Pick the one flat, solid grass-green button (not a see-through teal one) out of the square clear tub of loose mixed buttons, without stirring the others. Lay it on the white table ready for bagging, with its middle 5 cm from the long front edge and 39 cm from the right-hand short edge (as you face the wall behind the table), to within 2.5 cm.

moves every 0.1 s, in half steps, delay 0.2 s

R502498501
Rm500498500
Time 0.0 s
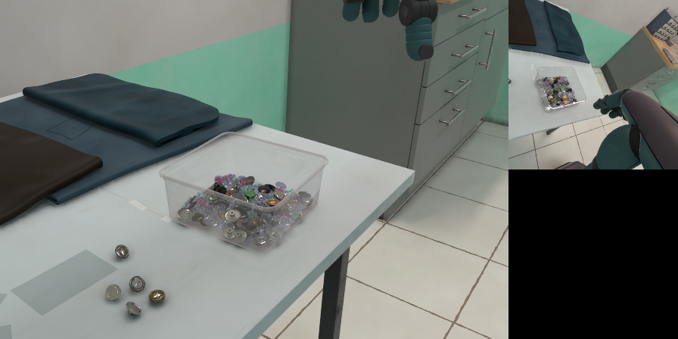C527 R528521343500600500483500599096t515488623i521606624m504606625r487607622l472604602e599443372

Ri498500500m500481499r500489501l500498501
Ri496500500m500456485r500458494l502476507
Ri495500500m502446462r502437467l506446496
Rm502461457r503452448l507440467
Ri498500500m502484471l505464455
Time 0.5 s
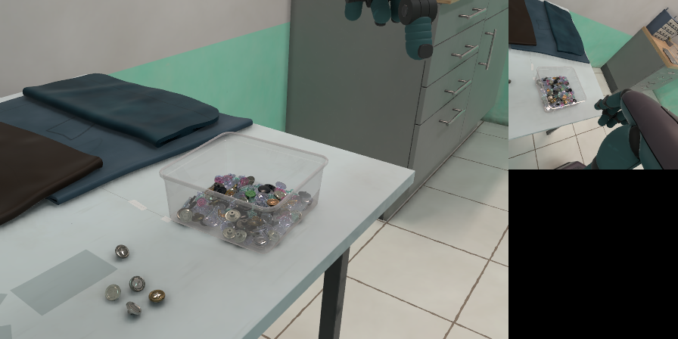C527 R528521344500600500483500599084t515488623i518605624m504570616r487574619l473587608e599443372

Rl501491467
Rm500499494l500501486
Rt500501500i500499500m500500495r500500495l500501495
R501504507501500498500t500512501i500489501l500501497
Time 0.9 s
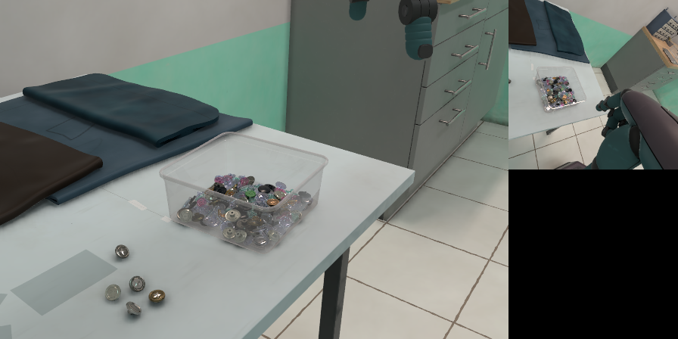C527 R528521344500600500483500599071t515488623i515605624m506543578r490540570l479538563e599443372

R494512520502500496500t500515501i500487501
R489522535504500493500t500513498i500485494
R482530547506500492500t500511492i500486486
R478538561507502490500t501512484i501488484
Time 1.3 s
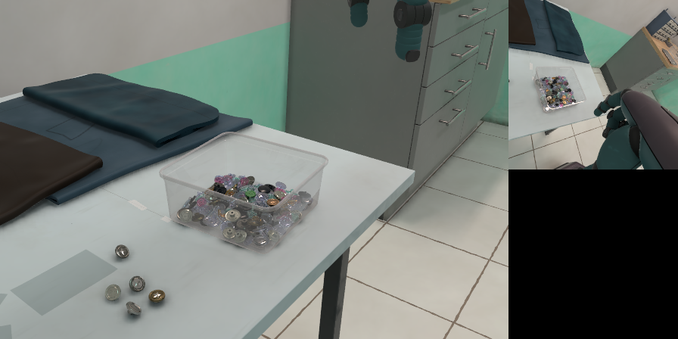C527 R527523346502600501483499599049t515503624i515590624m506543574r490540566l478539560e597444373

R473546569508502488500t501510486i501490490
R469552581509502487500t500511491i501490496
R465558590511500483500t501511496i501491499
R464560596511500483500t501510499i501488500
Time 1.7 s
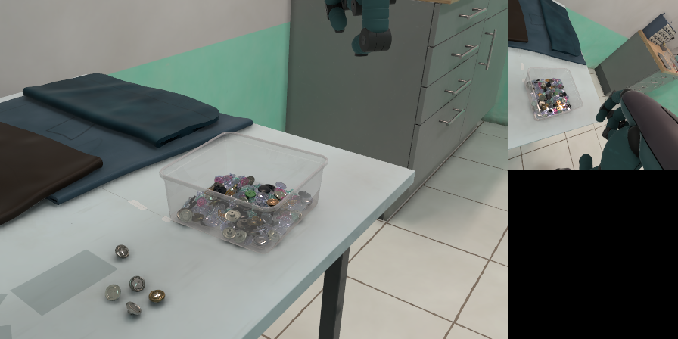C527 R522531358509599505484496599026t516517608i516573608m506543574r490540566l478539560e592448376

R463562598512500481500t501509499i501495500
R464562596511502483500i501495500
R464564596511502483500t500505500
R465568594511502483500t499496499i500496498
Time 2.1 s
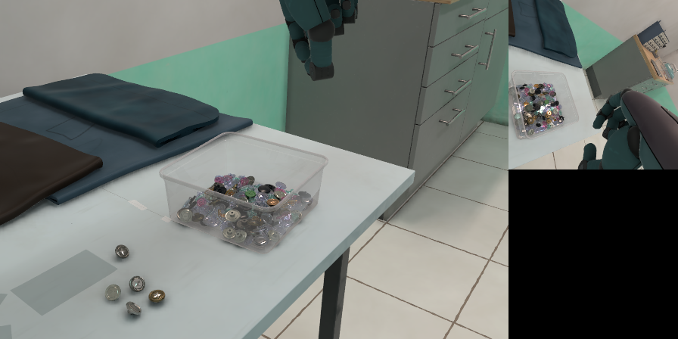C527 R516541374520597512484492598009t517529606i518564608m506543574r490540566l478539560e584456381

R466570593512500481500t500504497i501490495m500500498r500501498l501500498
R467578586514500482500t500500499i500498499m500501500r500501500l501500500
R470586579513500484500t501507498i501495498m500500499r500500498l500500499
R478596565513500484500t500500502i499505503m500500502r500500501l500500501
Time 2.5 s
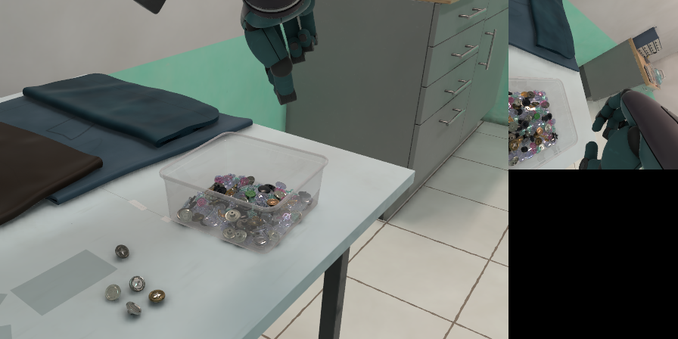C527 R510553391531593517483487598003t517532605i519557605m506543573r490541565l479539559e575467385

R482602552511500483500
R490602537509500487500t500498502
R493594526
R499582520504500497500
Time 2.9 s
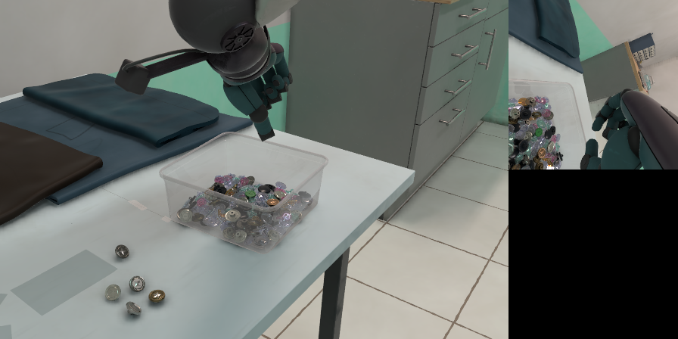C527 R507568400540589523482483597005t517532606i518561608m506543574r490540566l479539559e568478385

R500570513
R501556512
R500542509e488530494
R500526504
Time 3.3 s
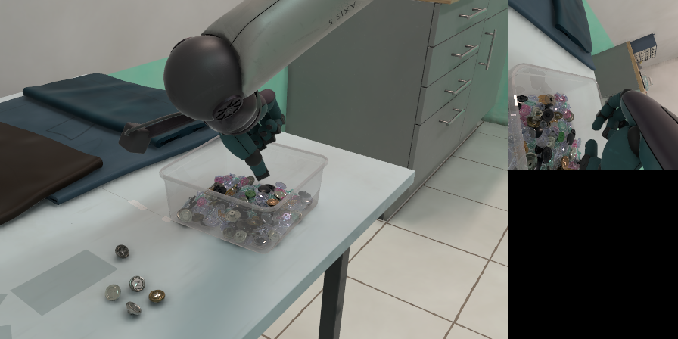C527 R507582404542587524482482597005t517532607i518562608m506543575r490540566l479539560e563490386

hold
R503504499
hold
hold
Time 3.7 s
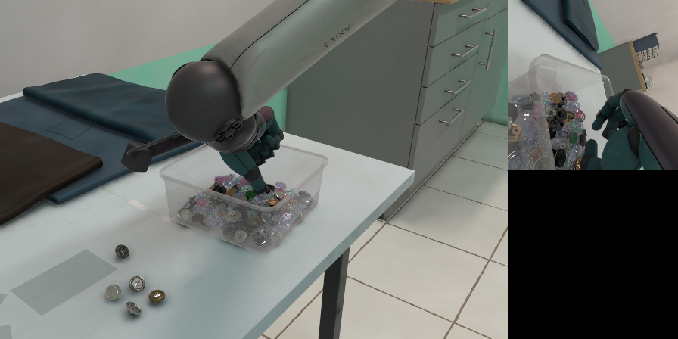C527 R506587405542587524482482597005t517532607i518562608m506543575r490540566l479539560e562493385

hold
hold
hold
R503496499
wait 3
R499504493501512494500t500501500i500499500
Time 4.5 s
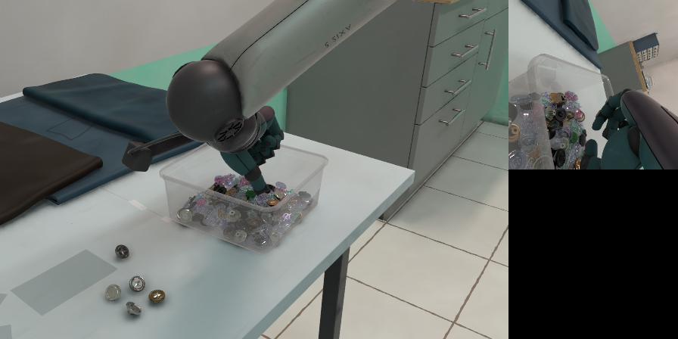C527 R506587405542588524482482597005t517532607i518562608m506543575r490540566l479539560e562493385

R497510485503524490500t500504498i500497498m500500499r500500499l500500499
R496516482503528486500t500501500i500499500m500501500r499500500l500499500
R497516485504524488500t500503499i500497499m500500499r500500499l500500499
R500510491502514492500t501505498i501495498m500500497r500500497l500500498
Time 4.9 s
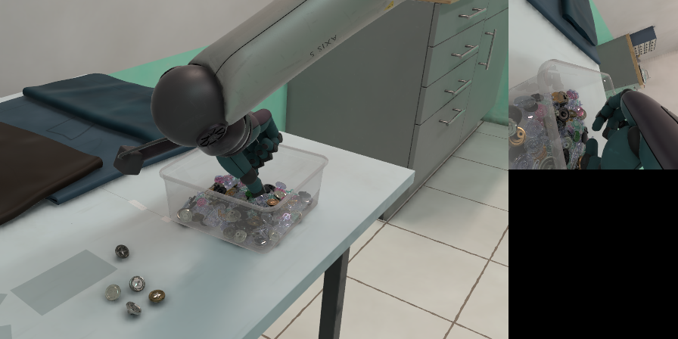C527 R506588403548585521491481598002t517534606i518560607m506543574r490540566l479539559e559500382

Rt501507497i501493497l501500497
Rt500498501i500502501m500500502r500500502l500500501
Rm500500502r500500502l500500502
Rm500500502r500500502
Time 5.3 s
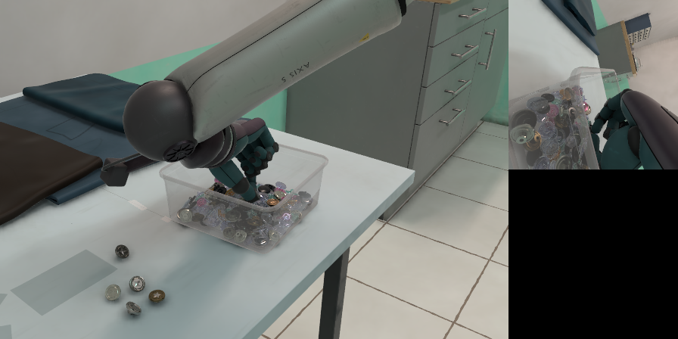C527 R506589402552583518497481598000t518539604i519556606m506543572r490540564l479539557e558505380

Rr500500501
R503500499t500498500i499502500
hold
R503502499
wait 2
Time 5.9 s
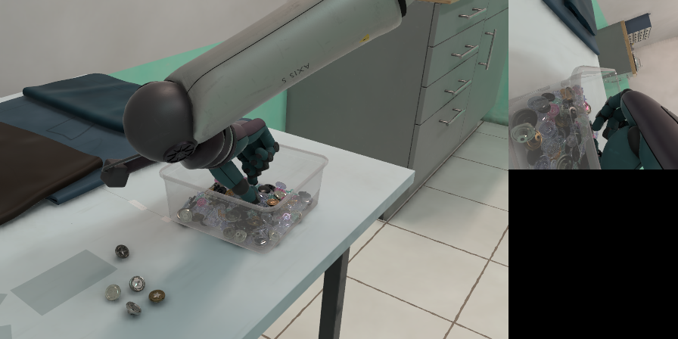C527 R506590402552583518496481598004t518533606i518561607m506543574r490540566l478539559e558506380

hold
R503502499501486498500
R502504501503474499500
R504506502504464497500
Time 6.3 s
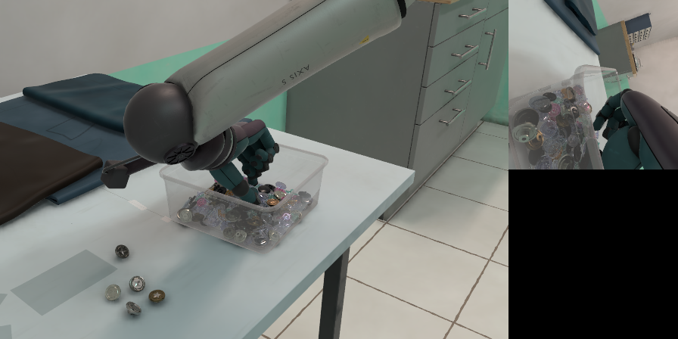C527 R506590402552583519495481598004t518533606i518561607m506543574r490540566l478539559e558505380

R504506505504464497500
hold
R504502502501488498500t500499501
hold
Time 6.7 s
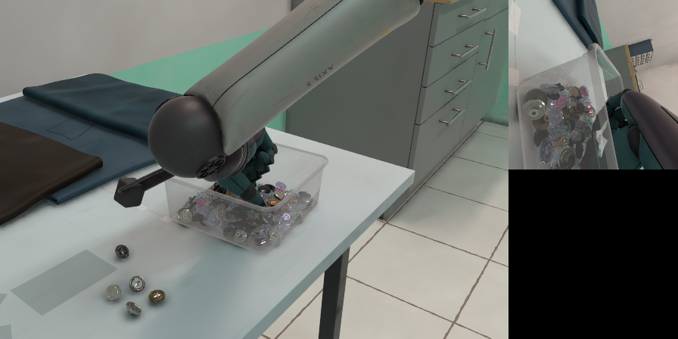C527 R506591403549582530475479595004t517534605i518561607m506543574r490540566l478539559e559500380

R503500499500498500500t500499501
hold
hold
hold
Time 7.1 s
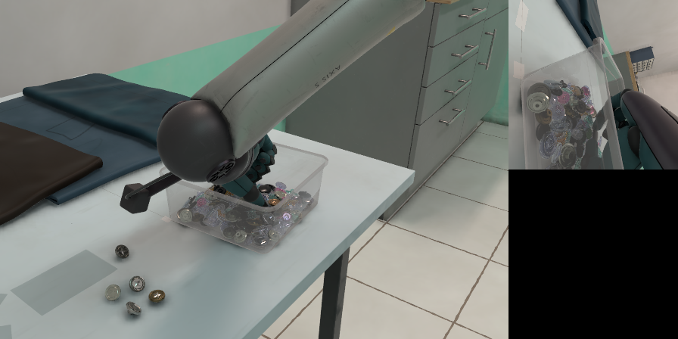C527 R506592403549582531474480594004t517533606i518561607m506543574r490540566l478539559e559500381

hold
hold
hold
hold
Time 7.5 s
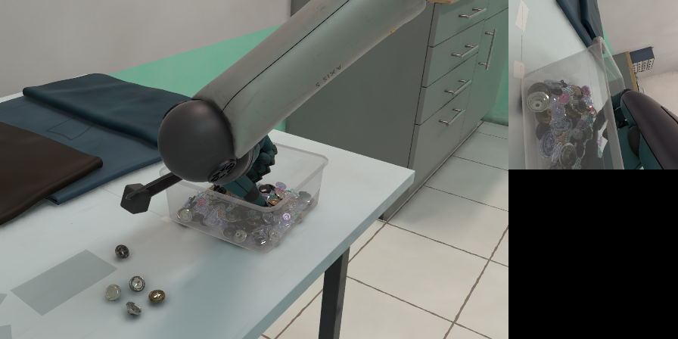C527 R506592403549582531474480594005t517533607i518561607m506543574r490540566l478539559e559500381

hold
hold
hold
hold
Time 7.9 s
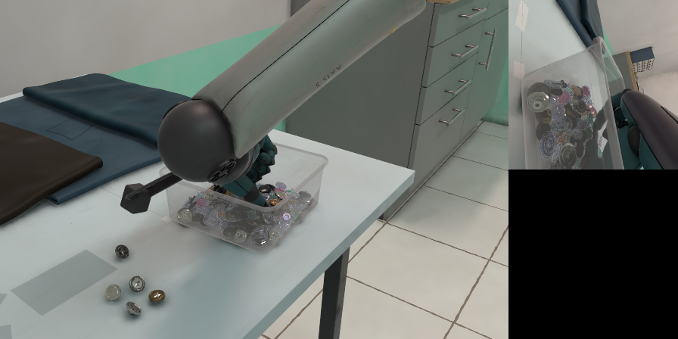C527 R506592403548582531474480594005t517532607i518561607m506543574r490540566l478539559e559500381

hold
hold
hold
hold
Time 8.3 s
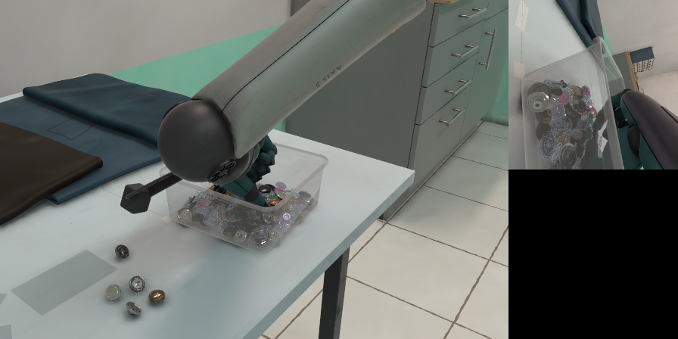C527 R506592403548582531474480594005t517532607i518561607m506543574r490540566l478539559e559500381

hold
hold
hold
hold
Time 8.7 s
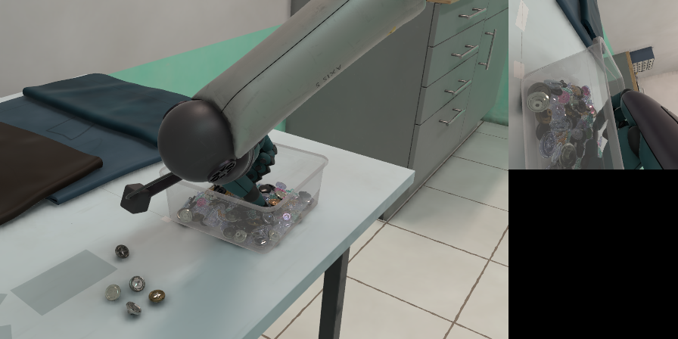C527 R506592403548582531474480594005t517532607i518561607m506543574r490540566l478539559e559500381

hold
hold
hold
hold
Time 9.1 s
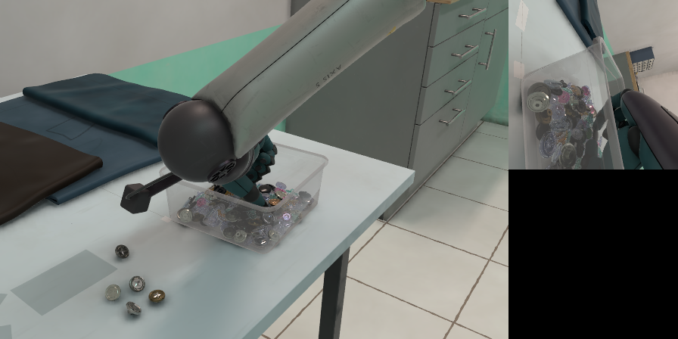C527 R506592403548582531474480594005t517532607i518561607m506543574r490540566l478539559e559500381

hold
hold
hold
hold
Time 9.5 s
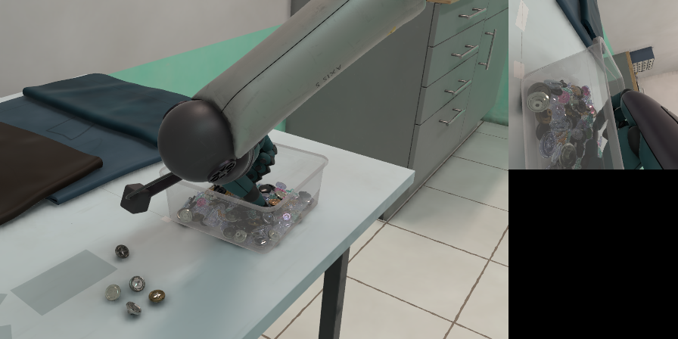C527 R506592403548582531474480594005t517532607i518561607m506543574r490540566l478539559e559500381

hold
hold
hold
hold
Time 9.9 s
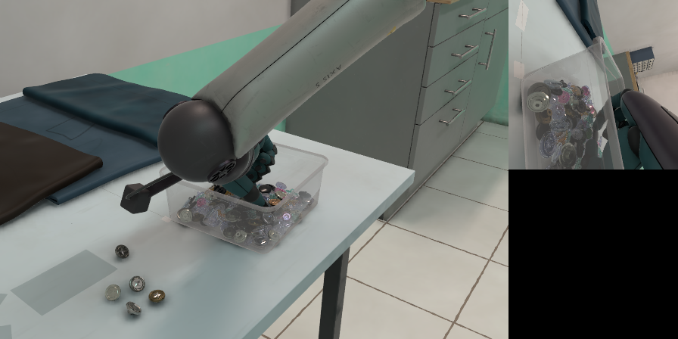C527 R506592403548582531474480594005t517532607i518561607m506543574r490540566l478539559e559500381

hold
hold
hold
hold
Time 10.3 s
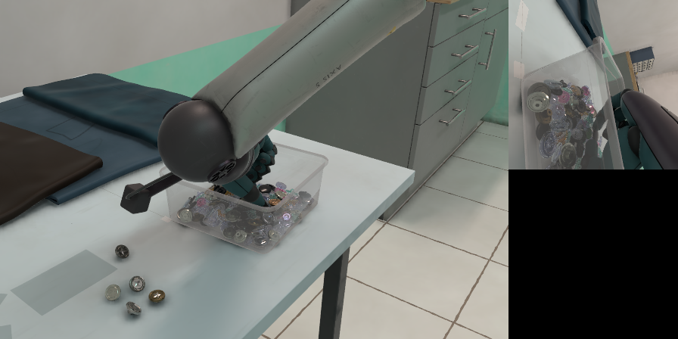C527 R506592403548582531474480594005t517532607i518561607m506543574r490540566l478539559e559500381

R500498500493498510500
R498500499486494518500
R498500499481494524500
R500500496480494521500
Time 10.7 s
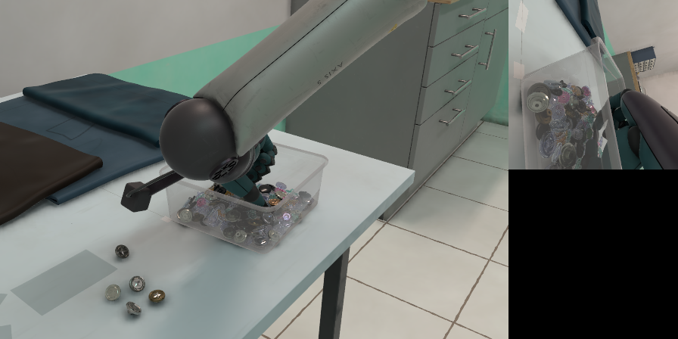C527 R506592403545585529473481595005t517532607i518561607m506543574r490540566l478539559e560497383

R500500496485496515500t501500500
hold
hold
hold
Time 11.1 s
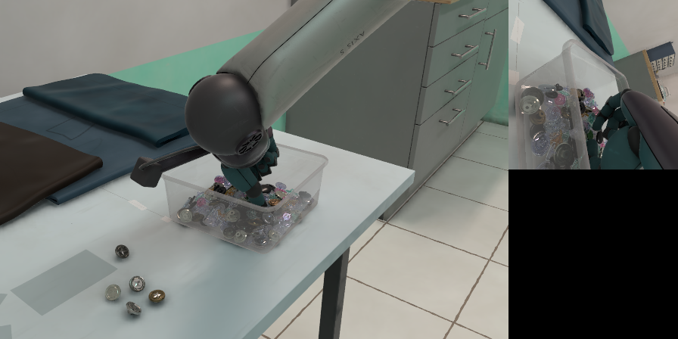C527 R505592403535591523472487595004t517533606i518561607m506543574r490540566l478539559e563493387

hold
hold
hold
hold
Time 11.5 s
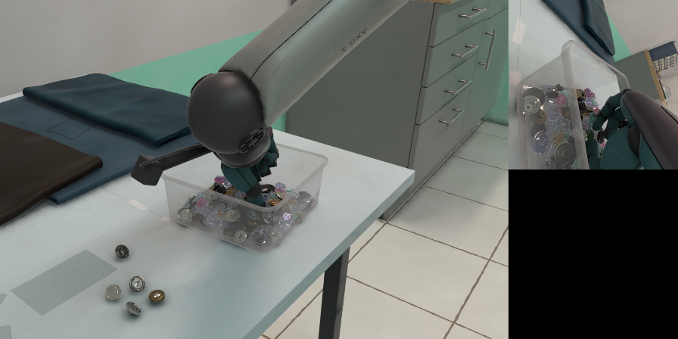C527 R505592402535591522472487595004t518533606i518561607m506543574r490540566l478539559e563492387

hold
hold
hold
Rt499500500
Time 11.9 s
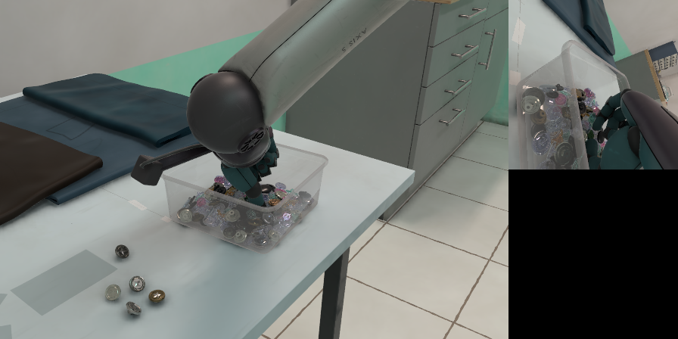C527 R505592402535591522472487595004t518533606i518561607m506543574r490540566l478539559e563492387

hold
hold
hold
Rt501500500
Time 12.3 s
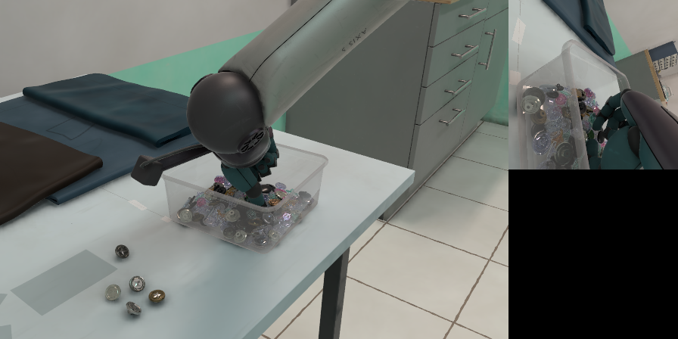C527 R505592402535591522472487595004t517533606i518561607m506543574r490540566l478539559e563492387

hold
hold
hold
hold
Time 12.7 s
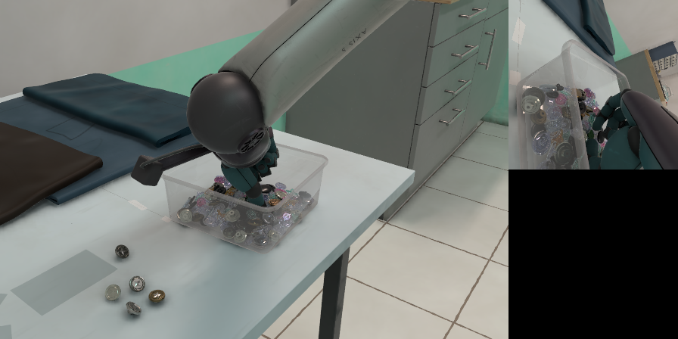C527 R505592402535591522472487595004t518533606i518561607m506543574r490540566l478539559e563492387

hold
hold
hold
hold
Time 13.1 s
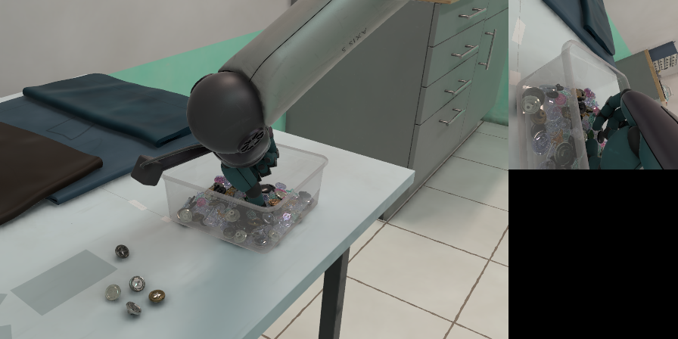C527 R505592402535591522472487595004t518533606i518561607m506543574r490540566l478539559e563492387

hold
hold
hold
hold
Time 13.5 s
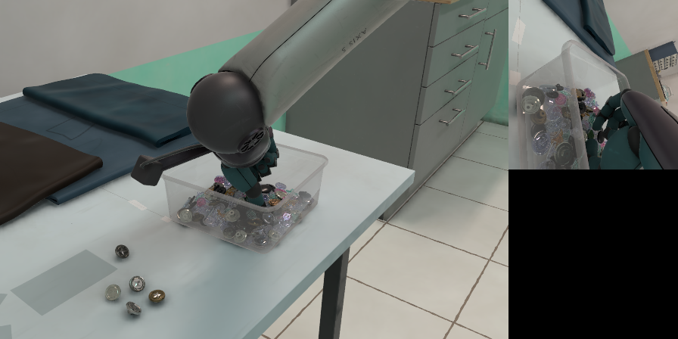C527 R505592402535591522472487595004t518533606i518561607m506543574r490540566l478539559e563492387

hold
hold
hold
hold
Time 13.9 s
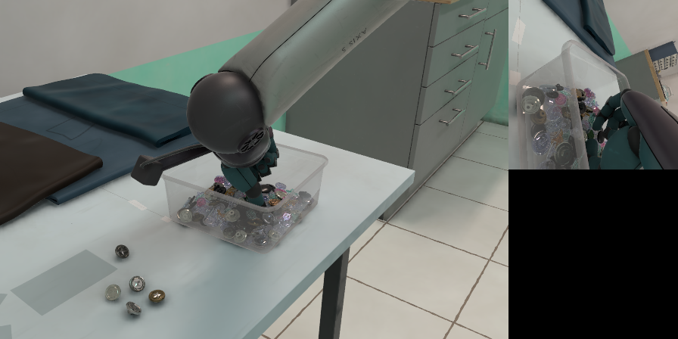C527 R505592402535591522472487595004t518533606i518561607m506543574r490540566l478539559e563492387

hold
hold
Rt499500500
hold
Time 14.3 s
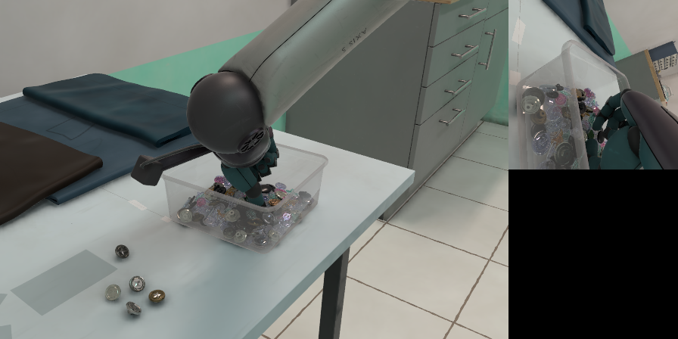C527 R505592402535591522472487595004t518533606i518561607m506543574r490540566l478539559e563492387

hold
hold
Rt501500500
hold
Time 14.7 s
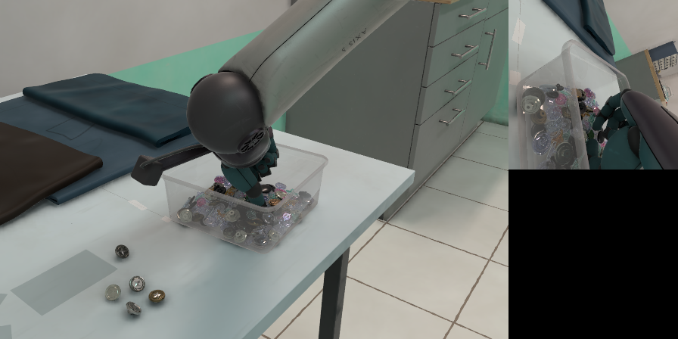C527 R505592402535591522472487595004t517533606i518561607m506543574r490540566l478539559e563492387

hold
hold
hold
hold
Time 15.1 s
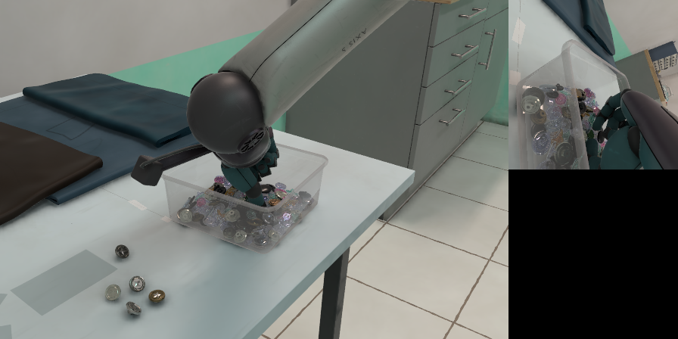C527 R505592402535591522472487595004t518533606i518561607m506543574r490540566l478539559e563492387

hold
hold
hold
hold
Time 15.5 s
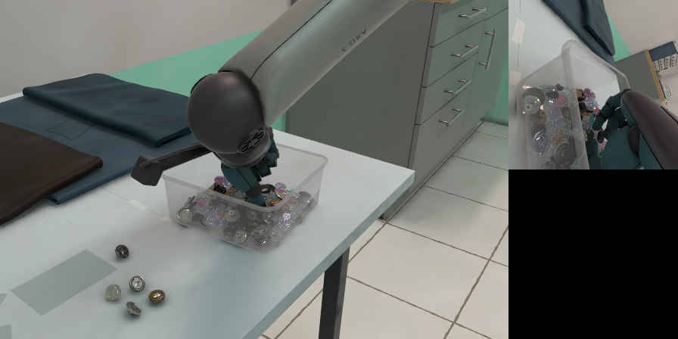C527 R505592402535591522472487595004t518533606i518561607m506543574r490540566l478539559e563492387

hold
hold
hold
hold
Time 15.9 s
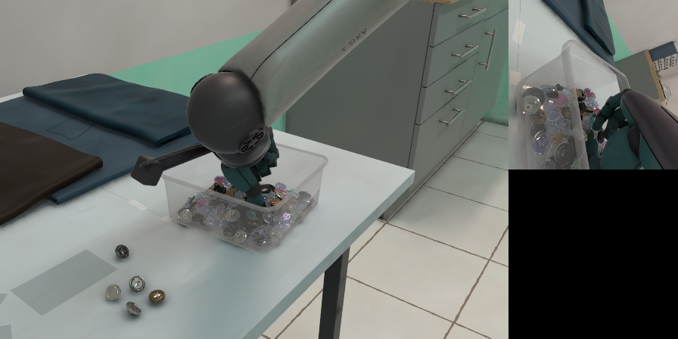C527 R505592402535591522472487595004t518533606i518561607m506543574r490540566l478539559e563492387

hold
hold
hold
hold
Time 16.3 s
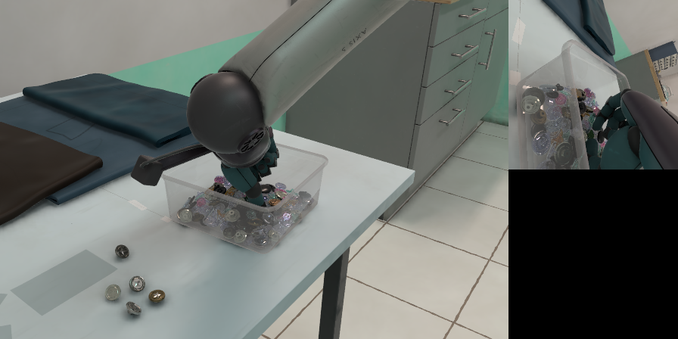C527 R505592402535591522472487595004t518533606i518561607m506543574r490540566l478539559e563492387

hold
Rt500500501
hold
hold
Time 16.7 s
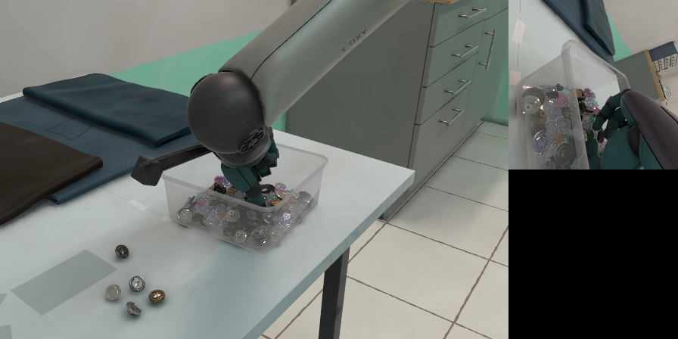C527 R505592402535591522472487595004t518533606i518561607m506543574r490540566l478539559e563492387

hold
hold
Rt500499500
hold
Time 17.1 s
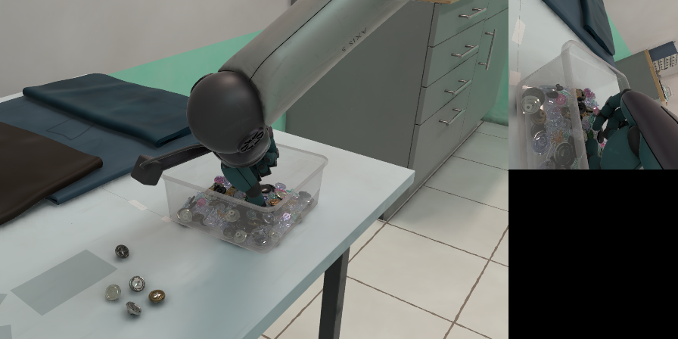C527 R505592402535591522472487595004t518534607i518561607m506543574r490540566l478539559e563492387

hold
hold
hold
Rt500499500
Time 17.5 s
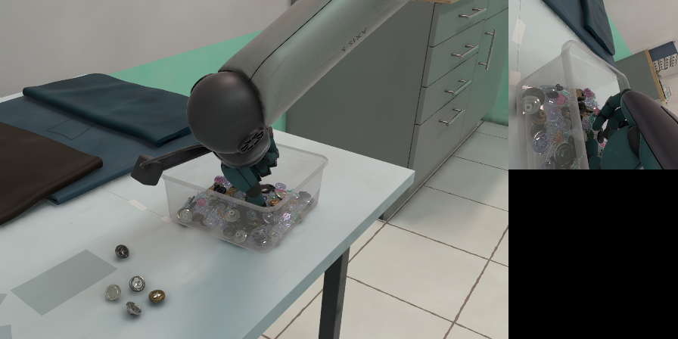C527 R505592402535591522472487595004t518533606i518561607m506543574r490540566l478539559e563492387

hold
hold
hold
hold
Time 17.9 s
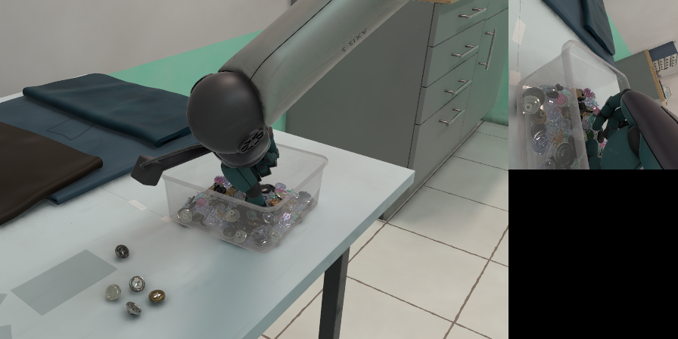C527 R505592402535591522472487595004t518533606i518561607m506543574r490540566l478539559e563492387

hold
hold
hold
Rt500500501
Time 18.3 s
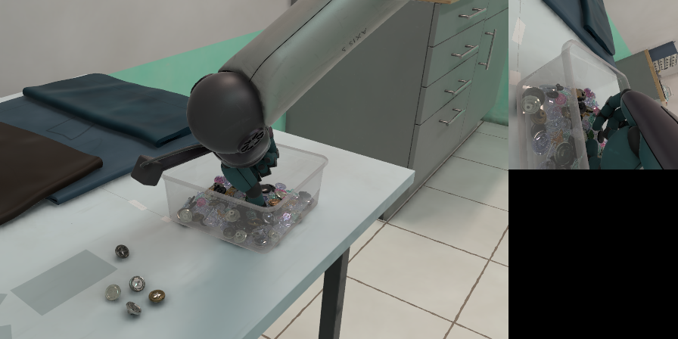C527 R505592402535591522472487595005t518532606i518561607m506543574r490540566l478539559e563492387

hold
hold
hold
hold
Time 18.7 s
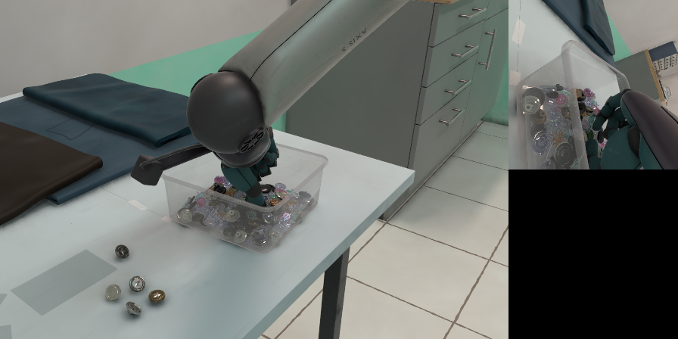C527 R505592402535591522472487595004t517533607i518561607m506543574r490540566l478539559e563492387

hold
hold
hold
hold
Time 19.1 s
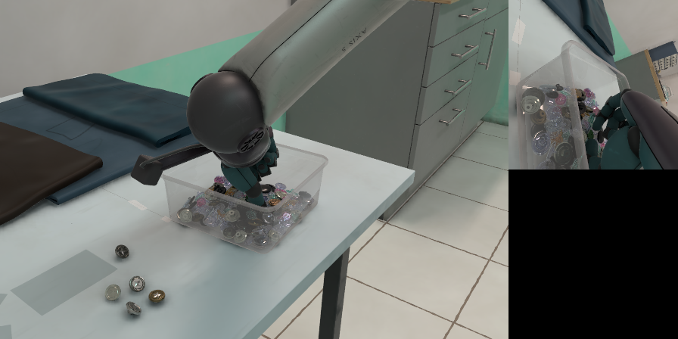C527 R505592402535591522472487595004t517533607i518561607m506543574r490540566l478539559e563492387

Rt500500499
hold
hold
hold
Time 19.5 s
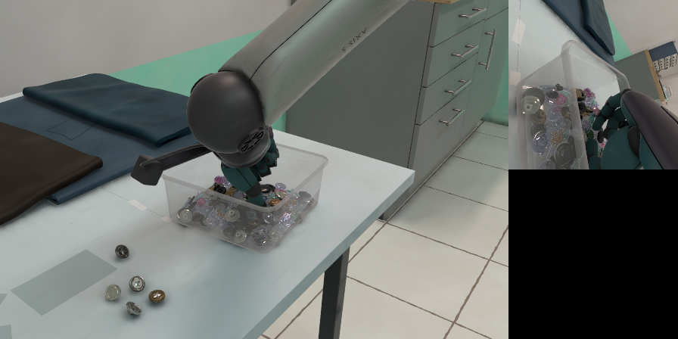C527 R505592402535591522472487595004t517533606i518561607m506543574r490540566l478539559e563492387

R502498501496500498500t500500501
R500498500493500496500
R499498502493500496500
hold
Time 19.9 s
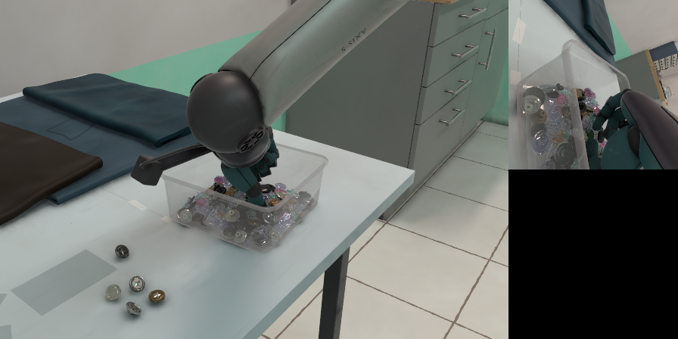C527 R505592402536591521472489595004t517533606i518561607m506543574r490540566l478539559e563492388

hold
hold
hold
Rt500505500i500496501
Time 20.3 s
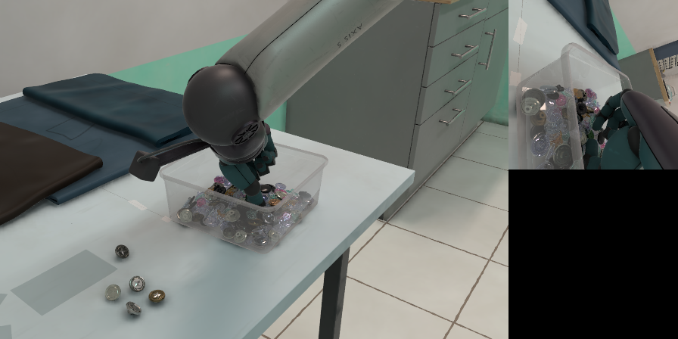C527 R505592403537591519472491596004t517533607i518561607m506543574r490540566l478539559e563493389

hold
Ri500495500
R503500499t501499499i501498499
Rt501501497i501496497m500500498r500500498l501500499
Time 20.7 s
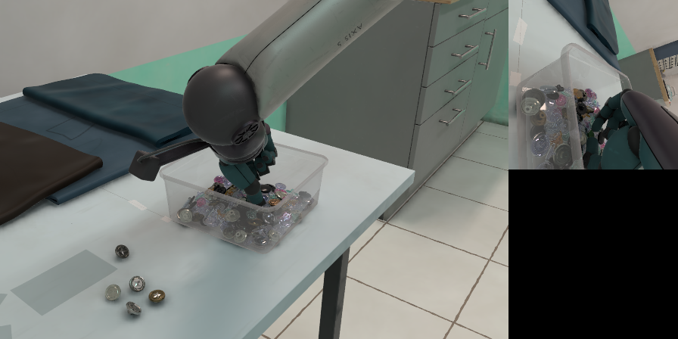C527 R505592403537591519472491596001t517536607i518560609m506543574r490540566l478539559e563492389

Rt501502497i501496497m500500497r500500497l501500497
Rt500504498i500496498m500500497r500500497
Rm500500497r500500497l500500497
Rt501504499m500500497r500500497
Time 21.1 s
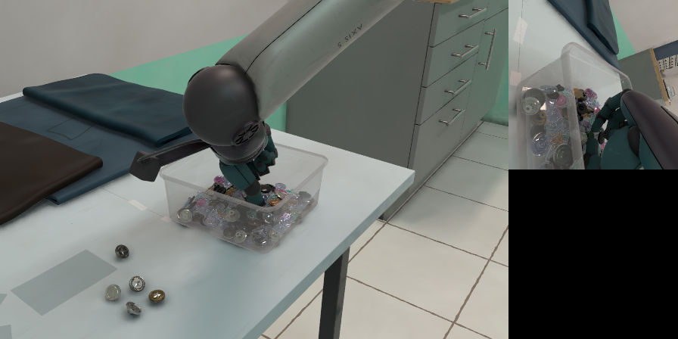C527 R505592403537591519472491596001t517534606i518558608m506543571r490540563l479539557e563493389

Ri501496498m500500497r500500497l500501498
hold
Rm500500497r500501498l500501498
hold
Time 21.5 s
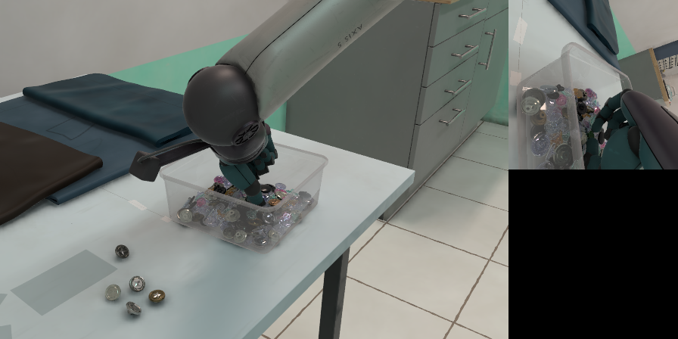C527 R505592403537591519472491596001t517534606i518558608m506543567r490540560l479540554e563493389

hold
Rm500501499r499501499l500501499
hold
R503498499
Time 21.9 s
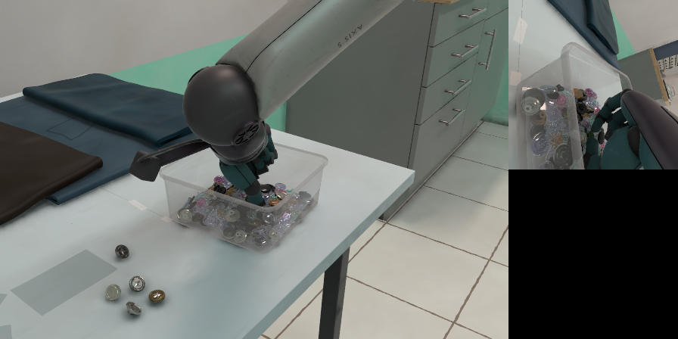C527 R505592403537591519472491596001t517534606i519558608m507544565r490541558l478541553e563493389

R503494499
R503488499
R503482499
R503478499t500502499i500498500r500501499
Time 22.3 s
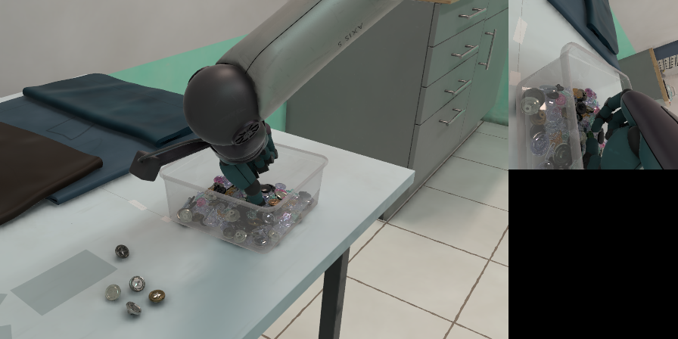C527 R505592403537591519472491596000t518536606i519556607m506544565r490542558l478541552e563492389

R501476498t499498501i499501502m500500503r500500502l501499502
R501474498t499502502i500497502m500499510r500498508l501498507
R501472498
R503478499t500504501
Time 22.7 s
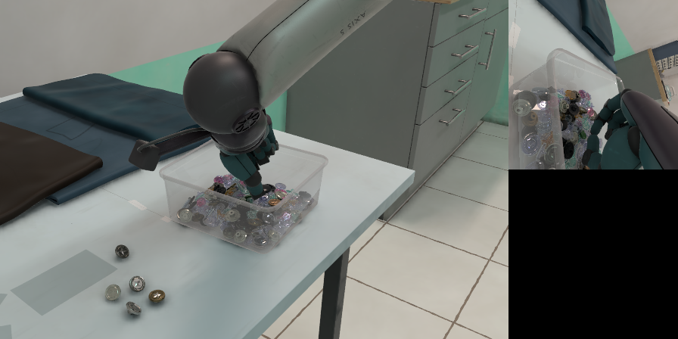C527 R505588402537591519472491596000t517538606i519555608m507543569r490541561l479540555e564490389

R503486499t500501499i500499499
Rt501503498i501496498m500500499r500500499
Rm500500497r500500497l500500497
Ri500497499r500500498l500500498
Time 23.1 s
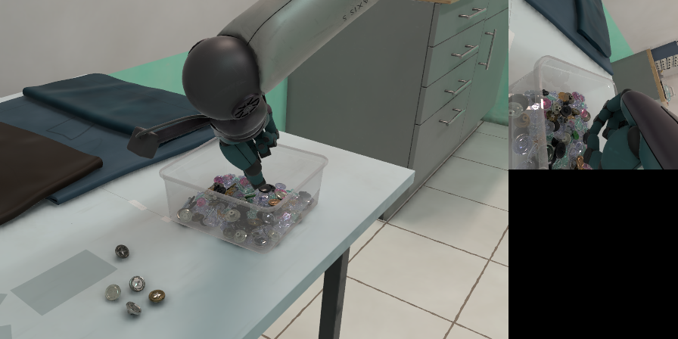C527 R505586402537591519472491596000t517540607i519552608m507543574r490540566l479539559e565488389

R502508501503498495500t500501499i500499499
R498522504507496490500t500498500i499503500m500500501r500500501l500500501
R497528505509496487500t500496500i499507500m500500502r500500502l500500502
R497526505508496488500t500496500i499507500
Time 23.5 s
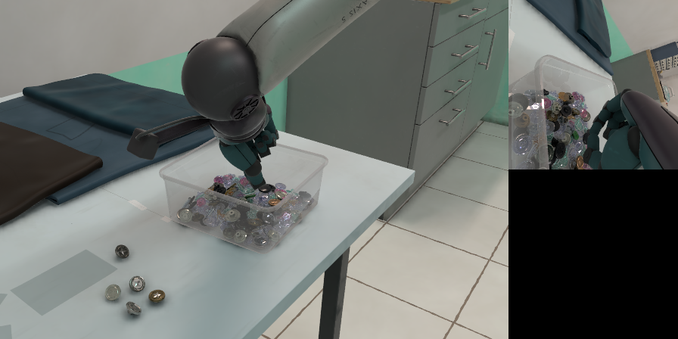C527 R505587403539590521471491595000t517539606i519552608m507543572r490540564l478539557e564490388

R500516504506498492500t500497500m499500502r500500502
Rl501500501
hold
hold
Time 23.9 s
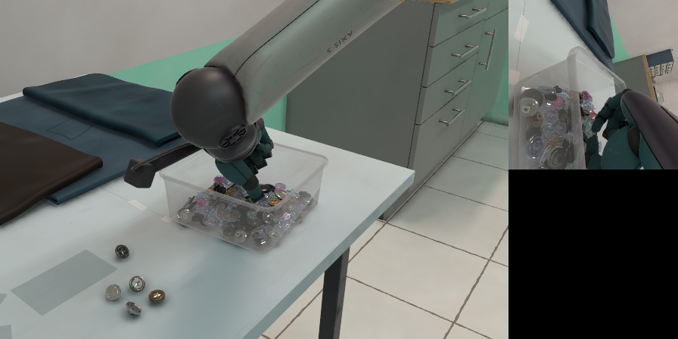C527 R504590404544587525469489594001t517535606i518559608m506543574r490540566l478539559e562495386

R500500500498500495500
R499502502498498490500
R500504500
R501504498498500495500
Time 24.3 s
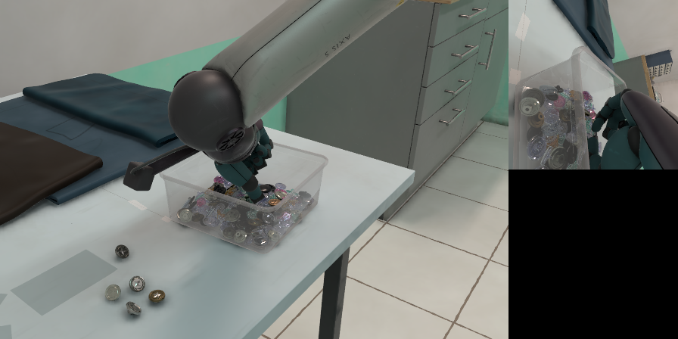C527 R504591404545586525468490594001t517535606i518559608m506543574r490540566l479539560e562495386

R505504496
hold
R505502494
R508502493
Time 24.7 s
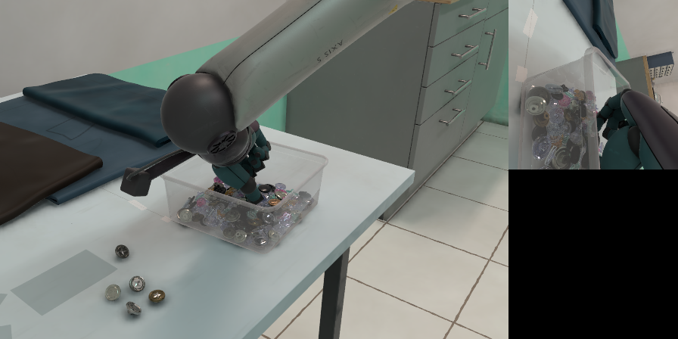C527 R504592404548585524468492594001t517535606i518559608m506543574r490540566l479539560e561497385

R508502493
R508500493
Rt501498502
R505496498
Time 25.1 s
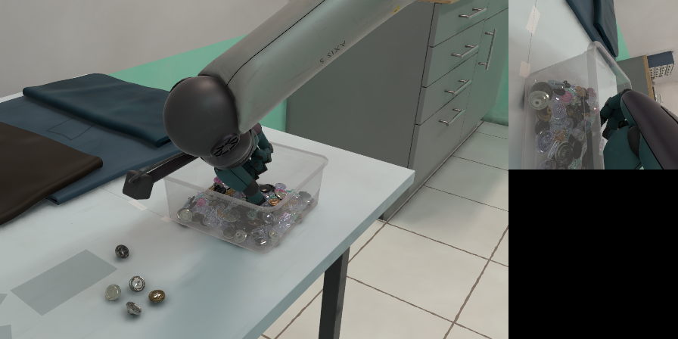C527 R505592403548585524468492594000t517536605i518559608m506543574r490540566l479539560e561497385

R504494500497502505500
R504492500494506512500t500498501
R503490499489512521500t499500500
R503492499487514525500
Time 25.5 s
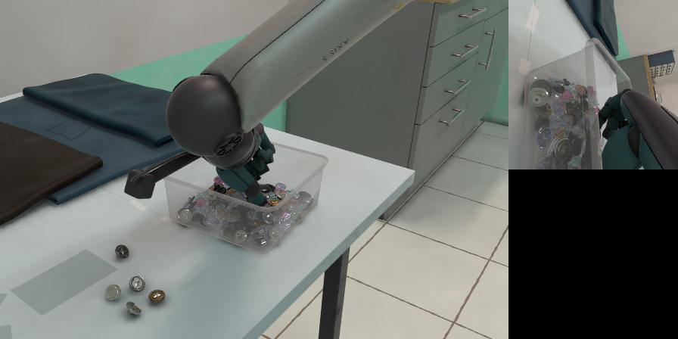C527 R506592402547585523469492595001t518535607i518559608m506543575r490540566l479539560e561496386

R501494498491512518500
hold
hold
hold
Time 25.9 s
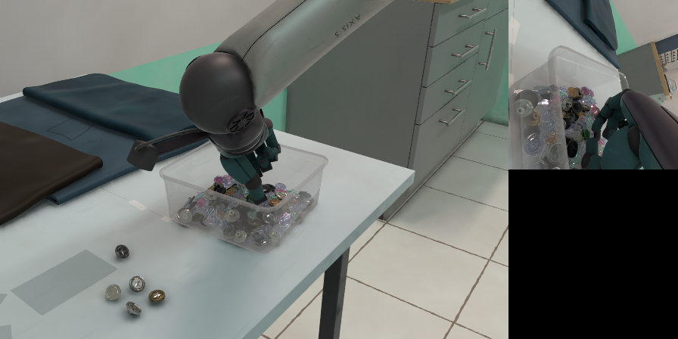C527 R505591402537592514476494597001t517535607i518559608m506543575r490540566l479539560e564492390

hold
hold
hold
R503498499
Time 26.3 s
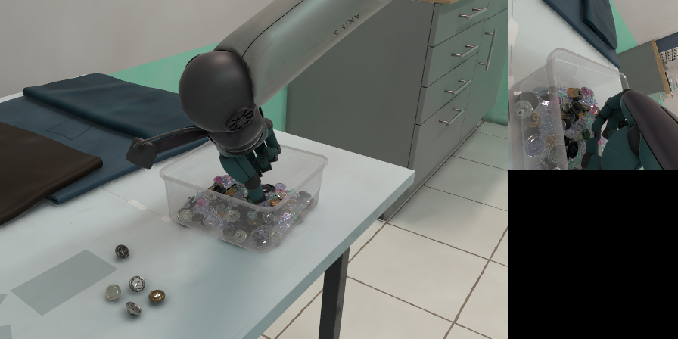C527 R505591402537592514477495597001t517535607i518559608m506543575r490540566l479539560e564492390

hold
hold
hold
hold
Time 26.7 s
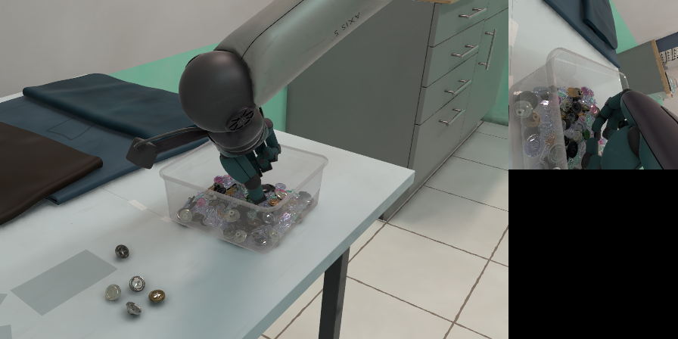C527 R505591402537592514477495597001t517535607i518559608m506543575r490540566l479539560e564492390

hold
hold
R502500501497500496500t501498500i500502500
R502502501494502490500
R499504502495502488500
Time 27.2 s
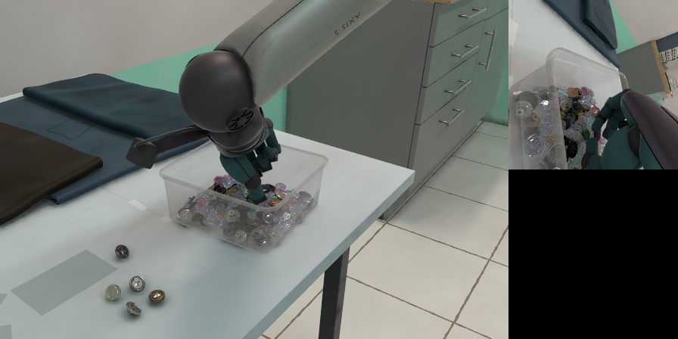C527 R505591402537592514477495597001t517535607i518559608m506543575r490540566l479539560e564492390

R500506500496502491500
R500506500498498495500
R503506499502496496500
R503506499
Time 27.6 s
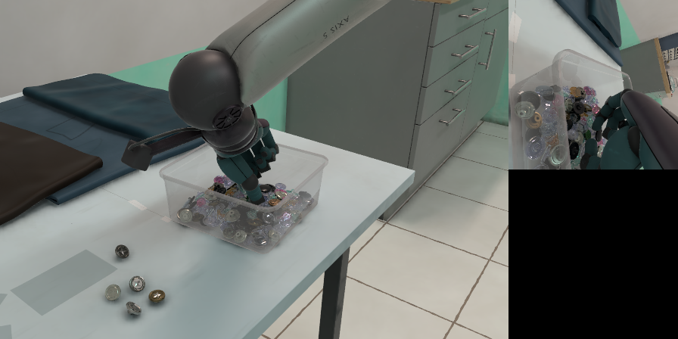C527 R505592402543590511478499597004t518533607i518561608m506543575r490540566l479539560e563495390

R504506497504496500500
hold
hold
Ri499501501
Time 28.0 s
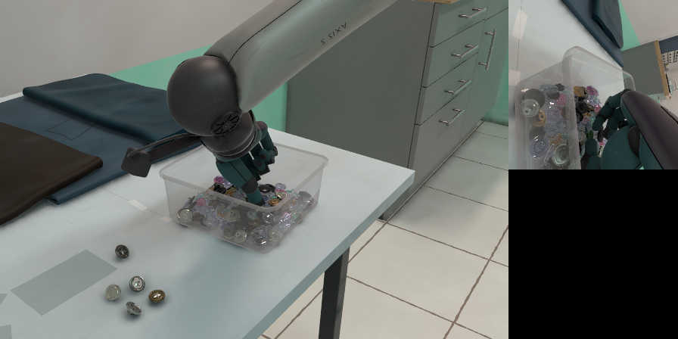C527 R505592402543589513475498597004t518533607i518561607m506543575r490540566l479539560e563495389

Rt499499500
hold
R503502499
Ri499502501
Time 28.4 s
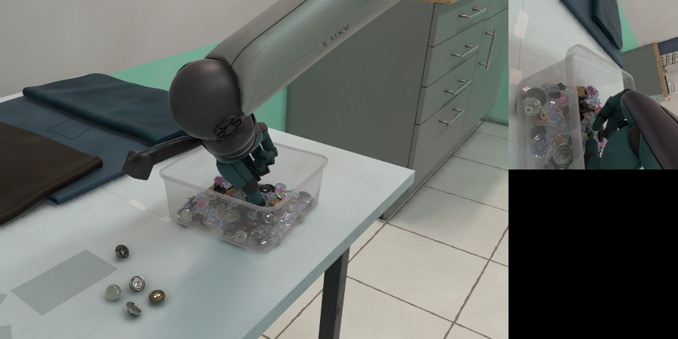C527 R505592402543589514475497597004t517533606i518561607m506543575r490540566l479539560e563495389

hold
hold
Ri499502502
hold
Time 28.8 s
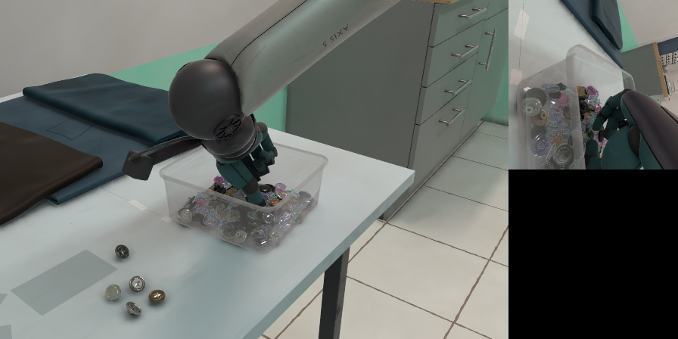C527 R505593402543589514475497597005t517532606i518561607m506543575r490540566l479539560e563495389

hold
hold
hold
hold
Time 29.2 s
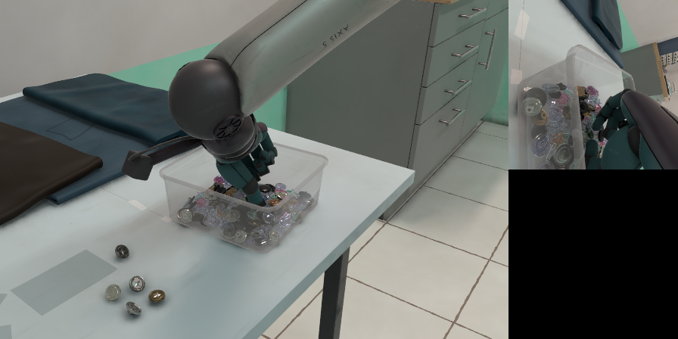C527 R505592402543589514475497597005t517532606i518561608m506543575r490540566l479539560e563495389

hold
hold
hold
hold
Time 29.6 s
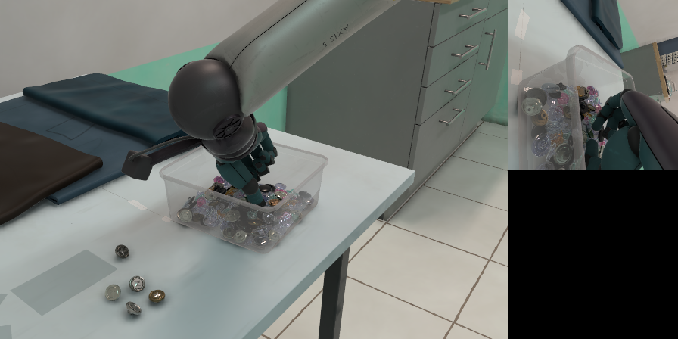C527 R505592402543589514475497597005t517532606i518561608m506543575r490540566l479539560e563495389

hold
hold
hold
hold
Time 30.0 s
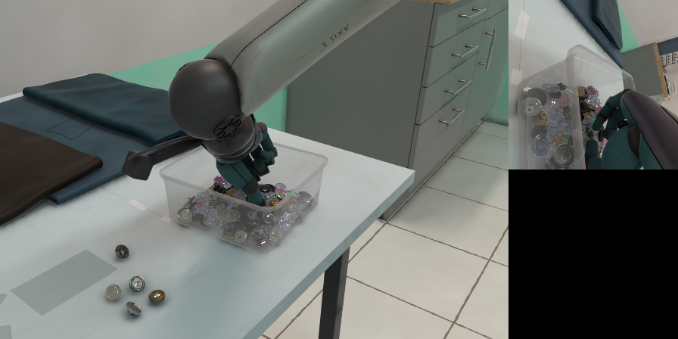C527 R505592402543589514475497597005t517532606i518561608m506543575r490540566l479539560e563495389

hold
hold
hold
hold
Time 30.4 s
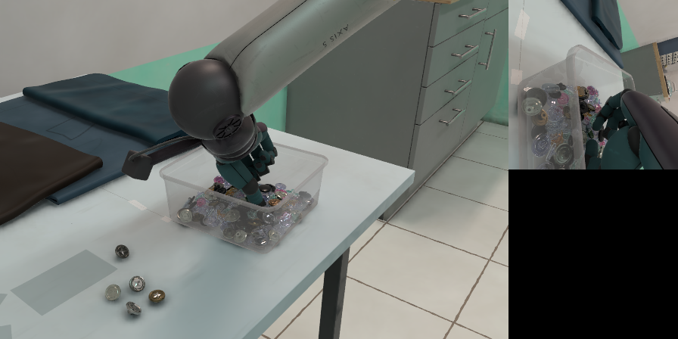C527 R505592402543589514475497597005t517532606i518561608m506543575r490540566l479539560e563495389

hold
hold
hold
hold
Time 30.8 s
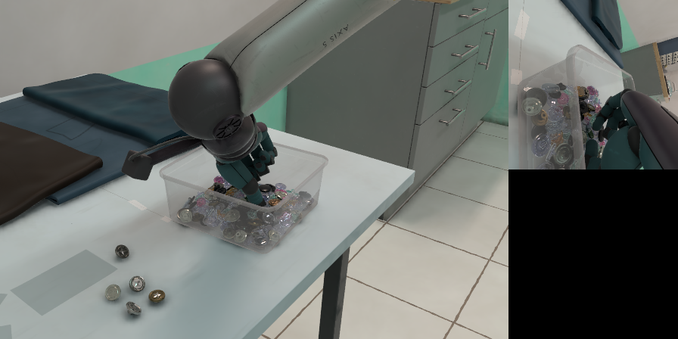C527 R505592402543589514475497597005t517532606i518561608m506543575r490540566l479539560e563495389

hold
hold
hold
hold
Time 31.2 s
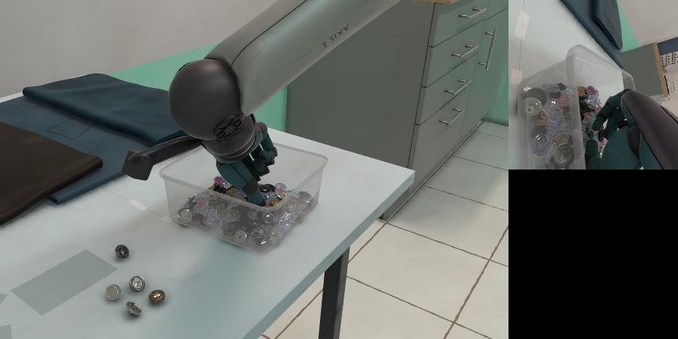C527 R505592402543589514475497597005t517532606i518561608m506543575r490540566l479539560e563495389

hold
hold
hold
R503504499496500498500
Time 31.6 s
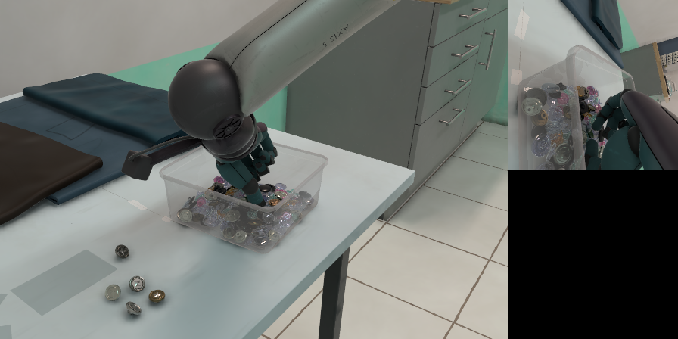C527 R505592402543589514475497597005t517532606i518561608m506543575r490540566l479539560e563495389

R503504499496498495500
R501506498494498495500
hold
R502506496496498498500
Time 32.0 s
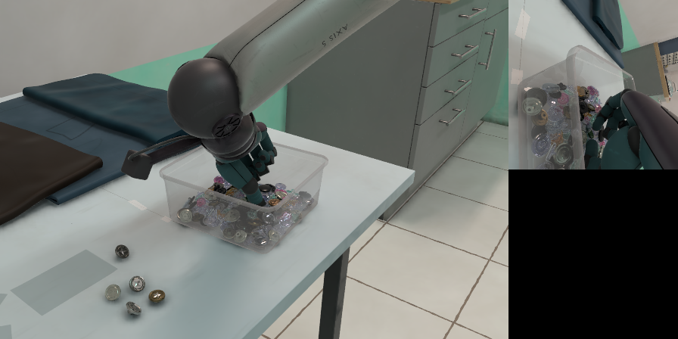C527 R505592402544589513474498597005t517532606i518561608m506543575r490540566l479539560e563496389

R504506497
hold
hold
hold
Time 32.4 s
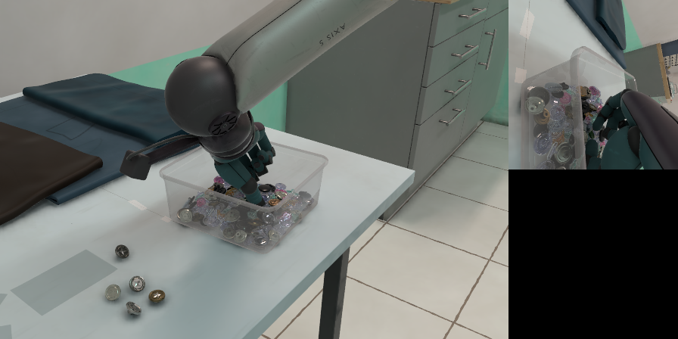C527 R505593402545589512473500596005t517532606i518561608m506543575r490540566l479539560e563496389

hold
hold
hold
hold
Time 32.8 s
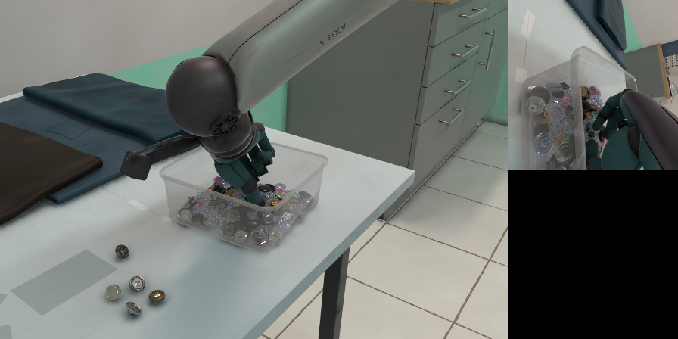C527 R505593402545589512473500596005t517532606i518561608m506543575r490540566l479539560e563496390

hold
hold
hold
hold
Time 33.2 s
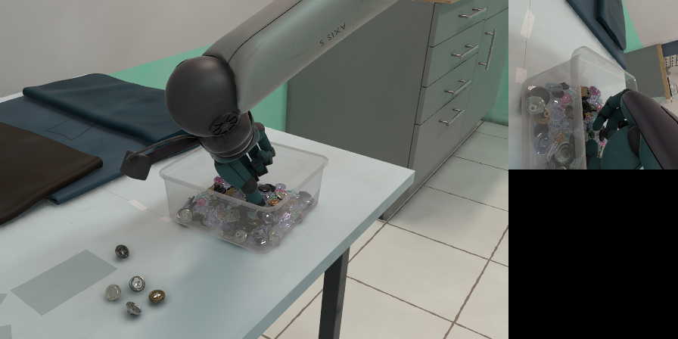C527 R505593402545589512473500596005t517532606i518561608m506543575r490540566l479539560e563496390

hold
hold
Rt500505500i500496501
Ri501495500
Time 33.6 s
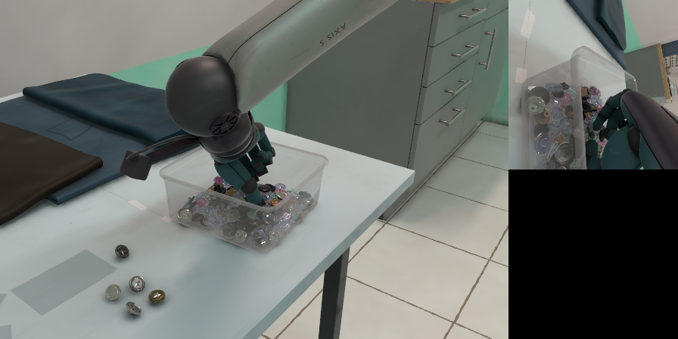C527 R505593402545589512473500596005t517532606i518561608m506543575r490540566l479539560e563496390

Ri501495500
Rt501499499i500499499
Rt501501498i500498499m500501498r500501498l500500498
Ri500498499m501500497r500500497
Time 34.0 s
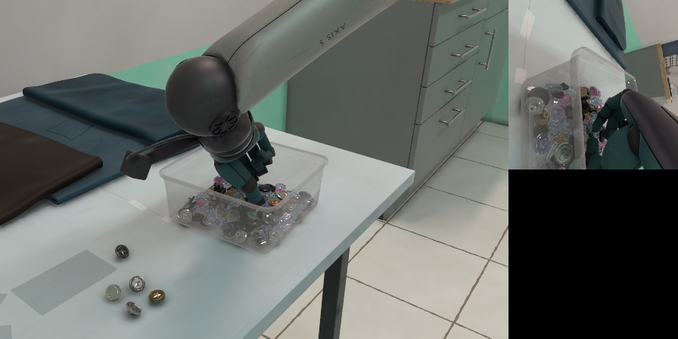C527 R505593402545589512473500596000t517536607i519558608m506543574r490540566l479539560e563496390

Rt501503499i500497500m501500497r500500497l500500497
Rm500500497r500500497
Rm500500497r500500497l501501498
Rm500500497r500500497l501501498
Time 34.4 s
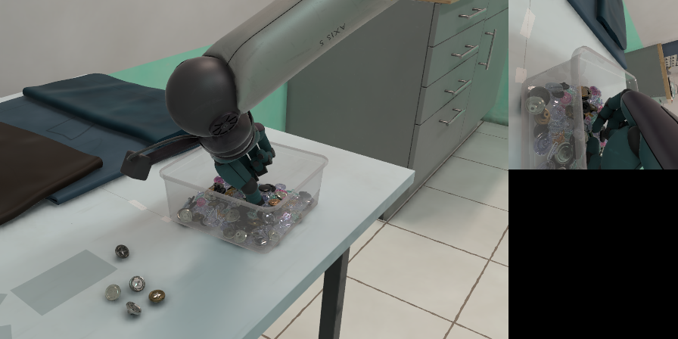C527 R505593402545589512473500596000t517535606i519557607m507543571r490540563l479539557e563496390

Rm500500497r500500497l500501498
Rm500500497r500501497l500500498
hold
Rm500501498l500501498
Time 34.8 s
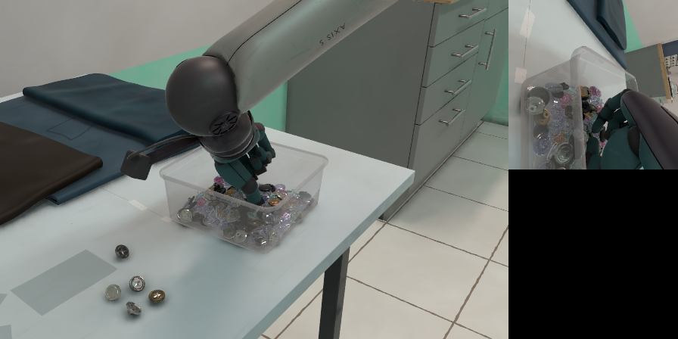C527 R505593402545589512473500596000t517535606i519557607m507543567r490540560l479541554e563496390

hold
Rr500501499
hold
hold
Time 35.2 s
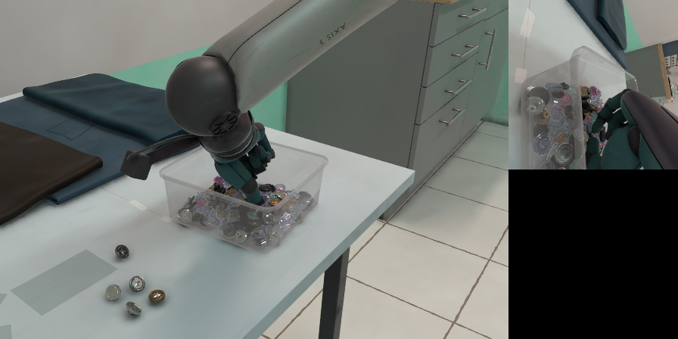C527 R505593402545589512473500596000t517535606i519557607m507544565r490541558l478541552e563496390

hold
hold
hold
hold
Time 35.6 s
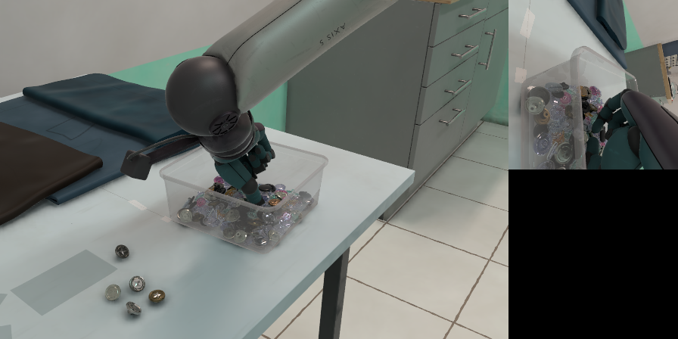C527 R505593402545589512473500596000t517535606i519557607m507544565r490542557l478542552e563496390

hold
hold
hold
hold
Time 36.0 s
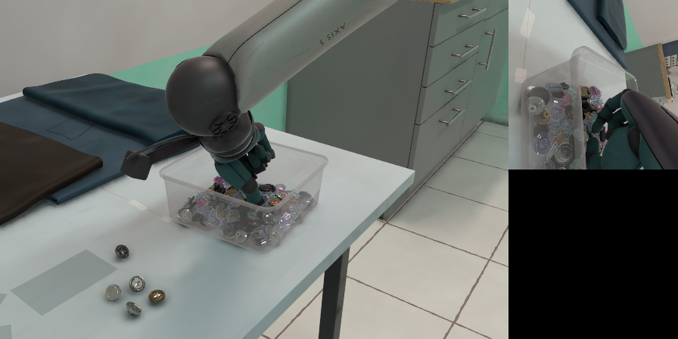C527 R505593402545589512473500596000t517535606i519557607m507544565r490542557l478542552e563496390

hold
hold
hold
hold
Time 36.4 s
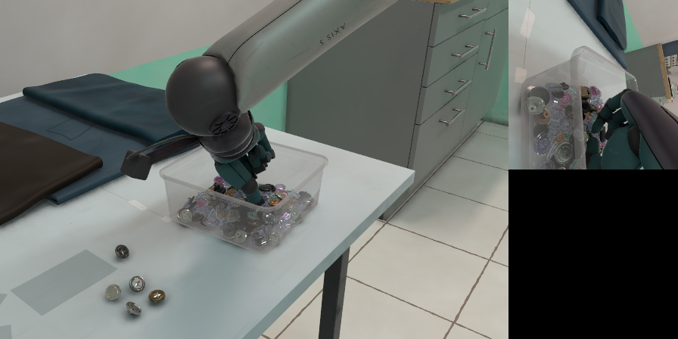C527 R505593402545589512473500596000t517535606i519557607m507544565r490542557l478542552e563496390

hold
hold
hold
hold
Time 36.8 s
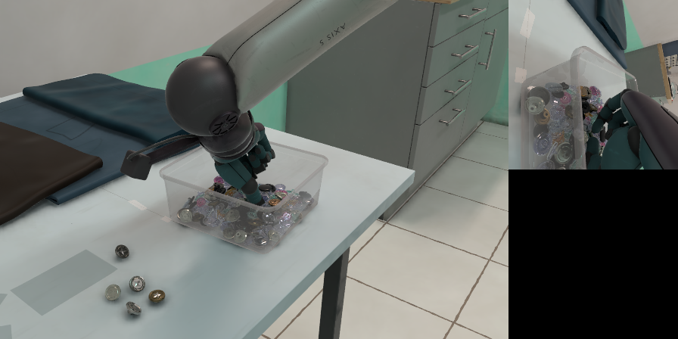C527 R505593402545589512473500596000t517535606i519557607m507544565r490542557l478542552e563496390

hold
hold
hold
hold
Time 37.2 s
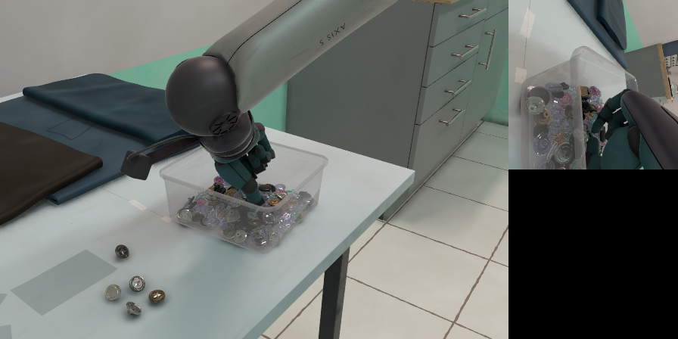C527 R505593402545589512473500596000t517535606i519557607m507544565r490542557l478542552e563496390

hold
hold
hold
hold
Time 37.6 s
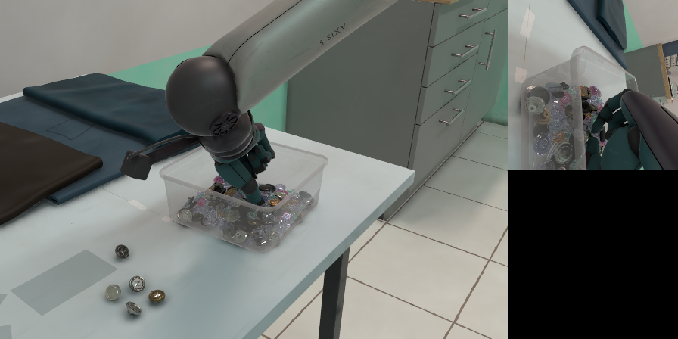C527 R505593402545589512473500596000t517535606i519557607m507544565r490542557l478542552e563496390

hold
hold
hold
hold
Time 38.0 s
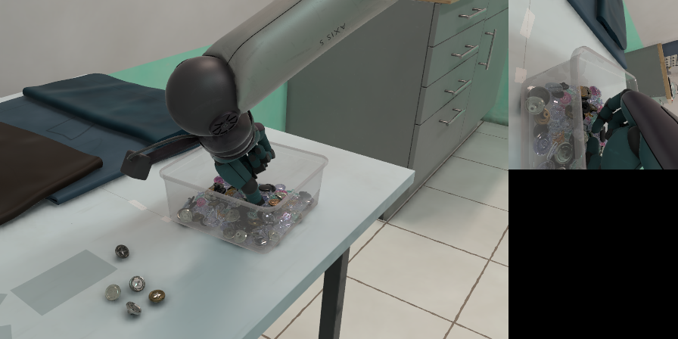C527 R505593402545589512473500596000t517535606i519557607m507544565r490542557l478542552e563496390

R503502499496500498500
R503500499495500497500
R503500499495500497500
hold
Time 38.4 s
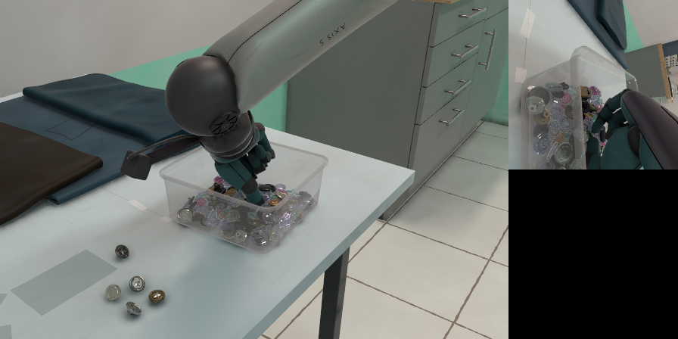C527 R505593402545589511473501596000t517535606i519557607m507544565r490542557l478542552e563496390

Rt501504499r500501500
hold
hold
R504502497498500499500t501502499
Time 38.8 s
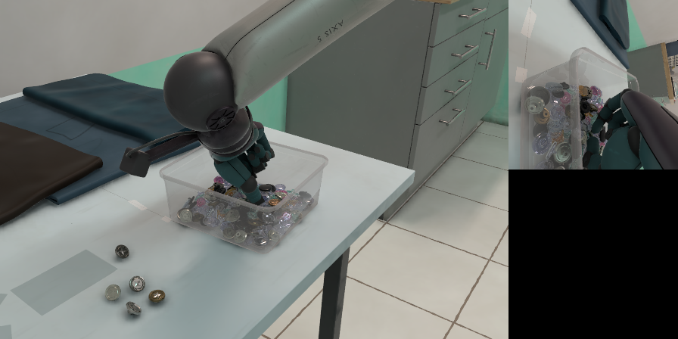C527 R505593402546588510473503596000t517536606i519556607m507544565r490542557l478542552e563496390

R505502496496500498500t500501500i500499500
R504502493t500499500i500501500
R504502493t500498500i500502500
R504504493503498504500t500498500
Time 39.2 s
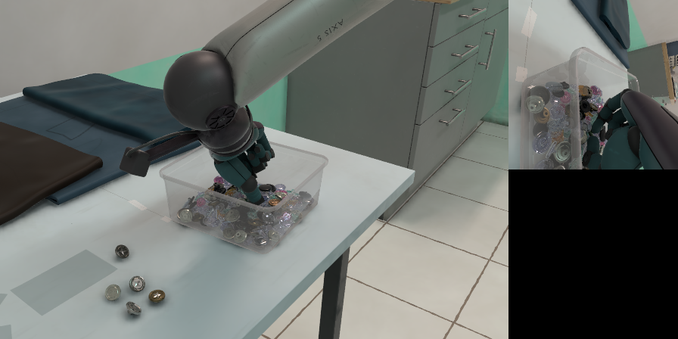C527 R505592402546588509473504596000t517537606i519557607m507544565r490542557l478542552e563496391

R505504496505496507500
R504502497509496509500
R505502498509496509500
R503502499t501498501
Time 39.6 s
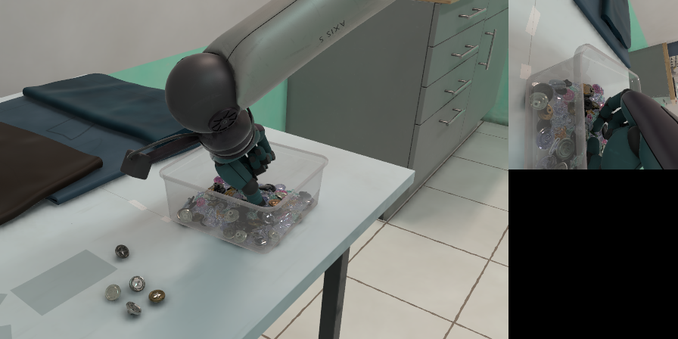C527 R505593401544589511472502596001t517535605i519559607m507544565r490542557l478542552e563495390

hold
Rt501498502
R503502499t501498502
hold
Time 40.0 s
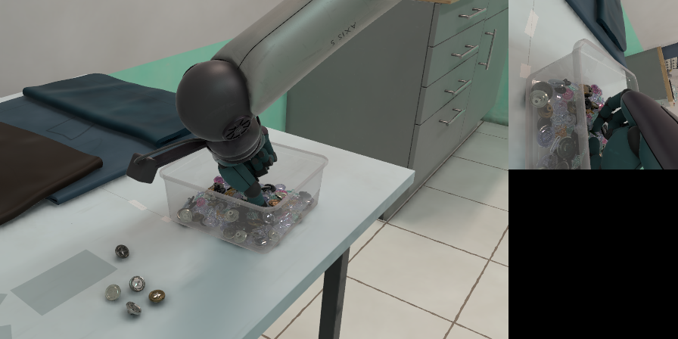C527 R505593401541590514471498596001t517535604i519559607m507544565r490542557l478542552e563494390

Rt501498502
Rt501501503i500497501m500499509r500498508l501498507
Rt501503502i500496501m500499510r500498509l501498508
Ri500495500
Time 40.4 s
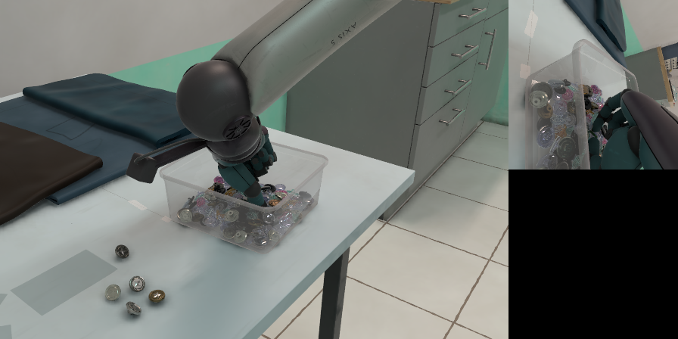C527 R505593401541590514471498596001t517535605i519559607m507544565r490542558l478541552e563494390

Rt501502501i500500499
Rt501498500i500497498
Rt501500499i501495497m500500497r500500497l500500498
hold
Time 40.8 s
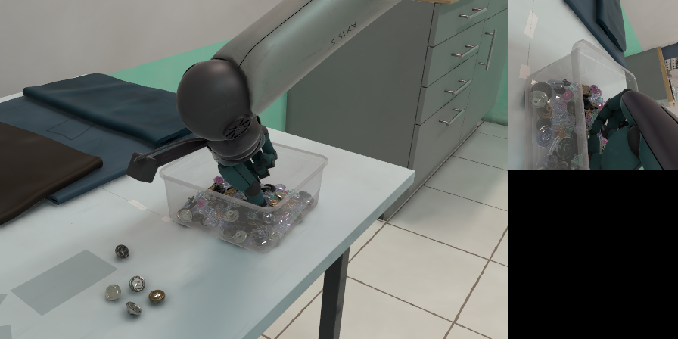C527 R505593401541590514471498596000t516538605i518557609m507543574r490540566l479539560e563494390

Rt501502500m500500497r500500497l500500497
Rm500500497r500500497
Rm500500497r500500497l501500498
Rm500500497r500500497l501501498
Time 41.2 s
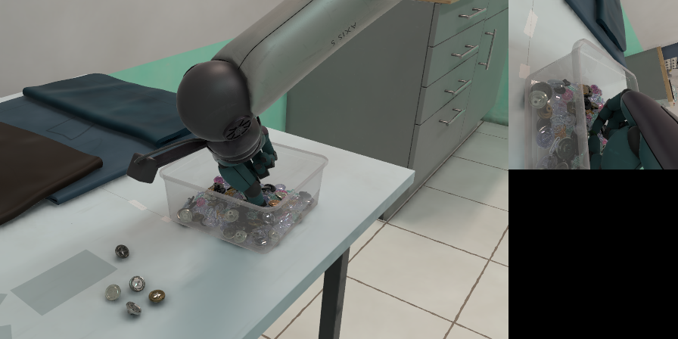C527 R505593401541590514471498596000t517537604i519555608m507543571r490540563l479540557e563494390

hold
Rm500500497r500501498l500500498
hold
Rm500501498r499501498l500500498
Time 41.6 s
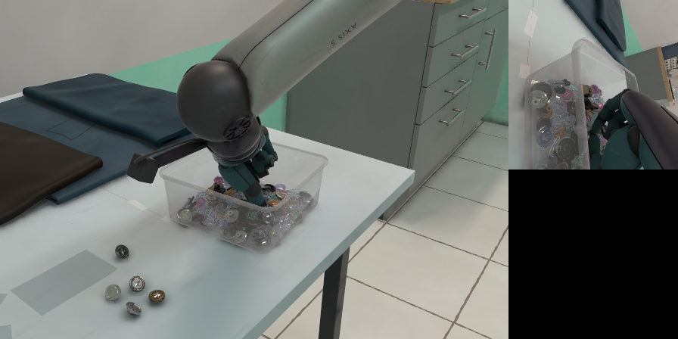C527 R505593401541590514471498596000t517537604i519555608m507543568r490541560l479540555e563494390

hold
hold
hold
hold
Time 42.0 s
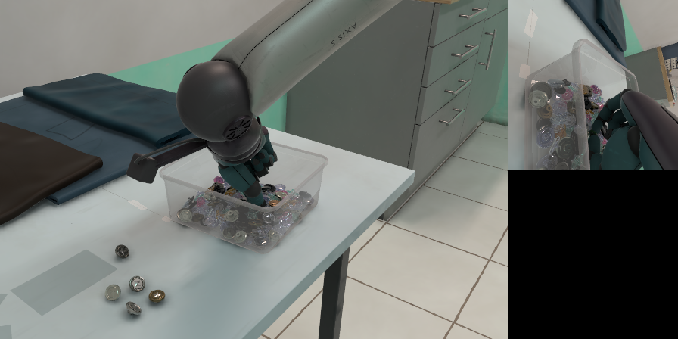C527 R505593401541590514471498596000t517537604i519555608m507544565r490541558l479540553e563494390

hold
hold
hold
hold
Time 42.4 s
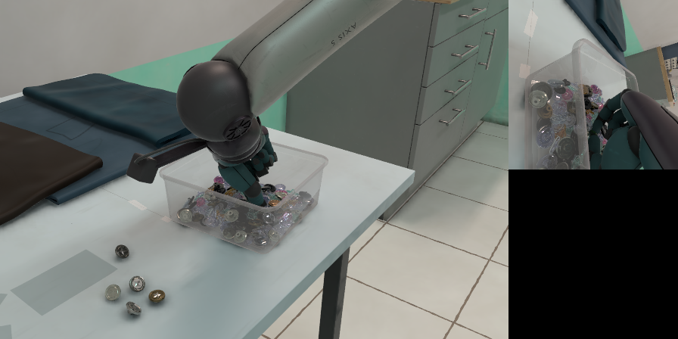C527 R505593401541590514471498596000t517538604i519555608m507544565r490541558l479540553e563494390

hold
hold
hold
hold
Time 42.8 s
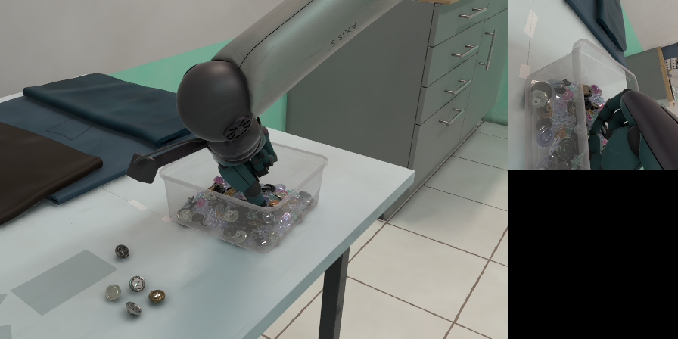C527 R505593401541590514471498596000t517538604i519555608m507544565r490541558l479540553e563494390

hold
hold
hold
hold
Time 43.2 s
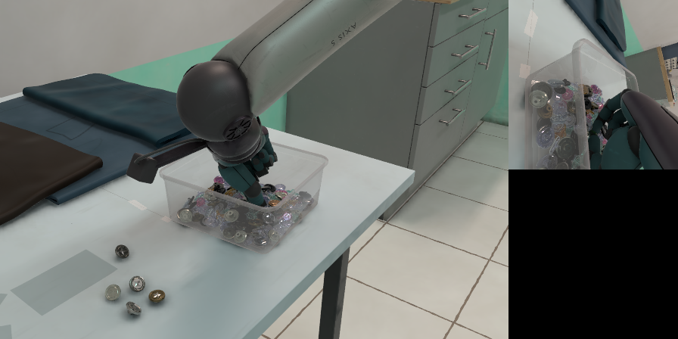C527 R505593401541590514471498596000t517538604i519555608m507544565r490541558l479540553e563494390

hold
hold
hold
hold
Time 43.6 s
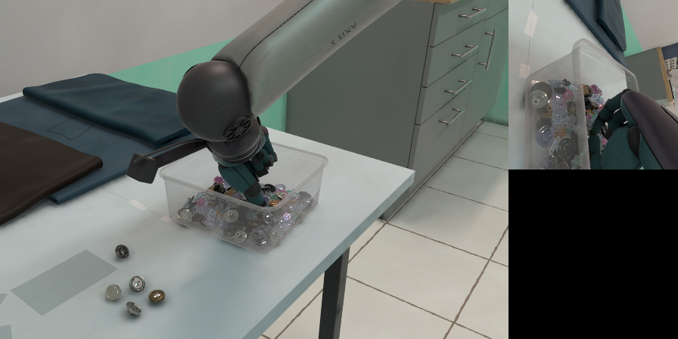C527 R505593401541590514471498596000t517538604i519555608m507544565r490541558l479540553e563494390

hold
hold
hold
hold
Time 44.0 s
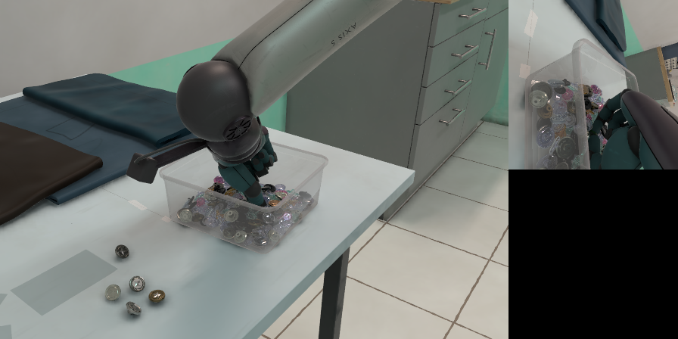C527 R505593401541590514471498596000t517538604i519555608m507544565r490541558l479540553e563494390

hold
hold
hold
hold
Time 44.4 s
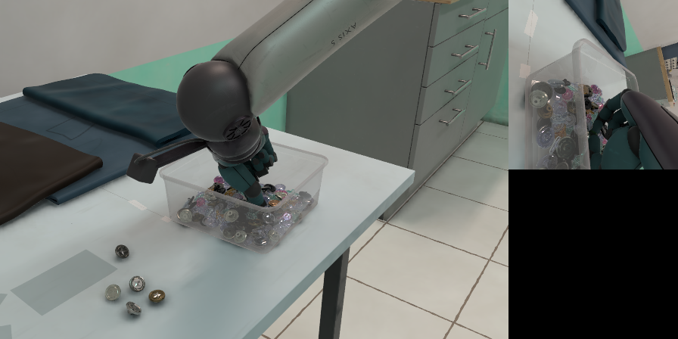C527 R505593401541590514471498596000t517538604i519555607m507544565r490541558l479540553e563494390

hold
hold
hold
R503498499
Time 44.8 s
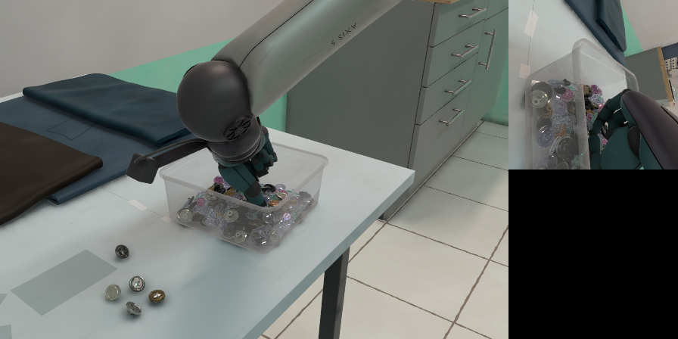C527 R505593401541590514471498596000t517538604i519555607m507544565r490541558l479540553e563494390

R503494499
R503490499
R503484499t501501500i500498499r500501500l500501500
R501480498t501500501i500499501m500500501r500501501
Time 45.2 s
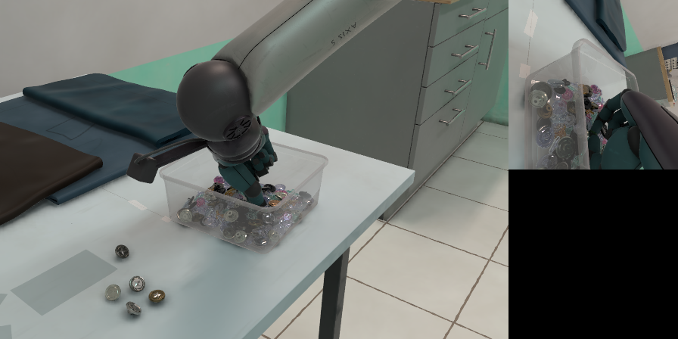C527 R505593401541590514471498596000t517538604i519554607m507544565r490541558l479540553e563494390

R501476498m500500502l500500501
R501472498t500501500r500500502l501499502
R503466499t500502499i500498499
R501456498m500500501r500499501
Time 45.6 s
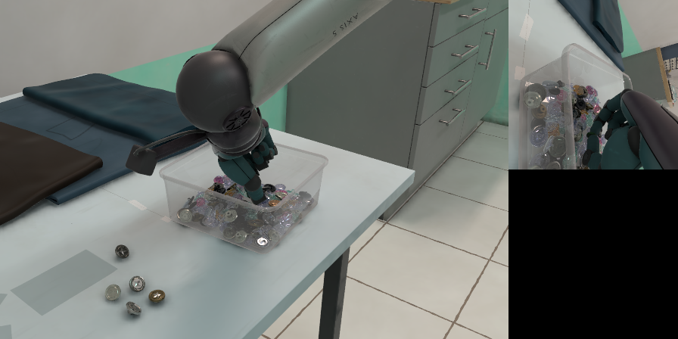C527 R505590401541590514471498596000t518537606i519553608m507544566r490542558l478541553e564492390

R501448498
R501442494
R502438492
R501442489
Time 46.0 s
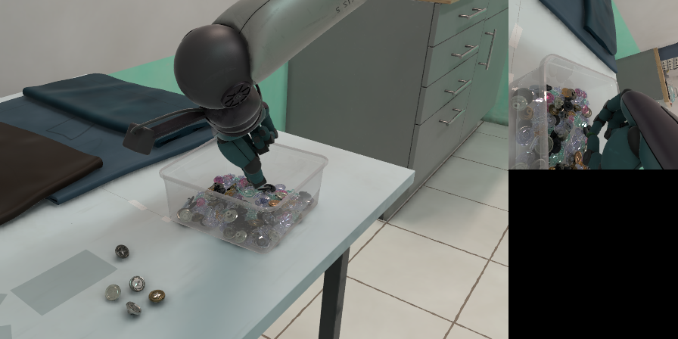C527 R505583401541590514471498596000t517538605i519553608m507544567r490541560l479540554e566487390

R499452488
R500470491
R501484494
hold
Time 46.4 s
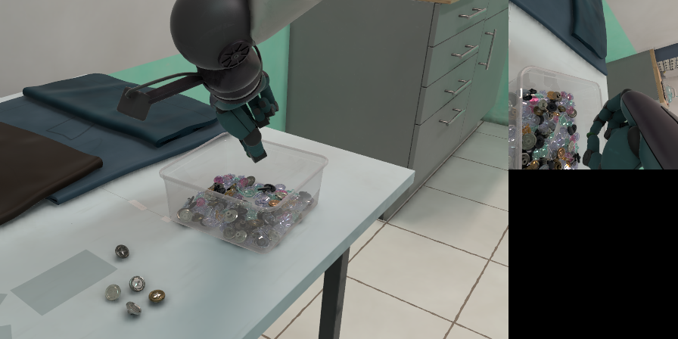C527 R505574399541590514471498596000t517538605i519553608m507544567r490541560l479540554e568483390

hold
hold
R500498482498496499500
R500498462496490498500
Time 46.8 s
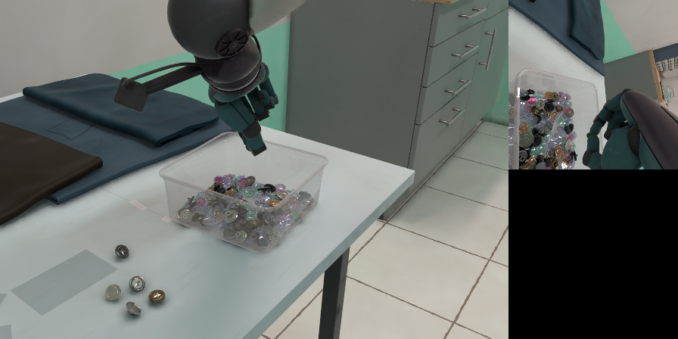C527 R505572399541590514471498596000t517538605i519553608m507544567r490541560l479540554e568482390

R497498436495484497500
R495496419493478496500e491494466
R492496401491474495500
R492496390489472494500
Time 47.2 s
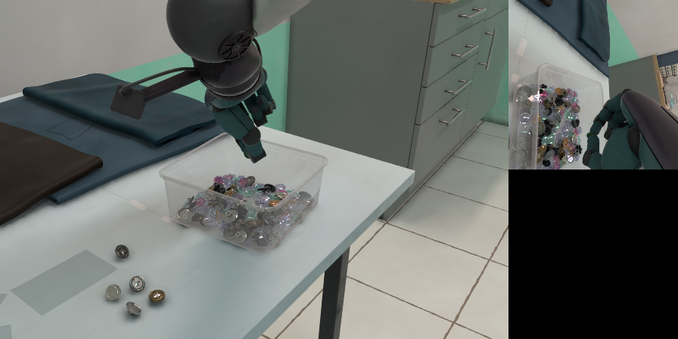C527 R504572390542590515463501593000t517538605i519553608m507544567r490541560l479540554e567481387

R492496385489470494500
R492498385488470494500
R493512388488470494500
R493530397488472494500
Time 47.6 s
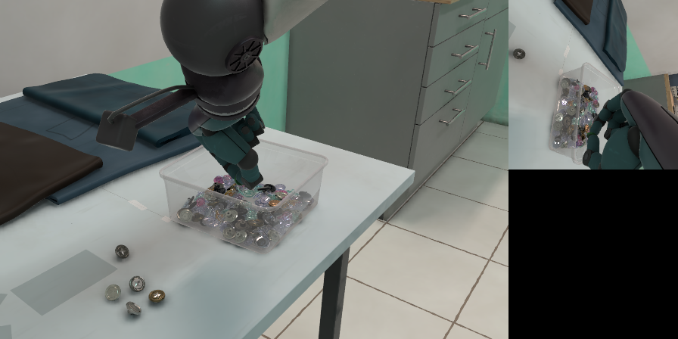C527 R502572373542589517450508586000t517538605i519553608m507544567r490541560l479540554e566481381

R497558427491480495500
R502578458
R504582484
R504574497499498502500
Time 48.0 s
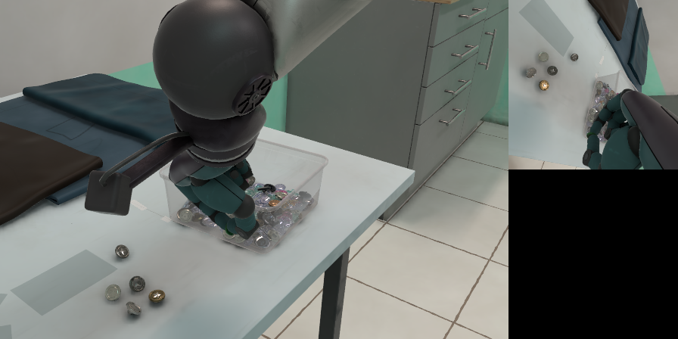C527 R501580357543589517438515577000t517538605i519553608m507544567r490541560l479540554e562487374

R504556502
R504542502
R504528502
R502520501
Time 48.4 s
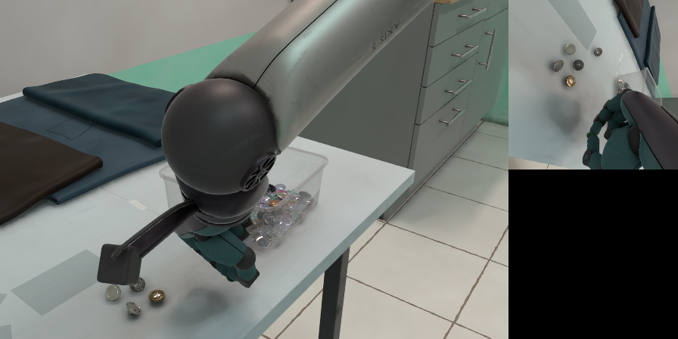C527 R501591357542589517437515576000t517538605i519553608m507544567r490541560l479540554e559493373

R502512501
hold
R503502499
hold
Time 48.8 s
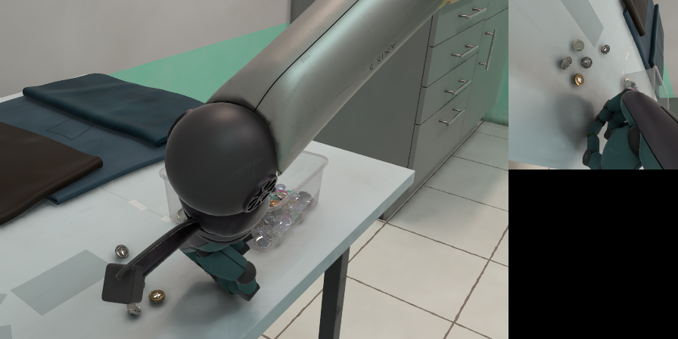C527 R501594357542589517437515576000t517538605i519553608m507544567r490541560l479540554e559495373

hold
Ri500499500
R502500501502500501500t500501500i500499500
R502498501504500502500t500498500i500502500
R503498499505500503500t500495502i499504500
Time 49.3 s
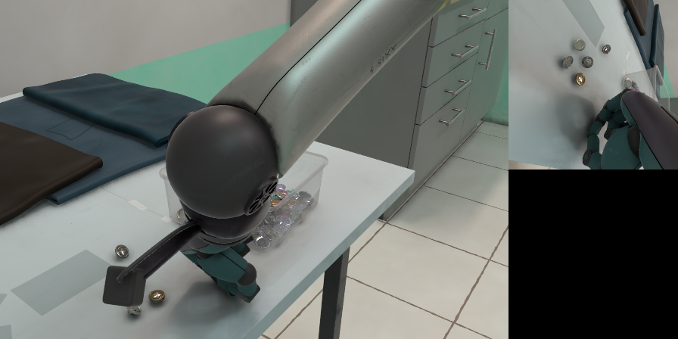C527 R501594357542589517437515576000t517538605i519553608m507544567r490541560l479540554e559495373

R503498499504500505500t500489500i499513499m500500502r500500502l500500501
R503498499506500505500t499487500i498516499m500499503l500499502
R503498499506500505500m500499504r500500502l500499503
R501496498506500505500i499505500m499500504r500500502
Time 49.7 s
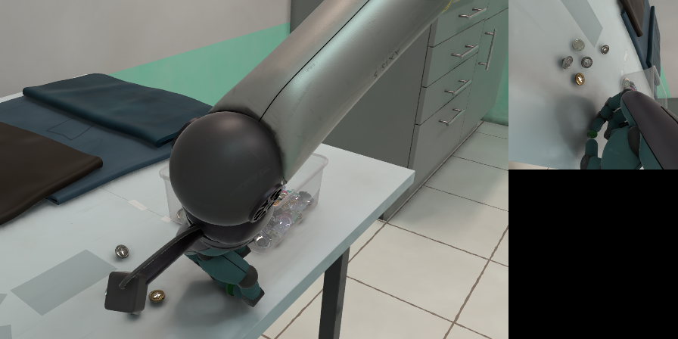C527 R501594357540589520437511577012t517528606i518565607m507544569r490541561l479540556e559494372

R501496498506500505500m499500503r500500502l500500502
R503496499506500505500r500500502
R503494499504500505500m500500501r500500502l501500502
R503488499504500505500
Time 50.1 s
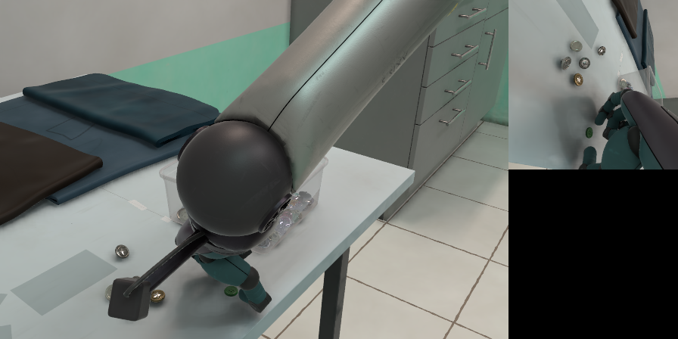C527 R501594357537590524436506577019t516523606i517570607m506543573r490541564l478539558e559494370

R501472498r500499501
R498454495r500499501
R496432491
R493414487
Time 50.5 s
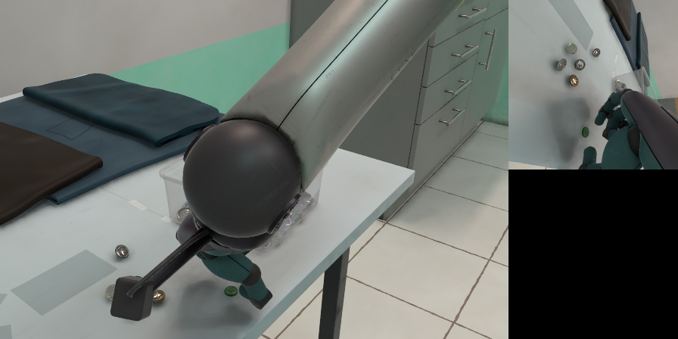C527 R501590356536590525436503577019t516523606i517570607m506544574r490540566l479539560e559491370

R491398482
R491390482e519450485
R493398483
R496414487
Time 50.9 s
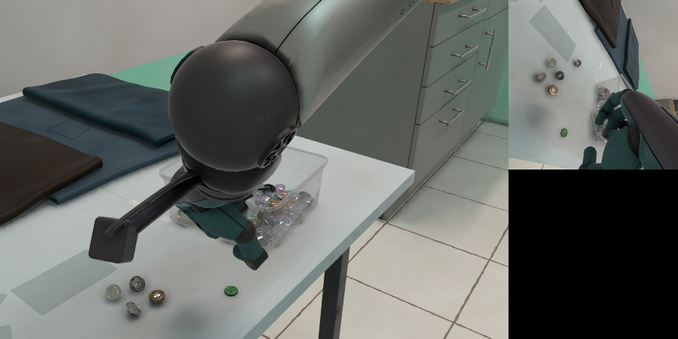C527 R499577354535590525436503577019t516523606i517570607m506544574r490540566l479539560e561486370

R498446490
R500472496
hold
hold
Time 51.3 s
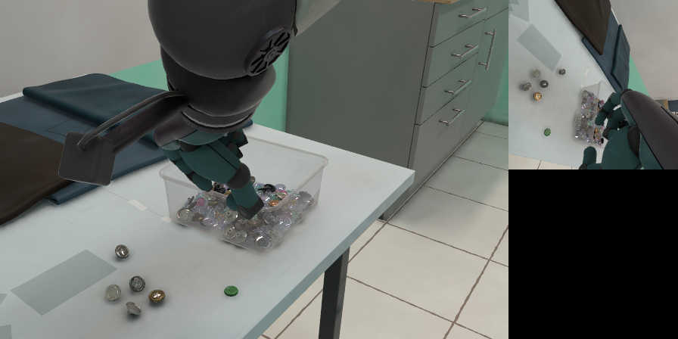C527 R498563352536590525436503577019t516523606i517570607m506544574r490540566l479539560e565478368

hold
hold
hold
R502500501
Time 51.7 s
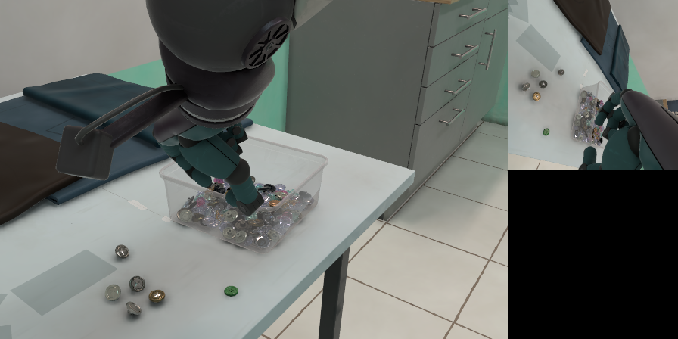C527 R498563352536590525436503577019t516523606i517570607m506544574r490540566l479539560e565478368

hold
hold
R502500501
hold
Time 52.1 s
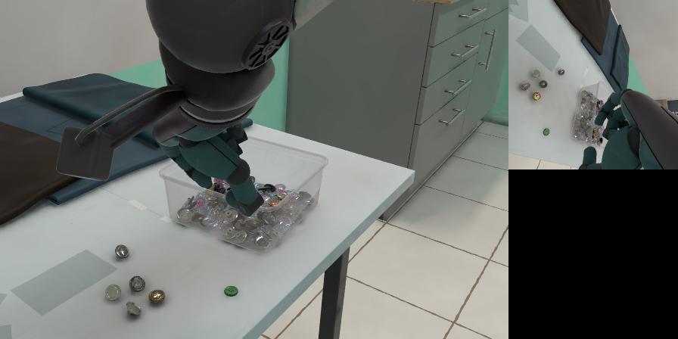C527 R498563352536590525436503577019t516523606i517570607m506544574r490540566l479539560e565478368

done
